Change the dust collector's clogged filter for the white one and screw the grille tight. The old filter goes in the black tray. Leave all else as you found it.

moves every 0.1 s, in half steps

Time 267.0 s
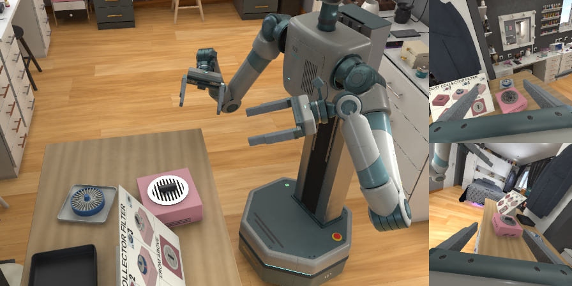C540 R492724572492525404403476501128e522780671 L528679489404528500501504600128e630729457

R500498503 L500498503
R500494503 L500494503
R502484501e500486500 L500484503e497488500
R502470501e501472498 L502468504e499472502
R503452502e501454498 L503452502e500456500
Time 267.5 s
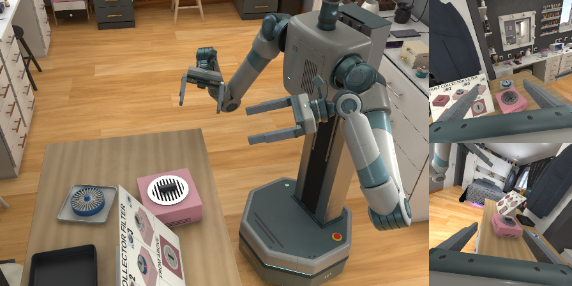C540 R492722572492525404403476501128e522778671 L527677489404528500501504600128e630727457

R502438504e494444498 L503438502e497442498
R502432504e488438496 L503432502e495436496
R500434503e492440497 L500434503e495438496
R500438503e494442498 L500436503e496440499
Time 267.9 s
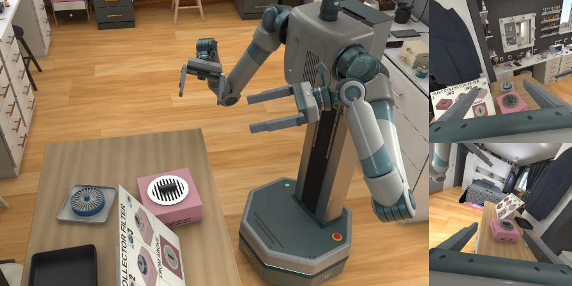C540 R492712572492525404403476501128e521769671 L528667489404528500501504600128e630717456

R502442501e498444499 L500440503e497442500
R502442501e500444500 L502442504e497444500
R500442503e498444499 L502442504e499444502
R500444503e501444498 L502442504e499446502
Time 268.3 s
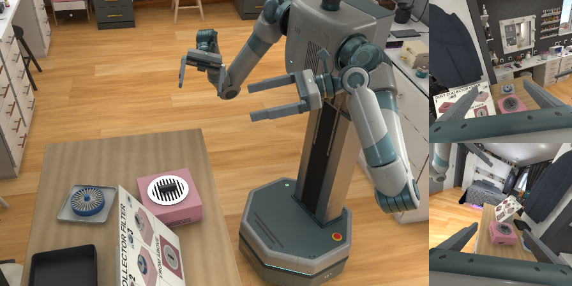C540 R492702572492525404403476501128e520760671 L528658489404528500501504600128e629707456

R500444503e503446500 L500444503e499448502
R502444504e503444500 L500442503e499446502
R502442504e503444500 L500442503e499446502
R502448504e509446502 L503448502e502452504
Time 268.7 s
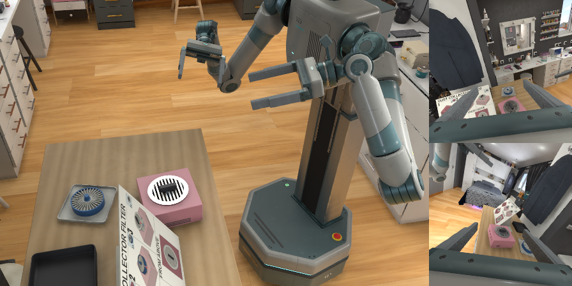C540 R492693572492525404403476501128e521750671 L527649489404528500501504600128e629698456

R502462501e513458502 L503462502e505466506
L502478504
hold
R500496503
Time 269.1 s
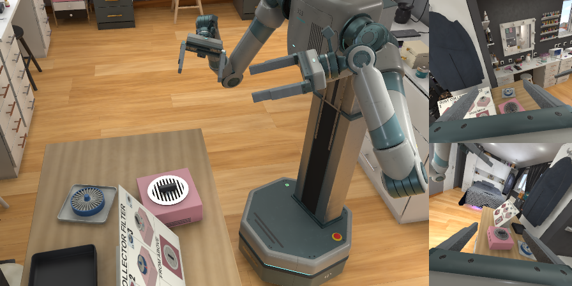C540 R492689572492526404403476501128e522745671 L528644489404528500501504600128e630694457

hold
hold
hold
hold
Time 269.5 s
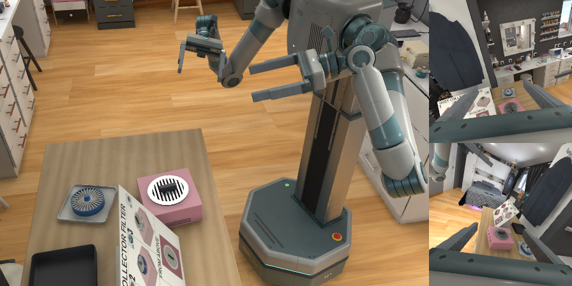C540 R492689572492525404403476501128e522745671 L528644489404528500501504600128e630694457

B503502502
B510507509
B520515518
B530523527
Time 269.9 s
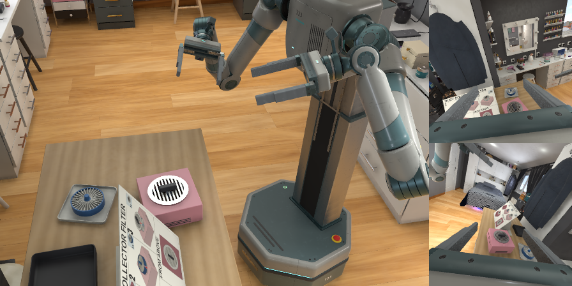C540 R491688564496525403403476498128e519745665 L529643482404528496498504600128e632694453

B539529534
B546534541
B551539546
B553541548
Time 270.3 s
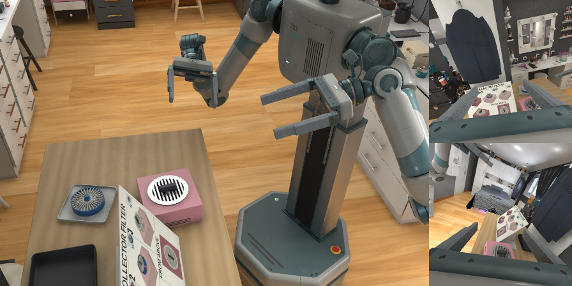C540 R488689525507525404404476486128e505745633 L536644449405528485486504599128e641694435

B553542549
B552540548
B549538545
B544533539
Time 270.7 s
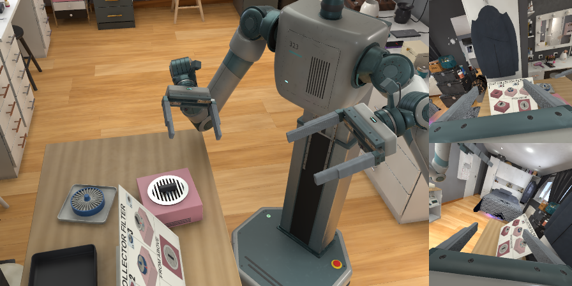C540 R493689484520526405407476474128e494745593 L550644415408528473473504596128e656694415

L501496507 B537528533
B528520525
B518513516
R499496510 B508506507
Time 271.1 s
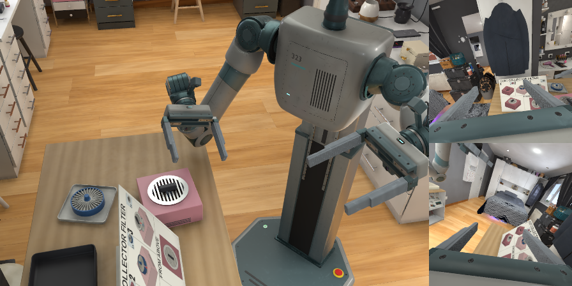C540 R496689465526526407408476468128e490745570 L558644399410528467467503594128e665693405

hold
hold
hold
hold
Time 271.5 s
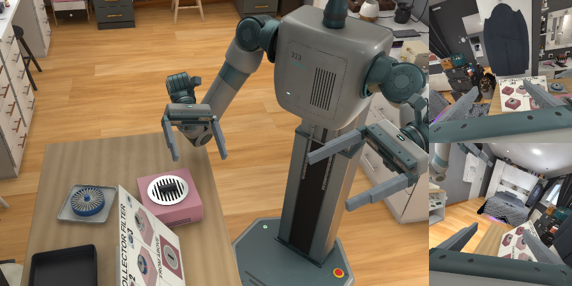C540 R496689466526525407408476468128e490745569 L558644400410528467467504594128e666694405

hold
hold
hold
hold
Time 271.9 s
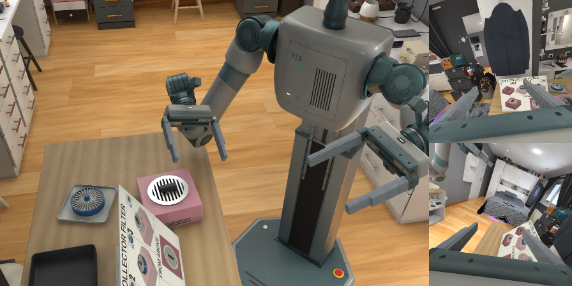C540 R496689465526525407408476468128e490745568 L558644399410528467467504594128e666694405

hold
hold
hold
R485512517521506484500
R470526534541514468500
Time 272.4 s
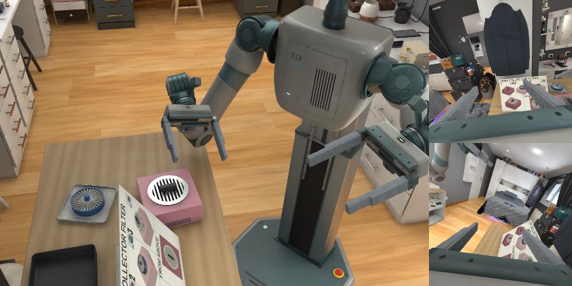C540 R496689465526527407408478468128e490745568 L558644399410528467467504594128e665694405

R450544555568528451500
R437556568585540440500
R430564575593554437500e372406510
R428568576593562441500e354376548
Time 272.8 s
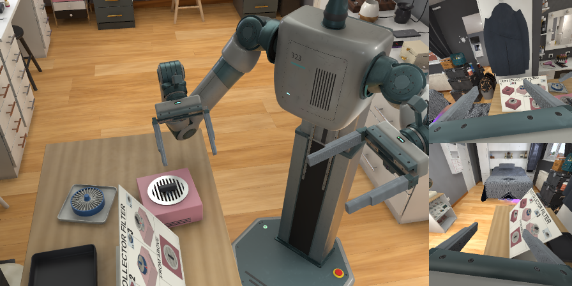C540 R487697474522556420403518485128e474735568 L558644399410528467467504594128e666694405

R432574575593572449500e346346579
R433580577593580456460e351326583
R438586577591590464460e373324562
R443590573588596471460e398338531
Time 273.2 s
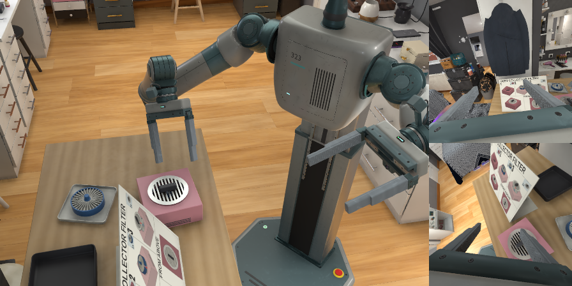C540 R476710486513586451416536541096e450709579 L558644400410528467467504594128e666694405

R452592562582596482460e424362497
R461588554574594492464e444390470
R472582542562580500500e463420458
R482572531548564504500e475442454
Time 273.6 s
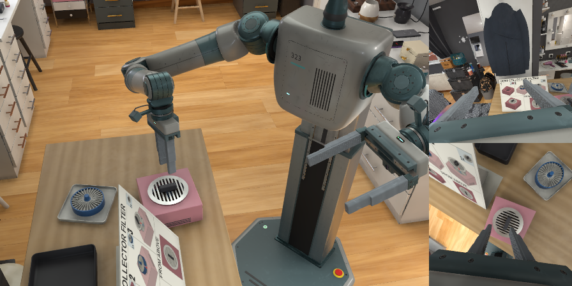C540 R469725495503599487453513587051e439689577 L558644399410528467467504594128e666694405

R490558521529540505500e486464471
R496546512e492480488
R500530507504508502500
hold
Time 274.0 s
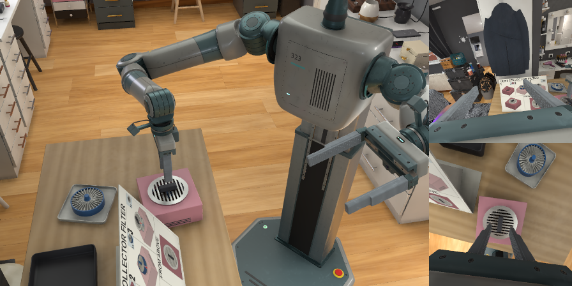C540 R467734497500600500469500595051e437685574 L558644399410528467467504594128e666694404

hold
hold
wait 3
R502496503
hold
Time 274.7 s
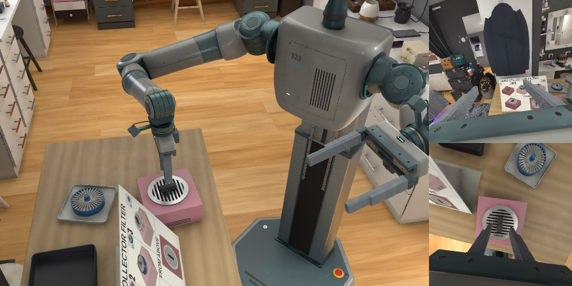C540 R467735497500600500470500595051e437685575 L558644400410528467467504594128e666694404

hold
hold
R503522501500498500500e497490499
R503546501e500494500
R503566501502498499500e502506503
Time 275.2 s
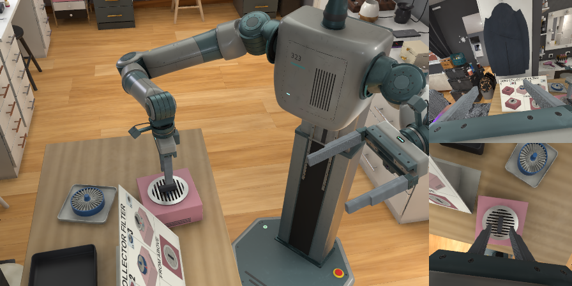C540 R468737497500600500469500595051e437684575 L558644400410528467467504594128e666694405

R501568502
R501558502
R501544502
R501526502
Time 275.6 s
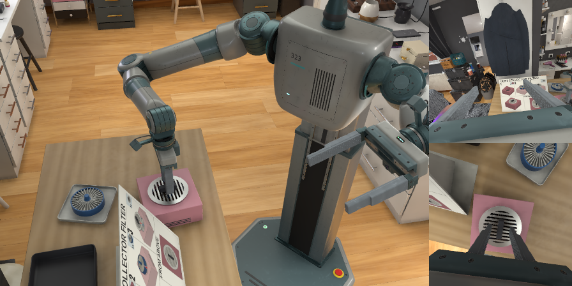C540 R468747497501600501469499595051e438687576 L558644400410528467467504594128e666694404

R501512502
hold
hold
hold
R501498502500500500460
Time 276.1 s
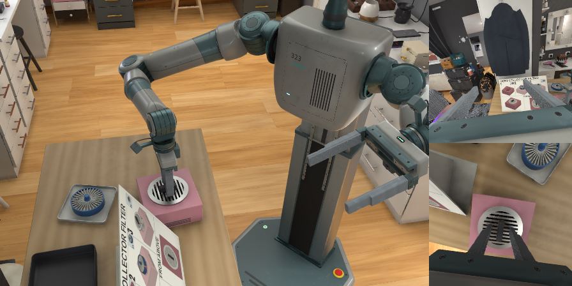C540 R468749497500600501469500595051e438688576 L558644400410528467467504594128e666694404

R501498502500500500460
R501498502500500500460
R501498502498500501479
hold
hold
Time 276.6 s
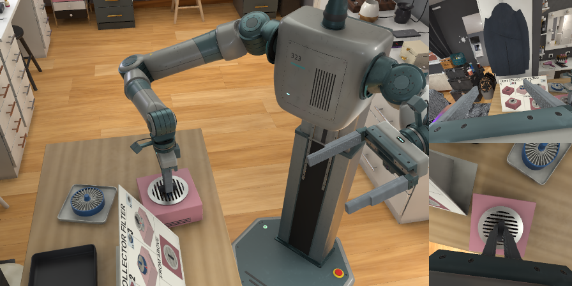C540 R468749497500600500469500595016e438688576 L558644399410528467467504594128e666694404

hold
hold
R499500503498454501500
R499500503499406503500
R499500503499368503500
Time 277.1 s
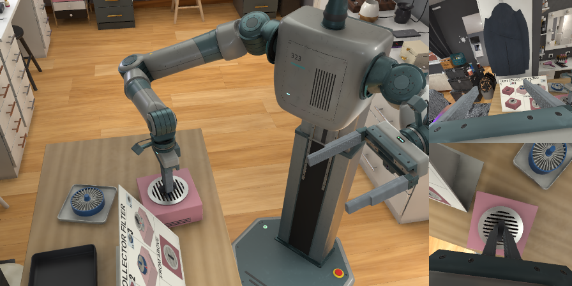C540 R468749497500600500452500587016e438687576 L558644400410528467467504594128e666694404

R499500503499354503500
R499500503498352501500
R499500503498352501500e491470497
R501498502500352500500
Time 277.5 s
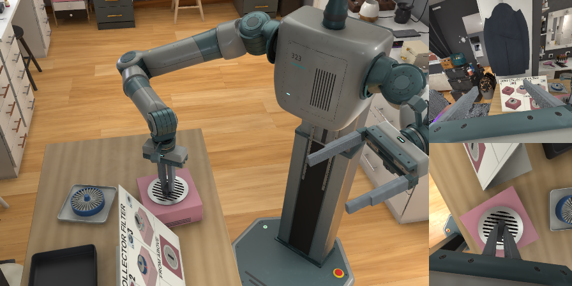C540 R468749497500600500403500524016e437683576 L558644399410528467467504594128e666694404

R501498502500352500500
R501498502500350500500
R501498502500350500500
R501498502500350500500
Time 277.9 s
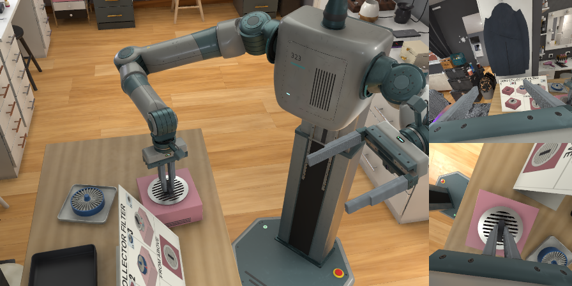C540 R468749497499600500417500444016e435679575 L558644400410528467467504594128e666694405

R501498502500352500500
R501498502500352500500e494478494
R501498502500352500500
R501498502500352500500
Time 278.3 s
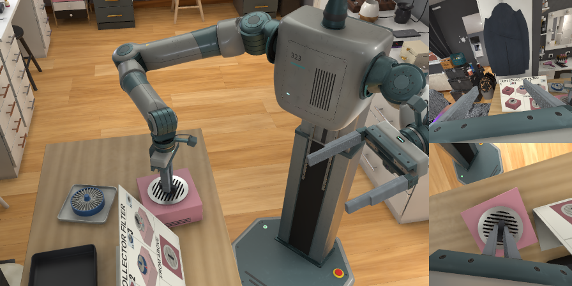C540 R468749497499600500486500401016e435676575 L558644400410528467467504594128e666694405

R501498502500360500500
R501498502500398500500
R501498502500442500500
hold
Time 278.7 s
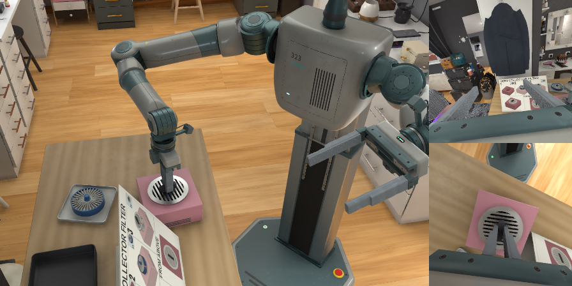C540 R468749497499600500548500412016e434674574 L558644400410528467467504594128e666694405

R502498503500494500540
R501498502500504500540
R499498503500518500536
R499496503500556500500e500502500
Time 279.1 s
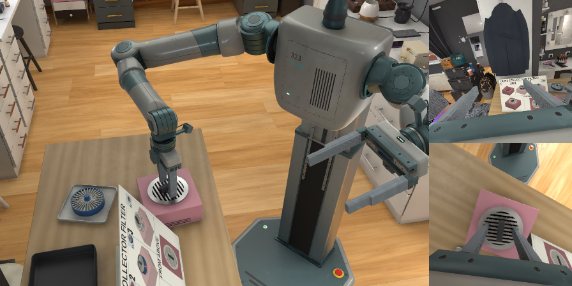C540 R468749497499600500548500412069e434674574 L558644400410528467467504594128e666694405

R501496502500598500500
R501496502500630500500
R501496502500644500500
R501496502500646500500
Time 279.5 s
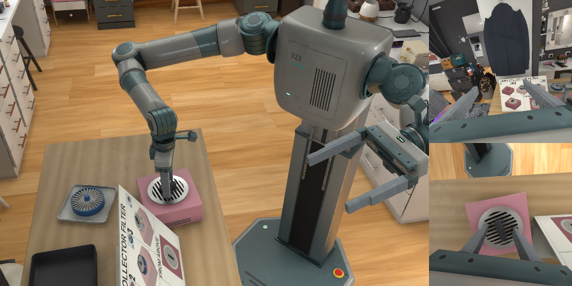C540 R468748497500600500488500401069e434676575 L558644400410528467467504594128e666694405

R501496502500648500500e504516502
R501496502500648500500
R501496502498648501500
R501498502500648500500
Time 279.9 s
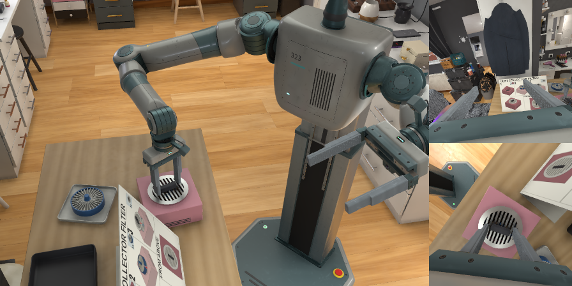C540 R468748497500600500419500442069e435678575 L558644400410528467467504594128e666694405

R501500502500648500500
R501500502500650500500
R502502503500650500500e507522500
R503502501500648500500
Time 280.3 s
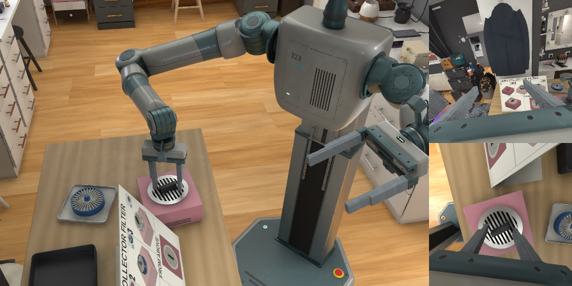C540 R468748497500600500402500522069e437682576 L558644400410528467467504594128e666694405

R501502502500642500500
R501502502500614500500
R501502502500580500460
R501502502501550502460
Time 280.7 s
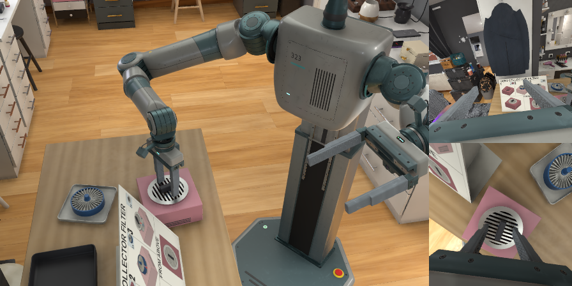C540 R468749497500600500438500579061e438686576 L558644400410528467467504594128e666694405

R501500502501522502460
R501498502500470500469
R501498502498416501500
R501498502498374501500
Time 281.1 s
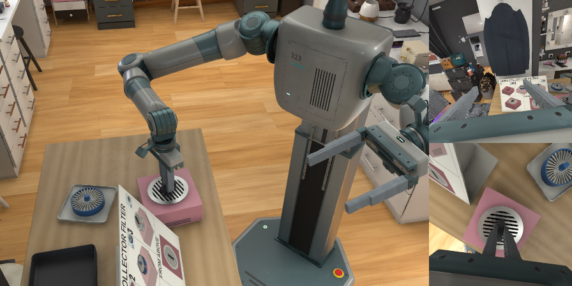C540 R468749497500600500433500574016e438686576 L558644400410528467467504594128e666694405

R501498502500358500500e489472498
R501498502500352500500
R501498502500352500500
R501498502500352500500
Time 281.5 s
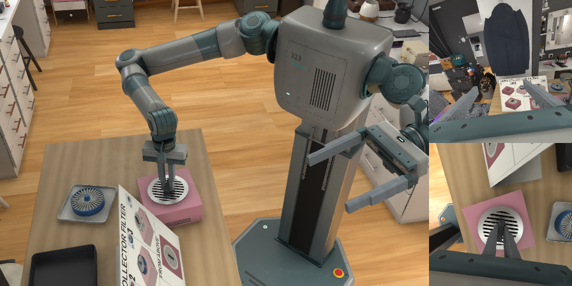C540 R468749497499600500400499503016e436681575 L558644400410528467467504594128e666694405

R501498502500352500500
R501498502500352500500
R501498502500352500500e493474493
R501498502500352500500
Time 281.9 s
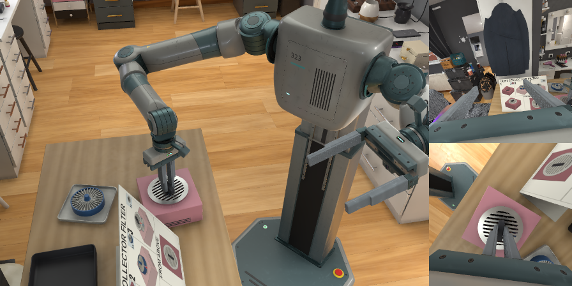C540 R468749497499600500431500428016e435678575 L558644400410528467467504594128e666694405

R501498502500352500500
R501498502500352500500
R501498502500354500500
R502498503500374500500
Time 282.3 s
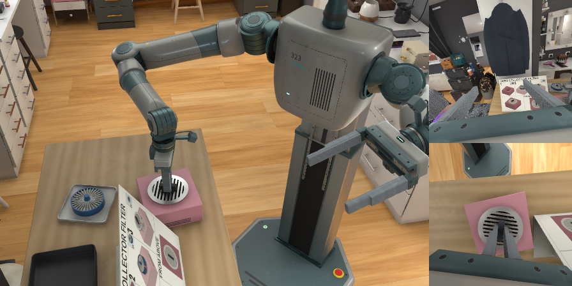C540 R468749497500600500507500400016e434675574 L558644400410528467467504594128e666694405

R502498503500400500500
R502498503500438500500
R502498503500468500500
R502498503500488500500
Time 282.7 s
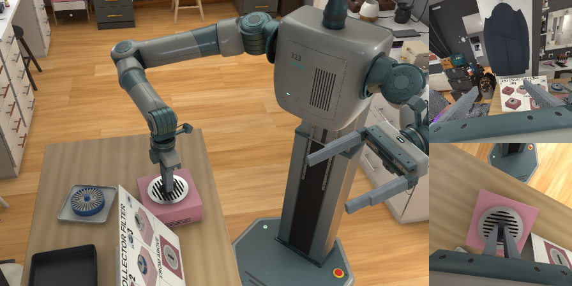C540 R468748497500600500549500413016e434673574 L558644399410528467467504594128e666694405

hold
hold
hold
R502498503500506500540
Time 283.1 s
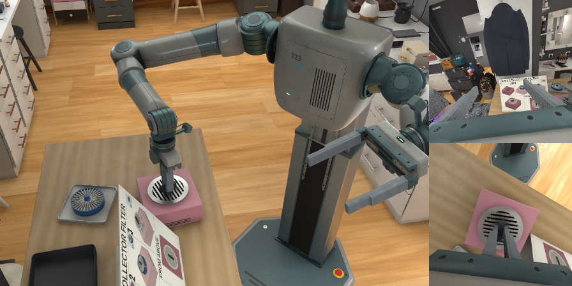C540 R468748497500600500551500414016e434673574 L558644399410528467467504594128e666694405

R502498503500520500540
R501496502500558500539e501502497
R500496500500600500500
R500496500500630500500
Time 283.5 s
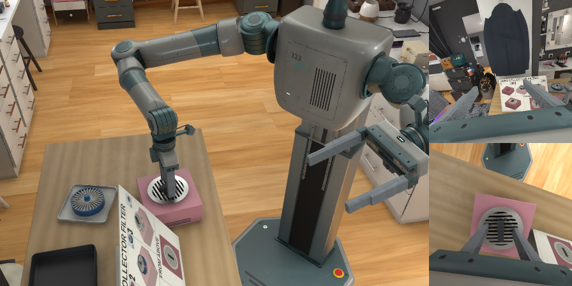C540 R468748497500600500528500404069e434673574 L558644400410528467467504594128e666694405

R501496502500644500500
R501496502500646500500
R501494502500648500500
R501496502498648501500e504516502
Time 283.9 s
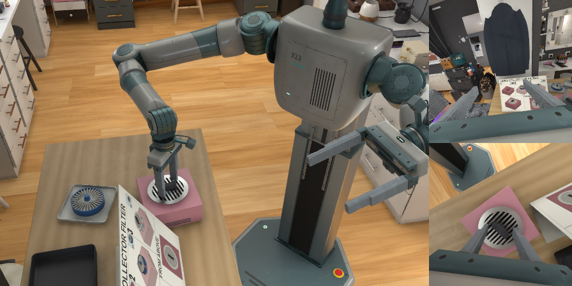C540 R468748497500600500449500414069e435677575 L558644400410528467467504594128e666694405

R499496503498648501500
R501498502500648500500
R501498502500650500500
R501500502500650500500
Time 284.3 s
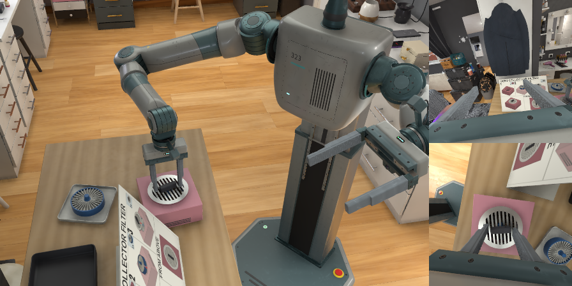C540 R468747497500600500402500480069e436680575 L558644400410528467467504594128e666694405

R501502502500650500500
R501502502500648500500e507522500
R501502502500642500500
R501502502500614500500
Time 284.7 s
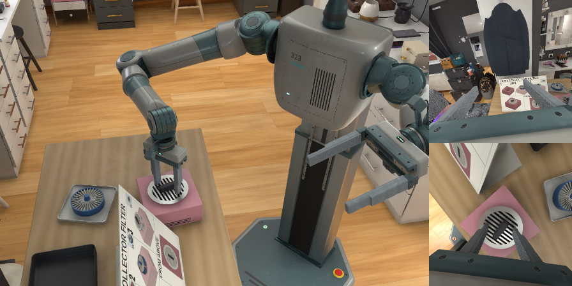C540 R468748497500600500419500559069e437684576 L558644400410528467467504594128e666694405

R501502502500580500460
R501502502500548500460
R501500502500522500460
R502500503500470500471
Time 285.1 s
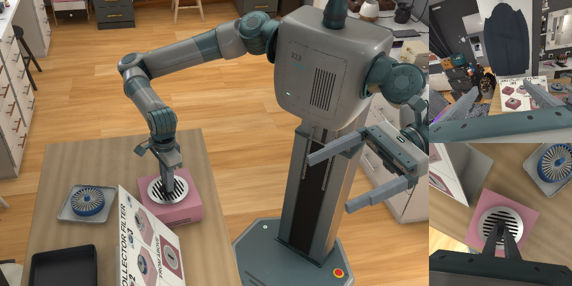C540 R468748497500600500446500584016e438686576 L558644400410528467467504594128e666694405

R501498502500416500500
R501498502498376501500
R501498502498358501500e491474497
R501498502498352501500
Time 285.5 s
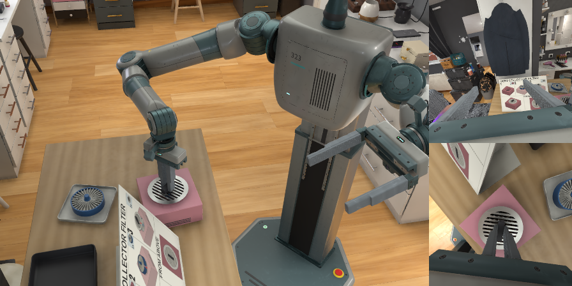C540 R468748497500600500410500543016e437683576 L558644400410528467467504594128e666694405

R501498502498352501500
R501498502498352501500
R501498502500352500500
R501498502500352500500e492476496
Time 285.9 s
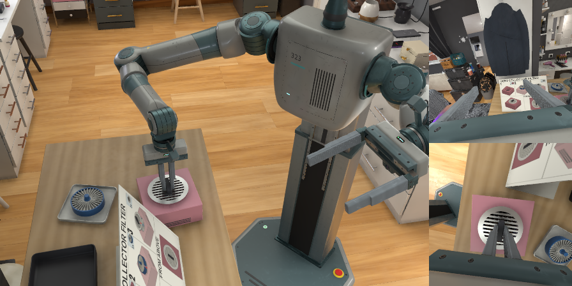C540 R468748497499600500407499462016e436680575 L558644400410528467467504594128e666694404

R501498502500352500500
R501498502500352500500
R501498502500352500500
R501498502500350500500
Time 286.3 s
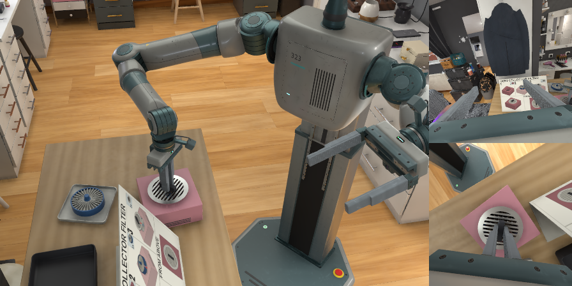C540 R468748497499600500466500406016e435676575 L558644400410528467467504594128e666694404

R501498502500354500500e494476494
R501498502500374500500
R502498503500400500500
R502494503500438500500
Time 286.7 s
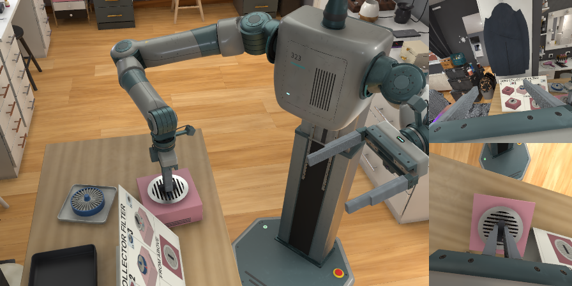C540 R468748497500600500538500407016e434673574 L558644400410528467467504594128e666694405

R501490502500468500500
hold
R501492502
hold
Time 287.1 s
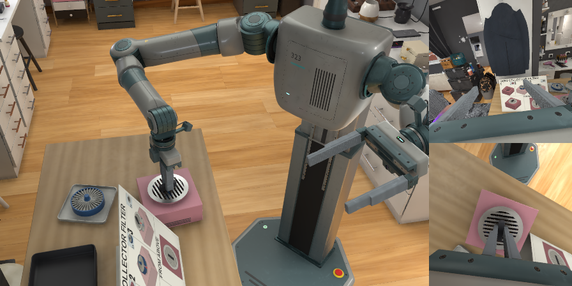C540 R468747497500600500551500414016e434672574 L558644400410528467467504594128e666694405

hold
hold
R496470508500512500500
R489442517500528500500
R475420535500550500500
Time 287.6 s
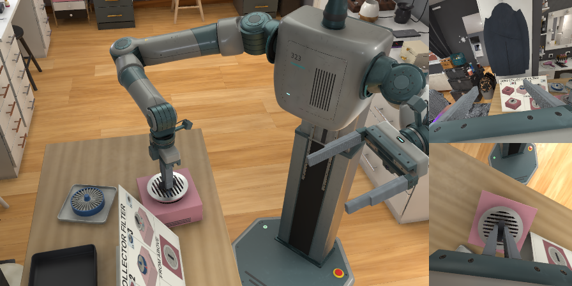C540 R467744498499600500546500411016e433670575 L558644399410528467467504594128e666694405

R461416554500566500500
R447424573500576500500
R437434582500580500500
R432452590500582500500
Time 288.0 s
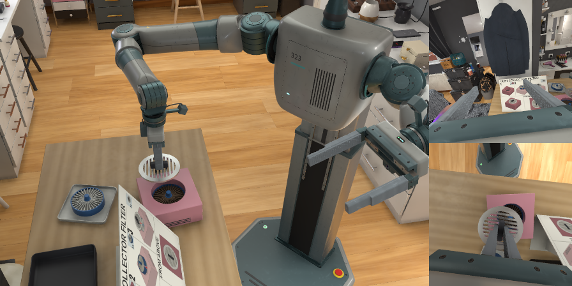C540 R460731507499600500508500400016e433663588 L558644400410528467467504594128e666694405

R430470594500582500500
R428496595500582500500
R430520591500582500500
R437550582500582500500
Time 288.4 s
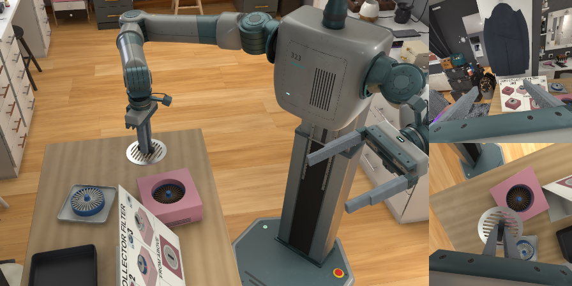C540 R448729522500600500463500407016e437660606 L558644400410528467467504594128e666694405

R445574572501582502500
R456594557501582502500
R466604544501582502500e512514526
R478610531500580500500
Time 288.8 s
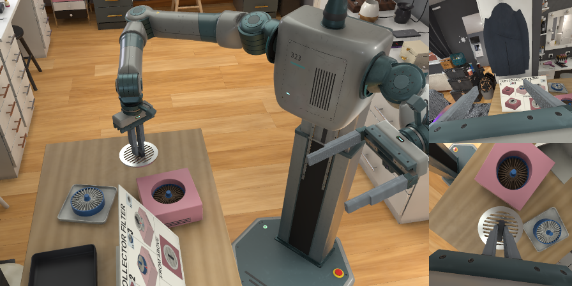C540 R440743532500600500425500434016e441661615 L558644400410528467467504594128e666694405

R485608522498576501500
R493600514498560501500
R497588509499540503500
R499570506501522502500
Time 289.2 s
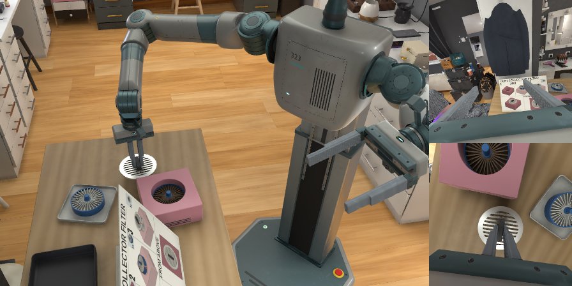C540 R437760535500600500406500466016e441665615 L558644400410528467467504594128e665694405

R501552502
R501530502
R503514501498500501535
hold
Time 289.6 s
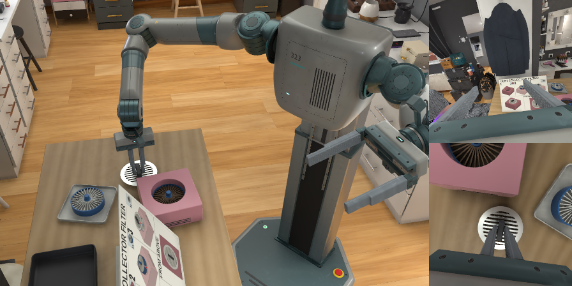C540 R437767535499600500405499470036e441668614 L558644400410528467467504594128e665694405

R503498501
hold
hold
hold
R501470502499502498500
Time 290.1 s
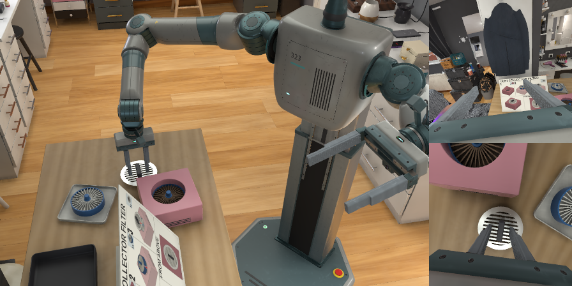C540 R437767535499600500405499469051e441668614 L558644400410528467467504594128e666694405

R503438498497508499500
R512408485488526503500
R526394466477544505500
R541398447471558507500
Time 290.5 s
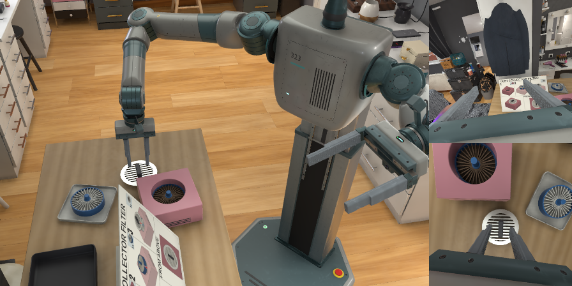C540 R439753532497600492401496485051e442664618 L558644400410528467467504594128e665694405

R554406429468566506500
R565422417468568506500e490498481
R571434408466568506500e483508459
R576448405466568506500e477528439
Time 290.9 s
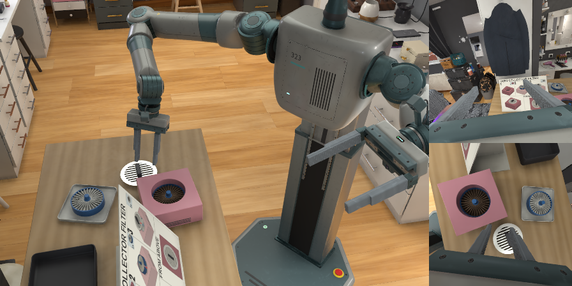C540 R449741518487597477403492523051e441662617 L558644400410528467467504594128e666694405

R578458404466566506500e474546412
R576470407468566506500e471562390
R571480411468562506500
R561496422473552506500
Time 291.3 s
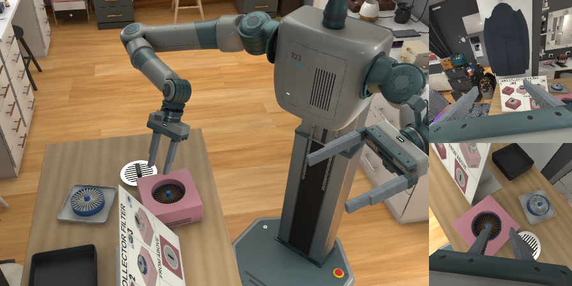C540 R461736503474591467418496557051e437671601 L558644400410528467467504594128e665694404

R552510437479538504500
R536520460488522503500
R522522479
R511516491498504501500
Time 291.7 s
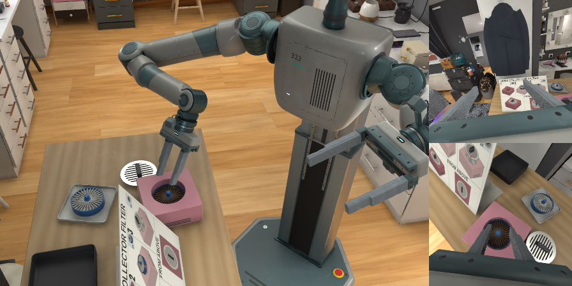C540 R467739496468588465426500567051e437681588 L558644399410528467467504594128e665694404

hold
hold
R501500502
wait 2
R499524503
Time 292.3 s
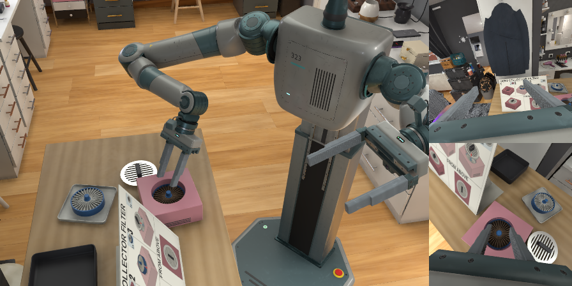C540 R467740496468588465426500568051e437682586 L558644400410528467467504594128e666694405

R501550504501500497500
R501570504
R502570503e512526507
R501560502
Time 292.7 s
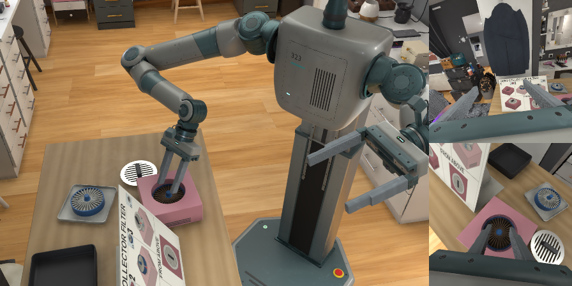C540 R467749496469588466426500568051e439686588 L558644400410528467467504594128e666694404

R501544502
R501526502
hold
hold
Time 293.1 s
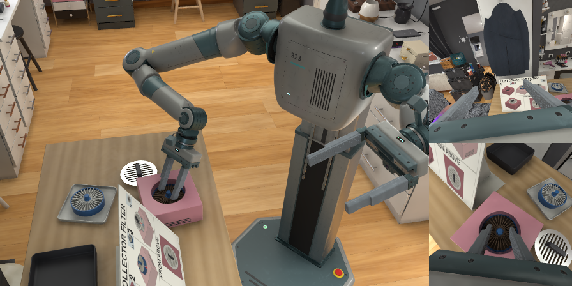C540 R467755496469588465426500568051e440688589 L558644400410528467467504594128e666694405

R501500502
hold
hold
R501498502500500500460
R501498502500500500460
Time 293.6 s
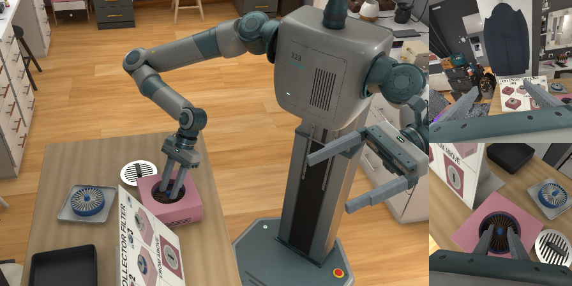C540 R467755496469588465426500568024e440688589 L558644400410528467467504594128e666694405

R501498502500500500461
hold
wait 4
R501472502
R501446502
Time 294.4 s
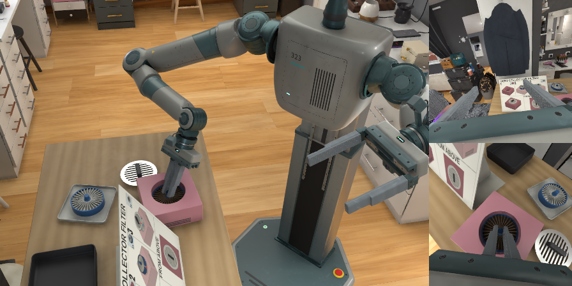C540 R467755496469588465426500568015e440688589 L558644400410528467467504594128e666694405

R501422502
R496412501
R466412499500494500500
R429418494500490500500e485424539
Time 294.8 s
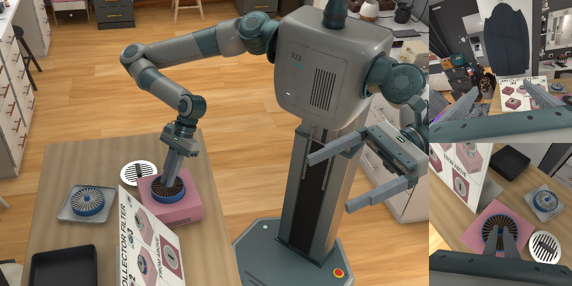C540 R466742496469588465426500567015e438682588 L558644400410528467467504594128e666694405

R393432486500484500500e490422554
R375444477498482501500e493428552
R368456462498480501500
R367462451498480501500
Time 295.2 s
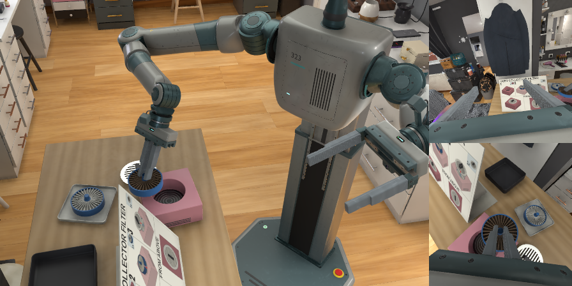C540 R448732492472589463420500560015e436670596 L558644400410528467467504594128e666694405

R370470440498480501500
R375474429498480501500
R381478418497480502500
R389484408497482502500e487498425
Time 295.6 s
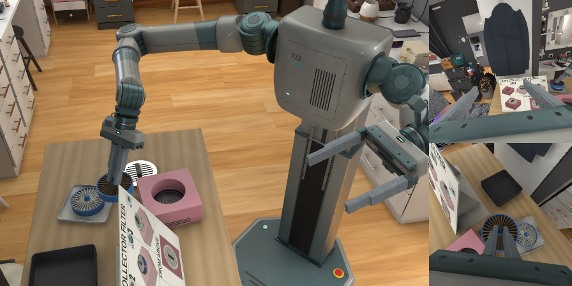C540 R427728481477589460413500550015e435668593 L558644400410528467467504594128e666694405

R397490398498482501500
R408496388499482503500
R419502381499480503500
R429510374499480503500
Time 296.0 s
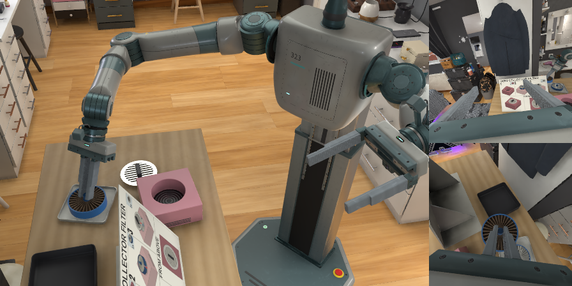C540 R411728463482589457409501541015e433668577 L558644400410528467467504594128e666694405

R442520371499480503500
R453530366498482501500
R467542369499482503500
R477554374498482504500
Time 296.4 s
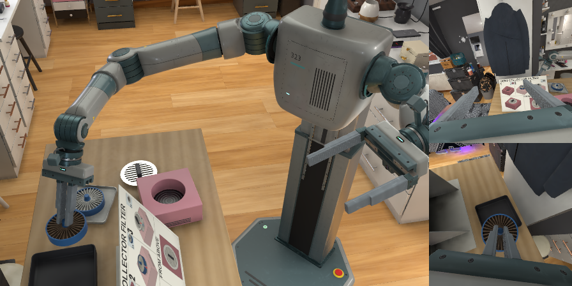C540 R401732442487589456405501530015e435671554 L558644400410528467467504594128e666693405

R489564395498486504500
R496570421
R500564452499496503500
R502554475
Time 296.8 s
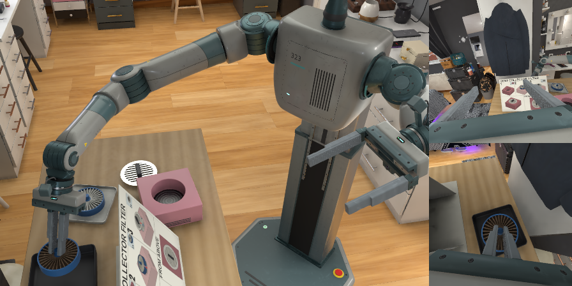C540 R399742427489588454403500524015e441676536 L558644399410528467467504594128e666693405

R504536492
R504518499500500500500
hold
hold
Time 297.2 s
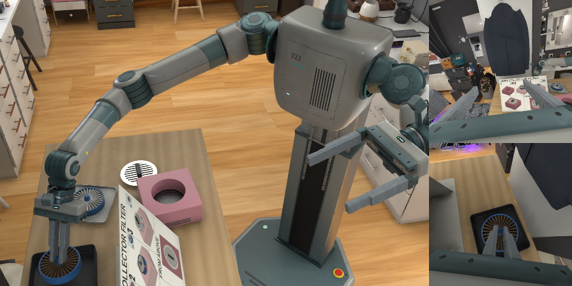C540 R400747426489588454403500523015e443678534 L558644400410528467467504594128e666693405

hold
hold
R509522503
R513546506
R514566507
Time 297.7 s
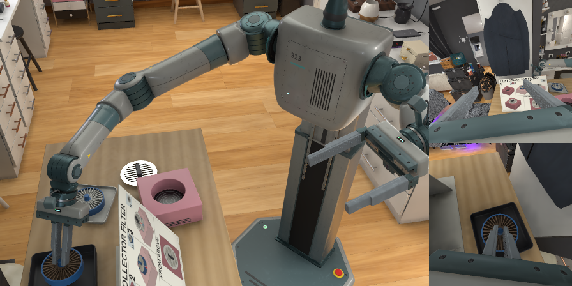C540 R401751426489588454403500523015e443679534 L558644399410528467467504594128e666694405

R509570506
R505558504
R504544502
R501524502
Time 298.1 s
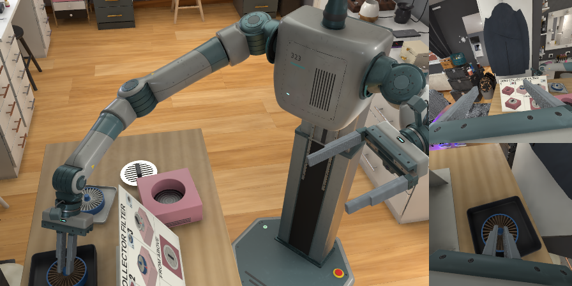C540 R402761426489588454403500523015e445685533 L558644399410528467467504594128e666693405

R501510502500500500535
hold
R502498503
hold
hold
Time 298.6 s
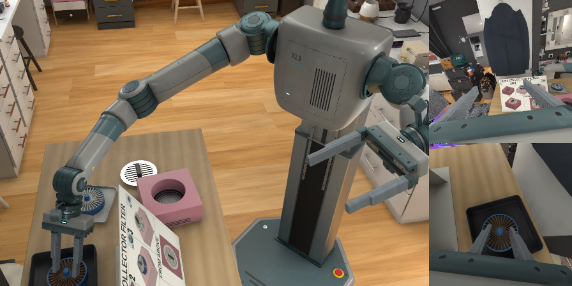C540 R402762426489588454403500523050e446685532 L558644399410528467467504594128e666693405

hold
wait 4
R500466512500504500500
R501436523500510500500
R496420560502524499500
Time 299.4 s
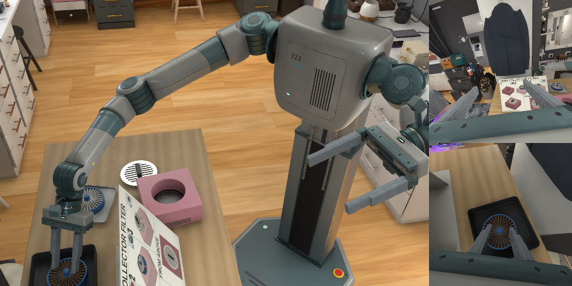C540 R402756428488588455404500526050e444684535 L558644399410528467467504594128e666694405

R495430601503538498500
R494448633505548497500
R494460648504552495500
R494470652504552495500
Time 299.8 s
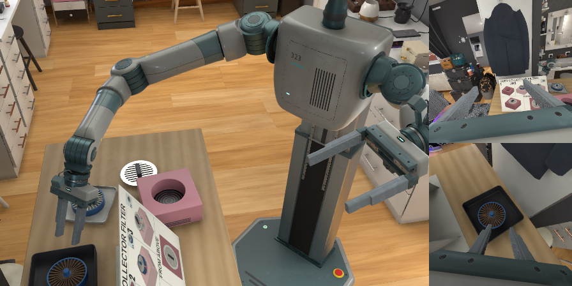C540 R400748448478589461413500550050e437678554 L558644400410528467467504594128e666694405

R494476655506554494500e480474616
R495480656506554494500
R495482656506554494500
R495486654507552496500
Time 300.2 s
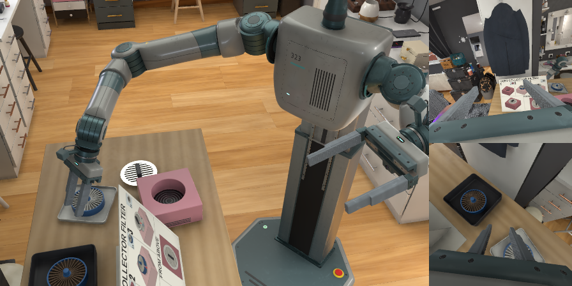C540 R399744472470591471432501573050e434674573 L558644400410528467467504594128e666694405

R495492649507550496500
R496498632505542497500
R499506611505532497500
R499512579503520498500
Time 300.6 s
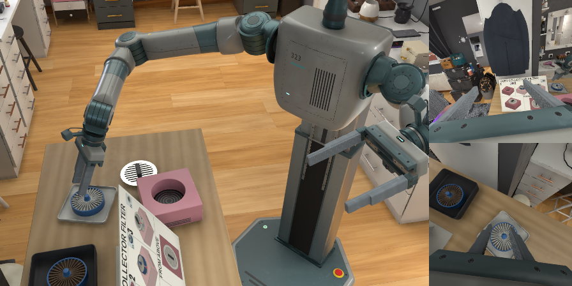C540 R398744493465592480450500587050e435672588 L558644400410528467467504594128e666694405

R501516552
R501514528
R502506513
hold
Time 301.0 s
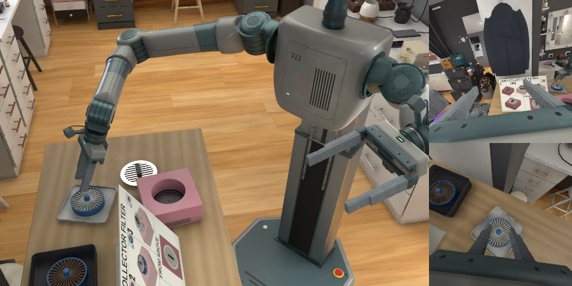C540 R398746498465592482453500588050e436672593 L558644400410528467467504594128e666694405

hold
hold
R504522502
R507548503
R508568504499500498500
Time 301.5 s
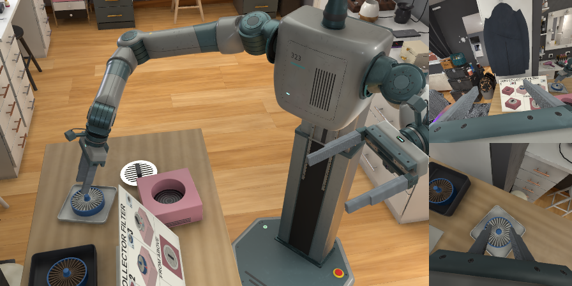C540 R398751498465592482453499588050e436673593 L558644400410528467467504594128e666694405

R505572504
R502560503
R502546503
R503526501
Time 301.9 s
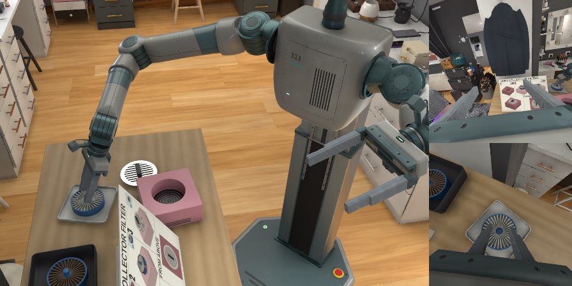C540 R399761498466592482453500588050e437678592 L558644400410528467467504594128e666694405

hold
hold
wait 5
R502496499
hold
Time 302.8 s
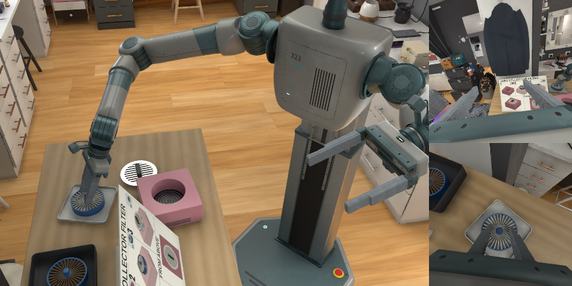C540 R399762498466592482453500588050e437678592 L558644400410528467467504594128e666694405

hold
R501498502500500500460
R501498502500500500460
R501498502500500500460
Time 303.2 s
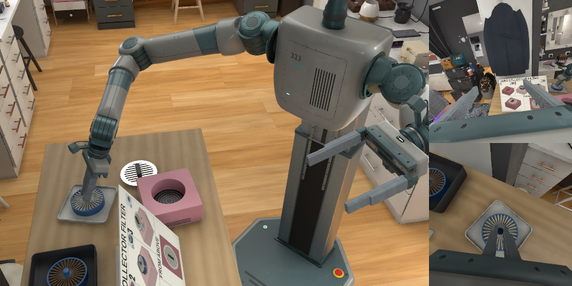C540 R399761498466592481453500588015e437678592 L558644400410528467467504594128e666694405

R501498502500500500485
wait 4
R506468501498498501500e496482505
R514436500498494501500e494470509
R538404499498490501500e493458519
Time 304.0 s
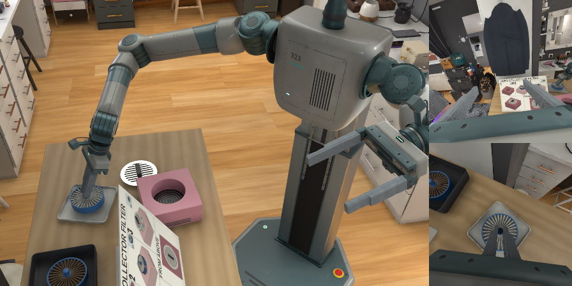C540 R399756498466592480451501587015e437676593 L558644400410528467467504594128e666694405

R565396501500486500500e495460522
R592402497500484500500e497466521
R610414497502482499500e497472514
R624432495502482499500e497480507
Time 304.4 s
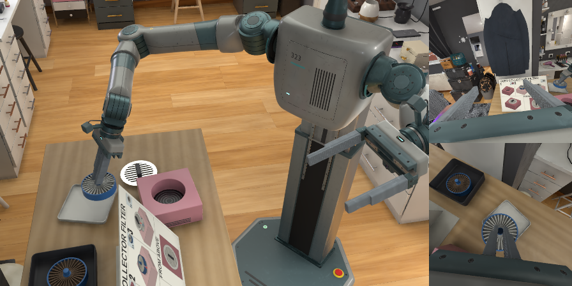C540 R414741497467592477444500583015e436670597 L558644400410528467467504594128e666694405

R631444496502482499500
R636456497502482499500
R639466497502482499500
R642474498502482499500
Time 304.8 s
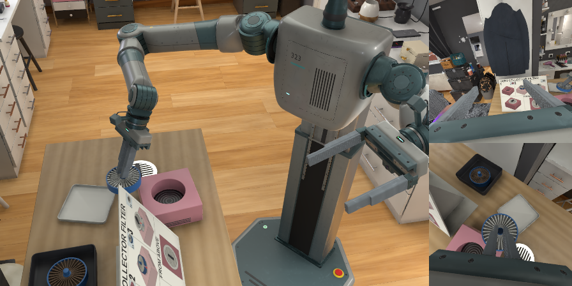C540 R435734497469592475436500577015e436669597 L558644400410528467467504594128e666694405

R642484498500482500500
R641496496500482500500
R635508498500484500500e495526446
R616520498502486499500e497532445
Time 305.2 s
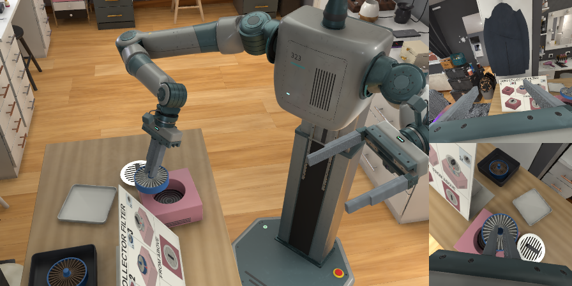C540 R457733496471592472429500570015e435672590 L558644400410528467467504594128e666694404

R591530500502490499500e502534451
R560534501
R536532500
R517522501
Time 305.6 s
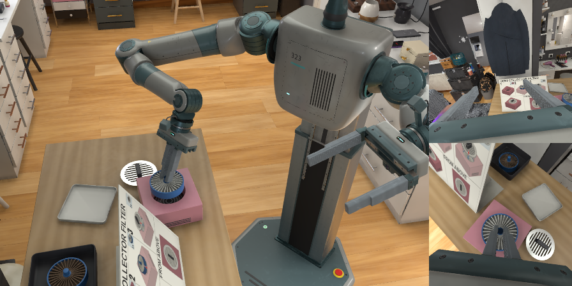C540 R467738496473592472427499568015e435677584 L558644399410528467467504594128e666694405

hold
hold
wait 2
R499506503
R499514503
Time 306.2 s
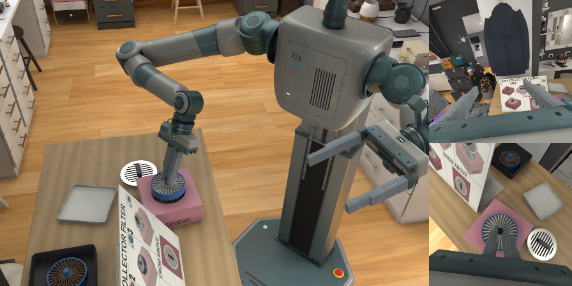C540 R467740496473592471426500568015e436679584 L558644400410528467467504594128e666694405

R499522503
R499526503
R499532503
R501540502
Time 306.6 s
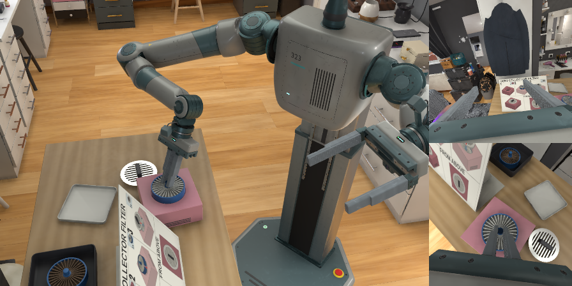C540 R467744496473592472427500568015e437681584 L558644400410528467467504594128e666694405

R501548502
R501552502
R501546502
R501538502e506514501
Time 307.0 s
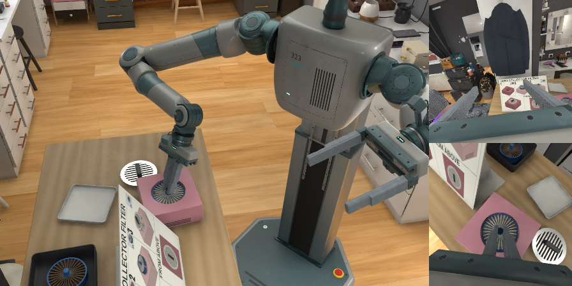C540 R467752496473592472427499568015e438685585 L558644400410528467467504594128e666694405

R502522503e502506499
R501510502
hold
hold
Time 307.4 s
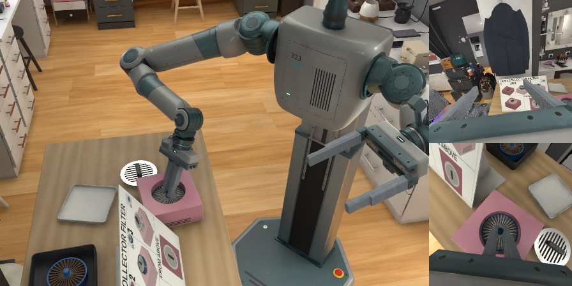C540 R467755496473592471426499568015e438686585 L558644400410528467467504594128e666694404

hold
R501500502500500500536
hold
R501500502
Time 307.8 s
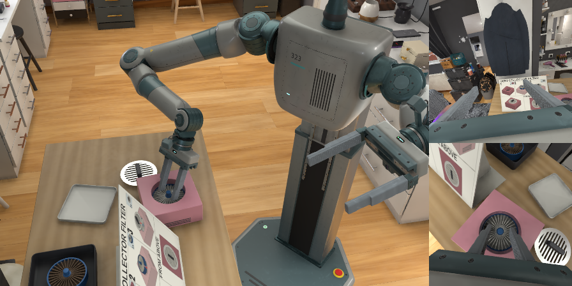C540 R467755496473592471426499568051e438686585 L558644400410528467467504594128e665694404

hold
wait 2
R501466504502496499500
R495436510503488498500
R475424535512468497500
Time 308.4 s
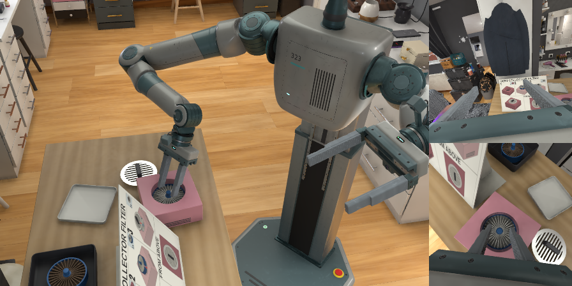C540 R467750497474592471424499565051e438684586 L558644399410528467467504594128e666694404

R453438564521448496500
R436462588527432494500
R425478601528424491500
R423492605529420490500
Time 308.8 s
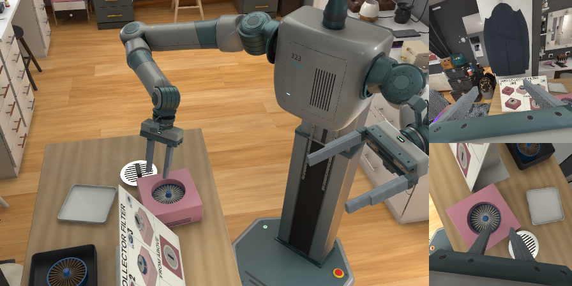C540 R456744510487597479406494533051e437670601 L558644400410528467467504594128e666694404

R421502606529420490500e520440585
R425510604531422492500
R427518600529426493500
R436526588524434494500
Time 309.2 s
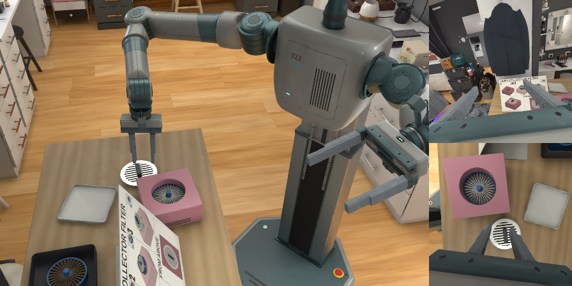C540 R444746526498600492401497490051e440661614 L558644400410528467467504594128e665694404

R447532573521446496500
R465536552515464497500
R479532530
R491522515
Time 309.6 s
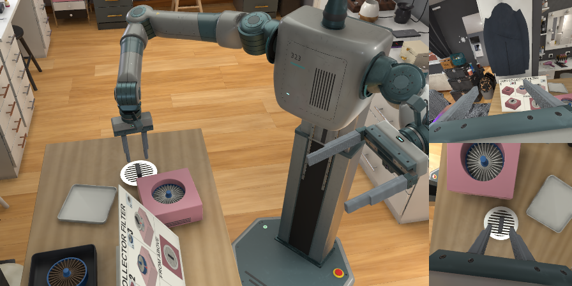C540 R438751535501600500405501470051e441661617 L558644400410528467467504594128e665694404

hold
hold
hold
hold
R498524501
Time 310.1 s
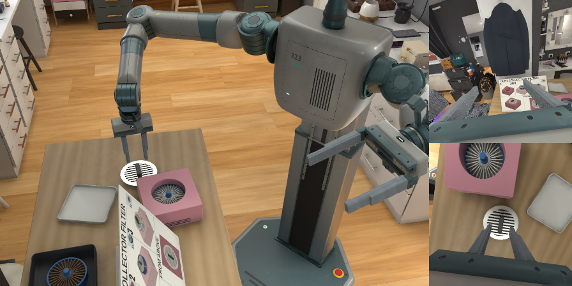C540 R437752535500600500405500470051e441662617 L558644400410528467467504594128e665694404

R498548501
R499568503
R499570503
R499558503
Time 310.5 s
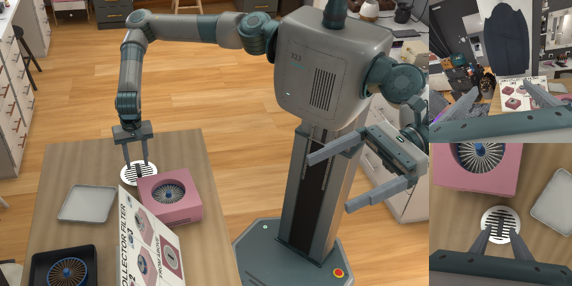C540 R437761535500600500405501470051e441665615 L558644400410528467467504594128e665694404

R501544502
R503524501498500501500
hold
R501502502
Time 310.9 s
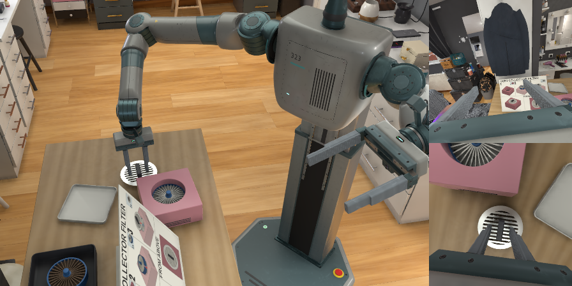C540 R437767535500600500405500470051e441667614 L558644400410528467467504594128e665694404

hold
hold
hold
R503498501500500500460
R503498501500500500460
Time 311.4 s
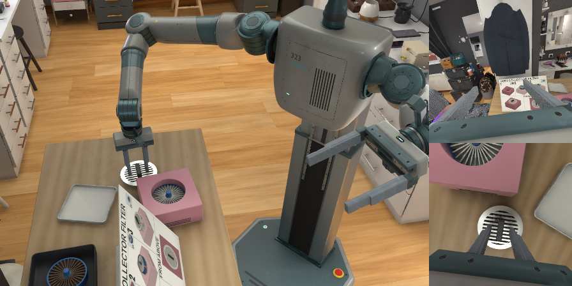C540 R437767535500600500405500470046e441667614 L558644400410528467467504594128e665694404

R503498501500500500460
R500498500500500500484
hold
hold
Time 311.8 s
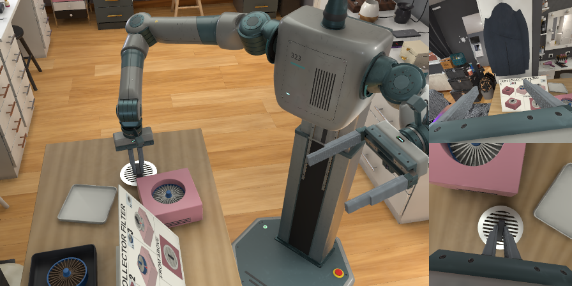C540 R437767535500600500405500470016e441667614 L558644400410528467467504594128e665694404

hold
R503498501
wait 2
R503466501500484500500
R504434499500468500500
R507396496498446501500
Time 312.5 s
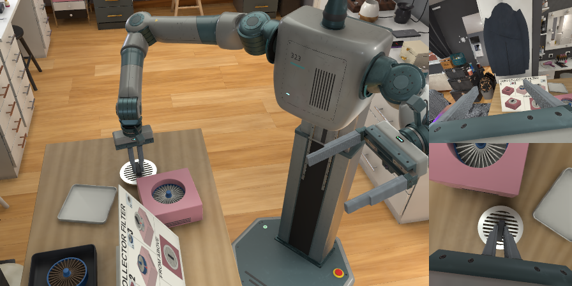C540 R437764535500600500407500463016e441666615 L558644400410528467467504594128e665694404

R513378491500432500500e498458508
R518368481500424500500
R526370471500420500500
R539380453500418500500
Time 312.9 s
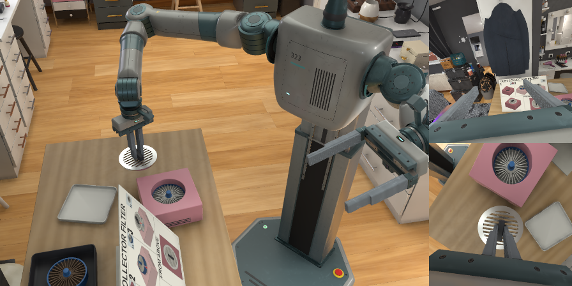C540 R439744532500600499428499430016e441659616 L558644400410528467467504594128e666694404

R553396439500418500500
R566424421501418502500
R576452407501418502500
R581486401502418499500e465514377
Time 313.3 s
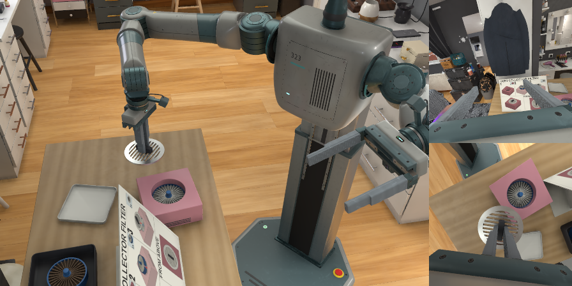C540 R448730521499600500467499405016e437658605 L558644400410528467467504594128e665694404

R583512400502418499500e471522371
R579536405500420500500e479528373
R574550413500426500500e485534383
R563556428497440499500
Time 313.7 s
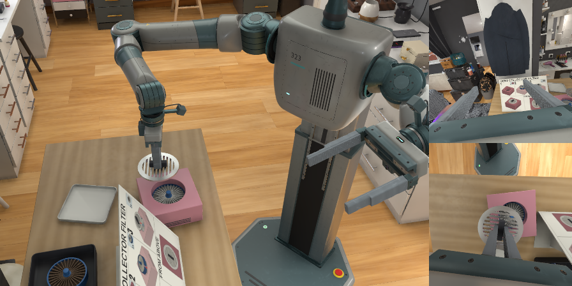C540 R461734505499600501512501401016e433662585 L558644399410528467467504594128e666694405

R549554444497458499500
R532546462497476499500
R520538480
R511522491500496500500
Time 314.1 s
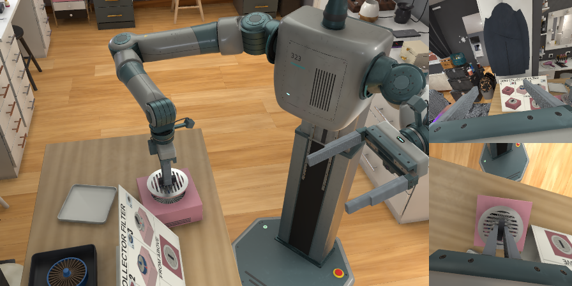C540 R468742497500600500531500405016e433667574 L558644399410528467467504594128e666694404

hold
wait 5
R499498503
hold
hold
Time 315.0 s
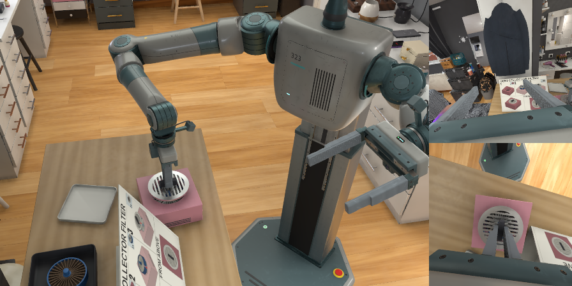C540 R468744497500600500531500405016e433668574 L558644400410528467467504594128e666694405

R499510503
R497520502
R497526502
R498524501
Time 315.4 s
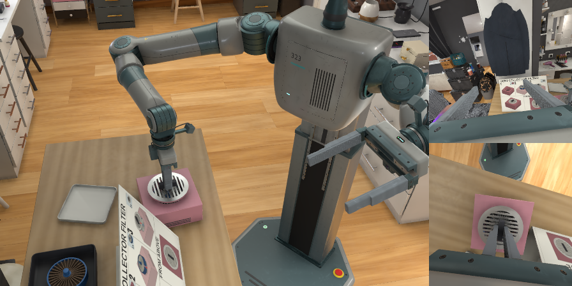C540 R467747497500600500531500405016e433670574 L558644400410528467467504594128e666694405

R501516502
hold
hold
hold
hold
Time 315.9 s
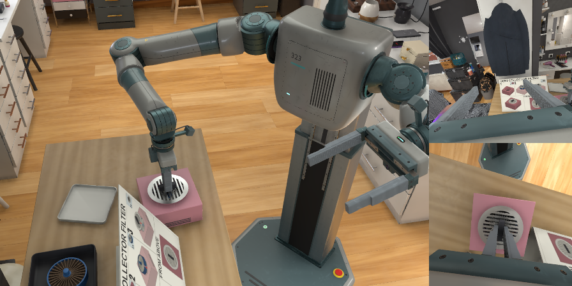C540 R467748497500600500531500405016e433670574 L558644400410528467467504594128e666694405

R502502503500546500500
R502504503500592500500
R501504504500630500500
R502504503500644500500e503518505
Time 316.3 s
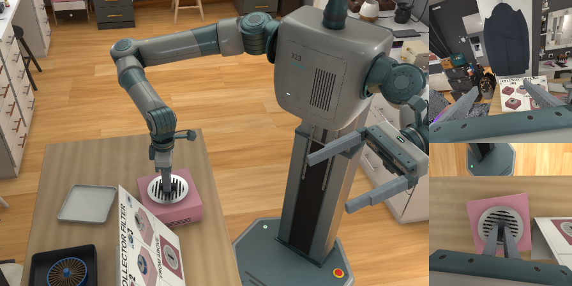C540 R467748497500600500494500400016e434672574 L558644400410528467467504594128e666694405

R502504503500648500500
R502504503500650500500
R502504503500650500500
R502504503500650500500
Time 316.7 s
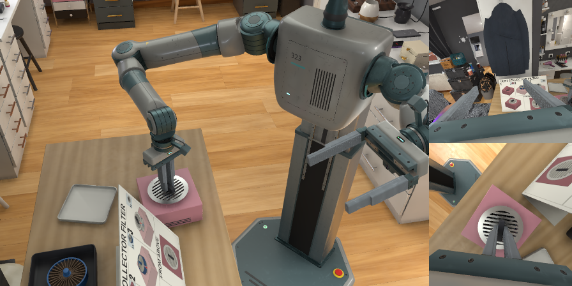C540 R468748497500600500422500437016e434675575 L558644400410528467467504594128e666694404

R502502503500650500500
R502502503500650500500e506520501
R503502501500650500500
R503502501502650499500
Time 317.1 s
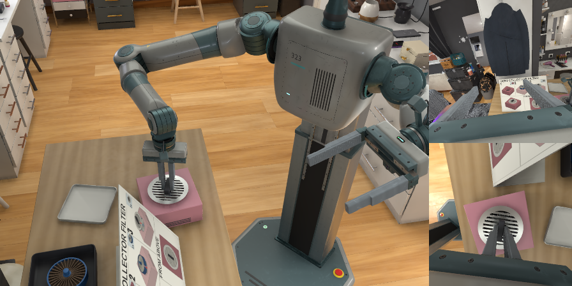C540 R468748497500600500401500516016e435679576 L558644400410528467467504594128e666694404

R503500501502650499500
R501500502502646499500
R501500502500628500500
R501500502500602500500e504512499
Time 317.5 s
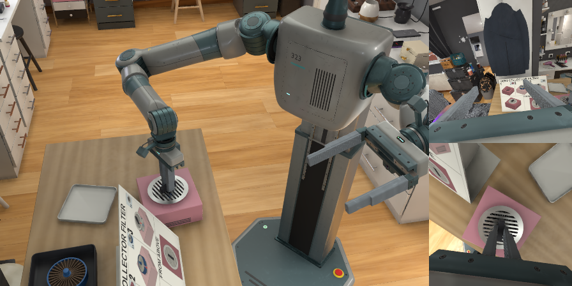C540 R468749497500600500443500582016e437683576 L558644399410528467467504594128e666694404

R501500502500564500500
R499500503500532500540
R499500503500506500540
R501498502500484500540
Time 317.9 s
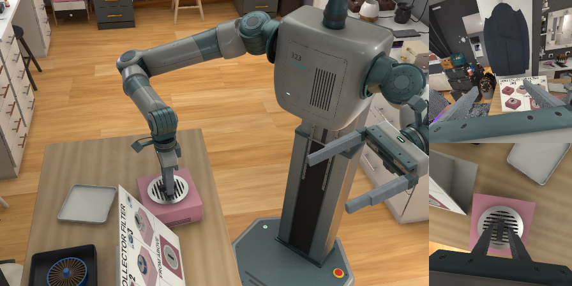C540 R468749497500600500468500595055e437683576 L558644400410528467467504594128e666694405

R501496502500444500514
R501496502500402500500
R501496502500370500500
R500496500500356500500
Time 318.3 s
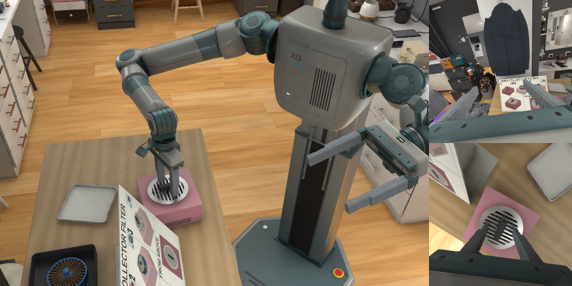C540 R468749497500600500431500573069e436682576 L558644400410528467467504594128e666694405

R500494500499352498500e492476496
R500494500499352498500
R499496503497352499500
R501498502498352501500
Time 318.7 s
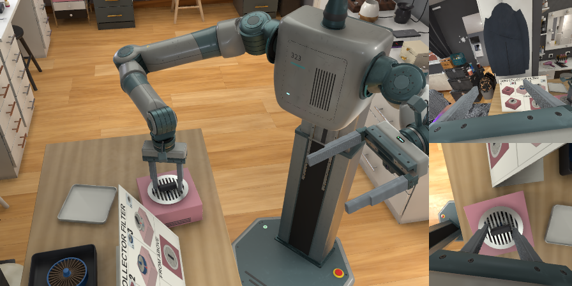C540 R468748497500600500400500498069e435678575 L558644400410528467467504594128e666694405

R499498503498352501500e493476497
R501498502500352500500
R499498503500352500500
R501500502500350500500
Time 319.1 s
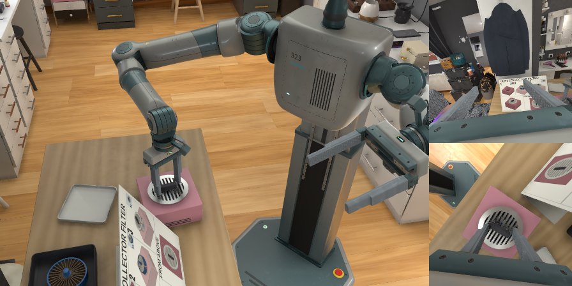C540 R468748497500600500434500425069e434674575 L558644400410528467467504594128e666694405

R499502503500350500500
R501502502500356500500e494478494
R501502502500386500500
R501500502500420500460
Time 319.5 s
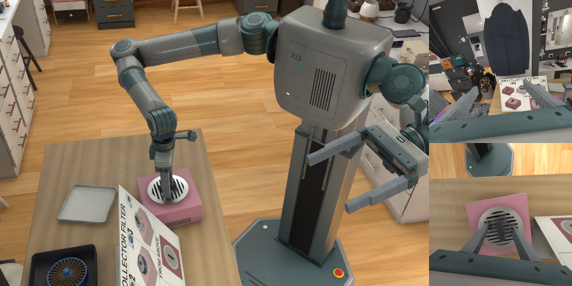C540 R468749497500600500508500400069e433671574 L558644400410528467467504594128e666694405

R501500502500452500460
R501500502500478500460
R501500502500530500471
R501500502500584500500
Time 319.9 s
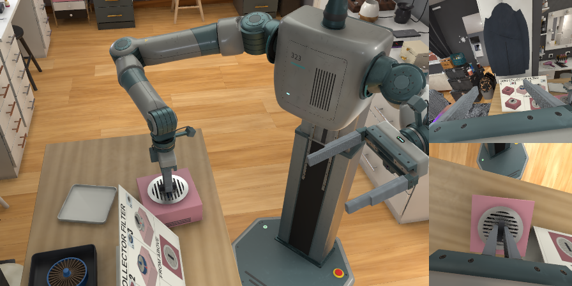C540 R468749497500600500525500403016e433671574 L558644400410528467467504594128e666694405

R501500502500626500500
R501500502500642500500
R501500502500648500500
R501500502500648500500e504518502
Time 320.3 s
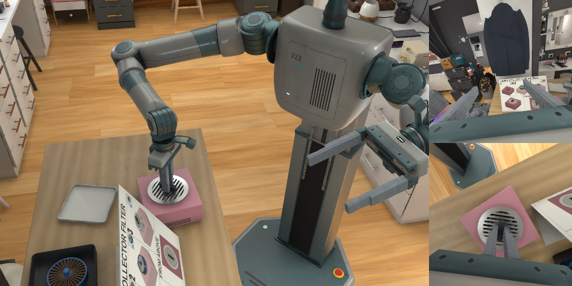C540 R468749497500600500454500411016e434674574 L558644400410528467467504594128e666694405

R501500502500648500500
R501500502500648500500
R501500502500648500500
R501500502500648500500
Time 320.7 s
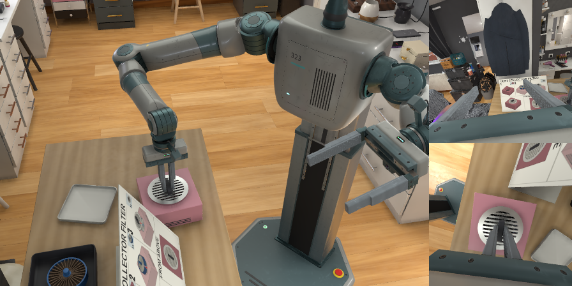C540 R468749497500600500403500475016e435677575 L558644400410528467467504594128e666694405

R501500502500648500500e506520501
R501500502502648499500
R501500502501648497500
R501500502500646500500
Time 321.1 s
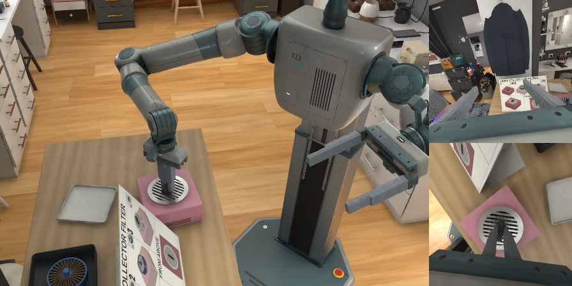C540 R468749497500600500416500555016e436681576 L558644400410528467467504594128e666694405

R501500502500626500500
R499500503500600500500
R499500503500562500500
R499500503500532500500
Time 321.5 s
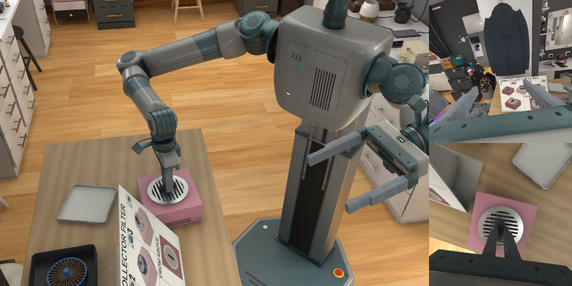C540 R468749497500600500464500593016e437684576 L558644400410528467467504594128e666694405

hold
hold
hold
hold
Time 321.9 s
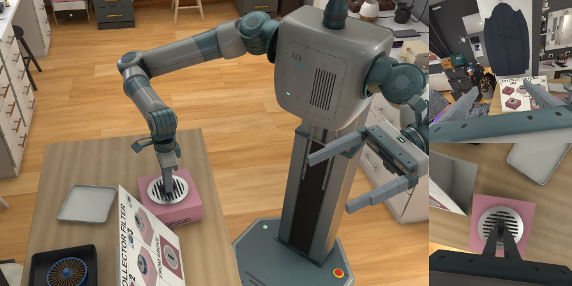C540 R468749497500600500468500595016e437684576 L558644399410528467467504594128e666694405

R501500502500494500540
R501500502500482500540e497490495
R501498502500444500536
R501494502500402500500
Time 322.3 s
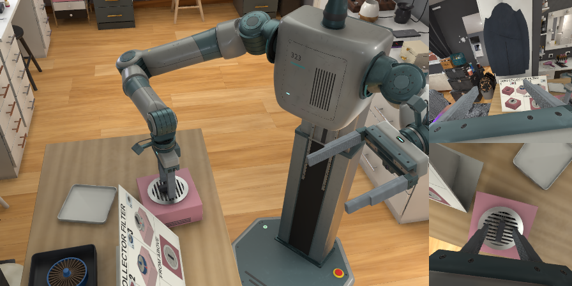C540 R468749497500600500453500588069e437683576 L558644400410528467467504594128e666694405

R502494503500370500500
R501494502500356500500
R501496502499352498500
R501496502499352498500e492474496
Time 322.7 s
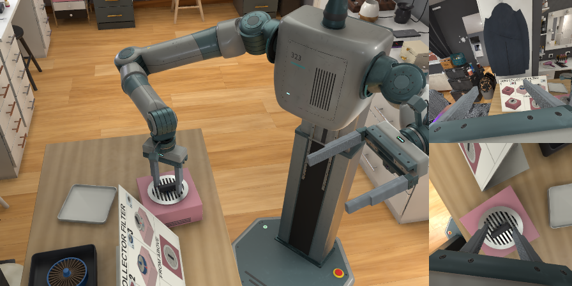C540 R468749497500600500404500529069e436680575 L558644400410528467467504594128e666694405

R501496502499352498500
R501496502498352501500
R499498503498352501500
R499498503498352501500
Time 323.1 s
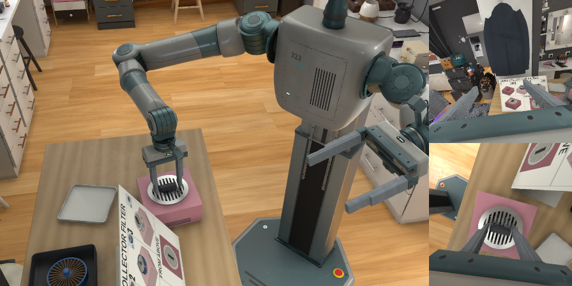C540 R468748497500600500414500448069e435676575 L558644400410528467467504594128e666694405

R501500502500352500500
R501500502500352500500e495480492
R501500502500350500500
R501500502500356500500
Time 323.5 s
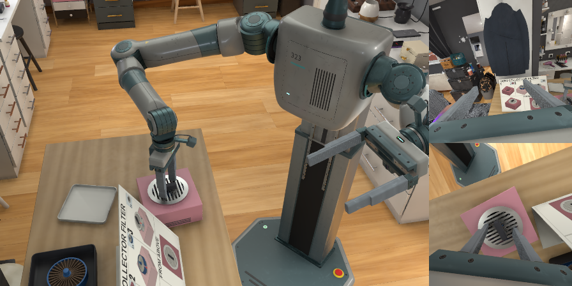C540 R468749497500600500481500402069e434673574 L558644400410528467467504594128e666694405

R501502502500386500500
R501502502500420500460
R501502502500452500460
R501500502500478500460
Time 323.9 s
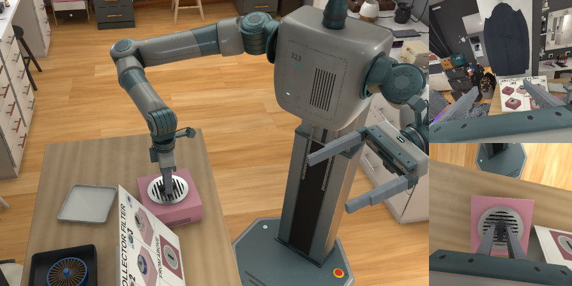C540 R468749497500600500526500404021e434672574 L558644400410528467467504594128e666694405

R501498502500530500469
R501498502500584500500e501508502
R501498502500624500500
R501498502500642500500
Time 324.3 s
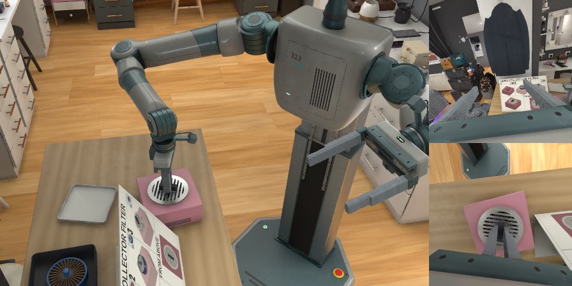C540 R468749497500600500483500401016e434673574 L558644400410528467467504594128e666694405

R501500502500648500500
R501500502500648500500e504518502
R501502502500648500500
R501502502500648500500
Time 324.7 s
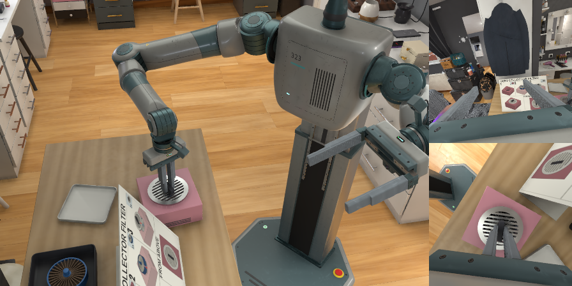C540 R468749497500600500416500446016e435676575 L558644400410528467467504594128e666694405

R501504502500648500500
R501504502500648500500
R501506502502648499500e505522504
R501506502502648499500
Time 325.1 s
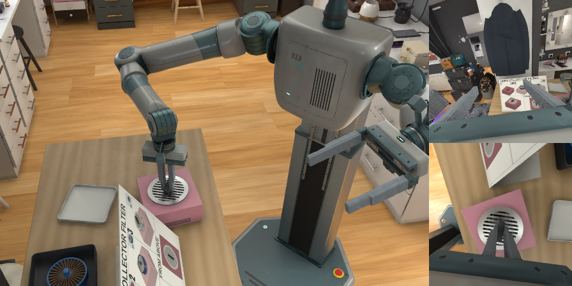C540 R468749497500600500404500526016e436680575 L558644400410528467467504594128e666694405

R501506502502648499500
R501506502502644499500
R501506502500624500500
R501506502500600500500
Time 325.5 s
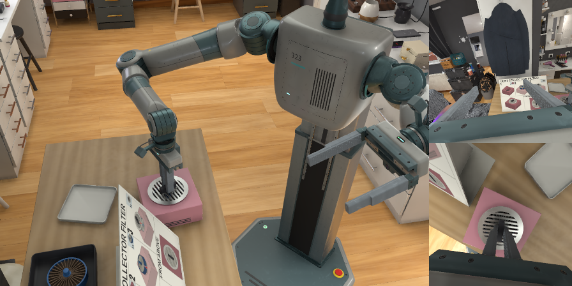C540 R468750497500600500449500586016e437683576 L558644400410528467467504594128e666694405

R501506502500570500500
R501506502500550500500
R501506502500530500500
hold
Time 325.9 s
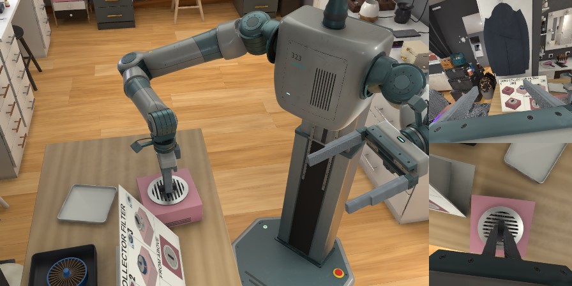C540 R468750497500600500473500596016e437685576 L558644400410528467467504594128e666694405

hold
hold
hold
R499502503500502500534
R499500503500500500500
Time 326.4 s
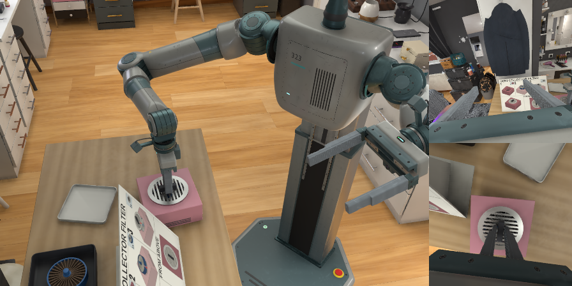C540 R468750497500600500474500597037e437685576 L558644400410528467467504594128e666694405

R499494503
R501484502
R502464503e492478496
R504438499498500501500
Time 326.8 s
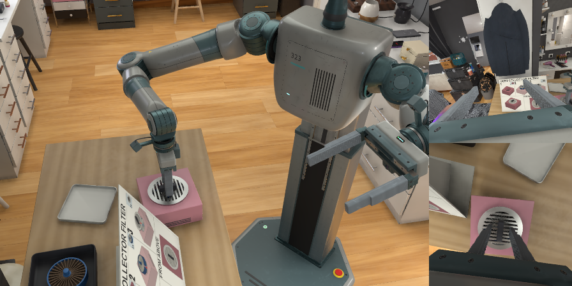C540 R468748497500600500474500597050e437684576 L558644400410528467467504594128e666694404

R511414491495496503500
R523400477492492505500
R541400457483484511500
R556410439476476518500
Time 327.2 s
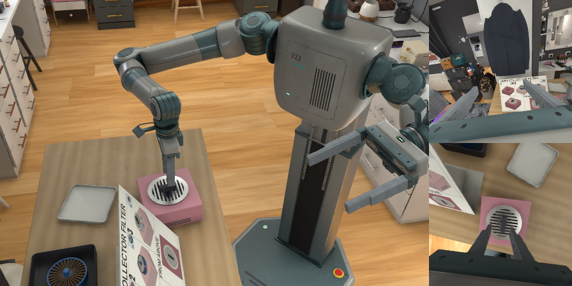C540 R471734494497600495470504595050e435678572 L558644400410528467467504594128e666694405

R564426427469472522500
R571438422469472522500
R567450427472476519500
R559460437475478516500e512496423
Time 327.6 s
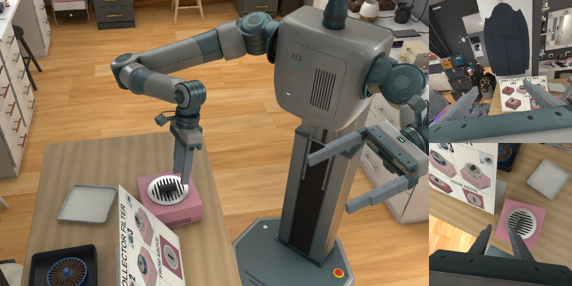C540 R481723481487597478455514588050e436677558 L558644399410528467467504594128e666694404

R546470450480482513500
R535476463485486510500
R522484479
R511492491495496503500
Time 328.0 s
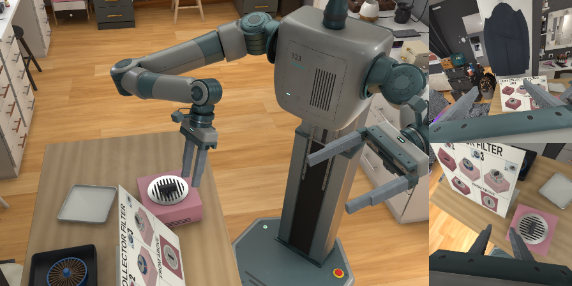C540 R488718474483593468447519582050e437677550 L558644399410528467467504594128e666694405

hold
hold
hold
hold
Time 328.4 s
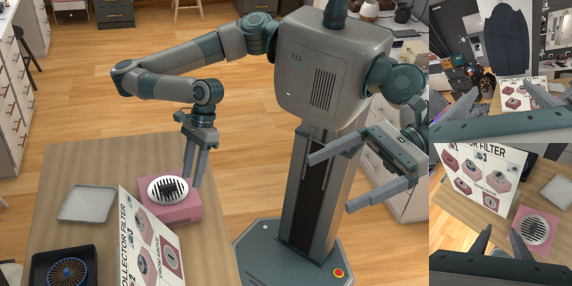C540 R488718474483593467446520582050e438677549 L558644399410528467467504594128e666694405

hold
hold
hold
hold
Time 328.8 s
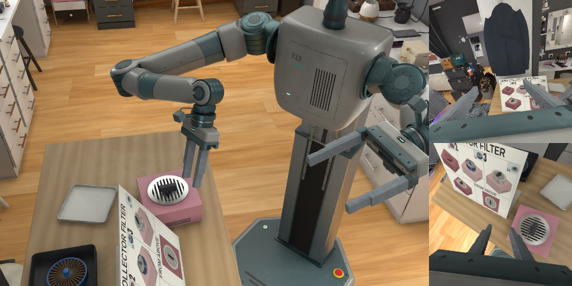C540 R488718474483593467446520582050e438677549 L558644399410528467467504594128e666694405

hold
hold
hold
hold
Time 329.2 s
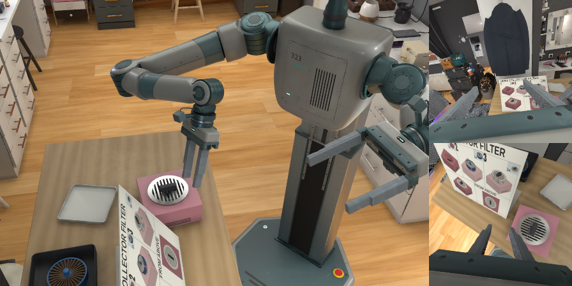C540 R488718474483593467446520582050e438677549 L558644399410528467467504594128e666694405

done
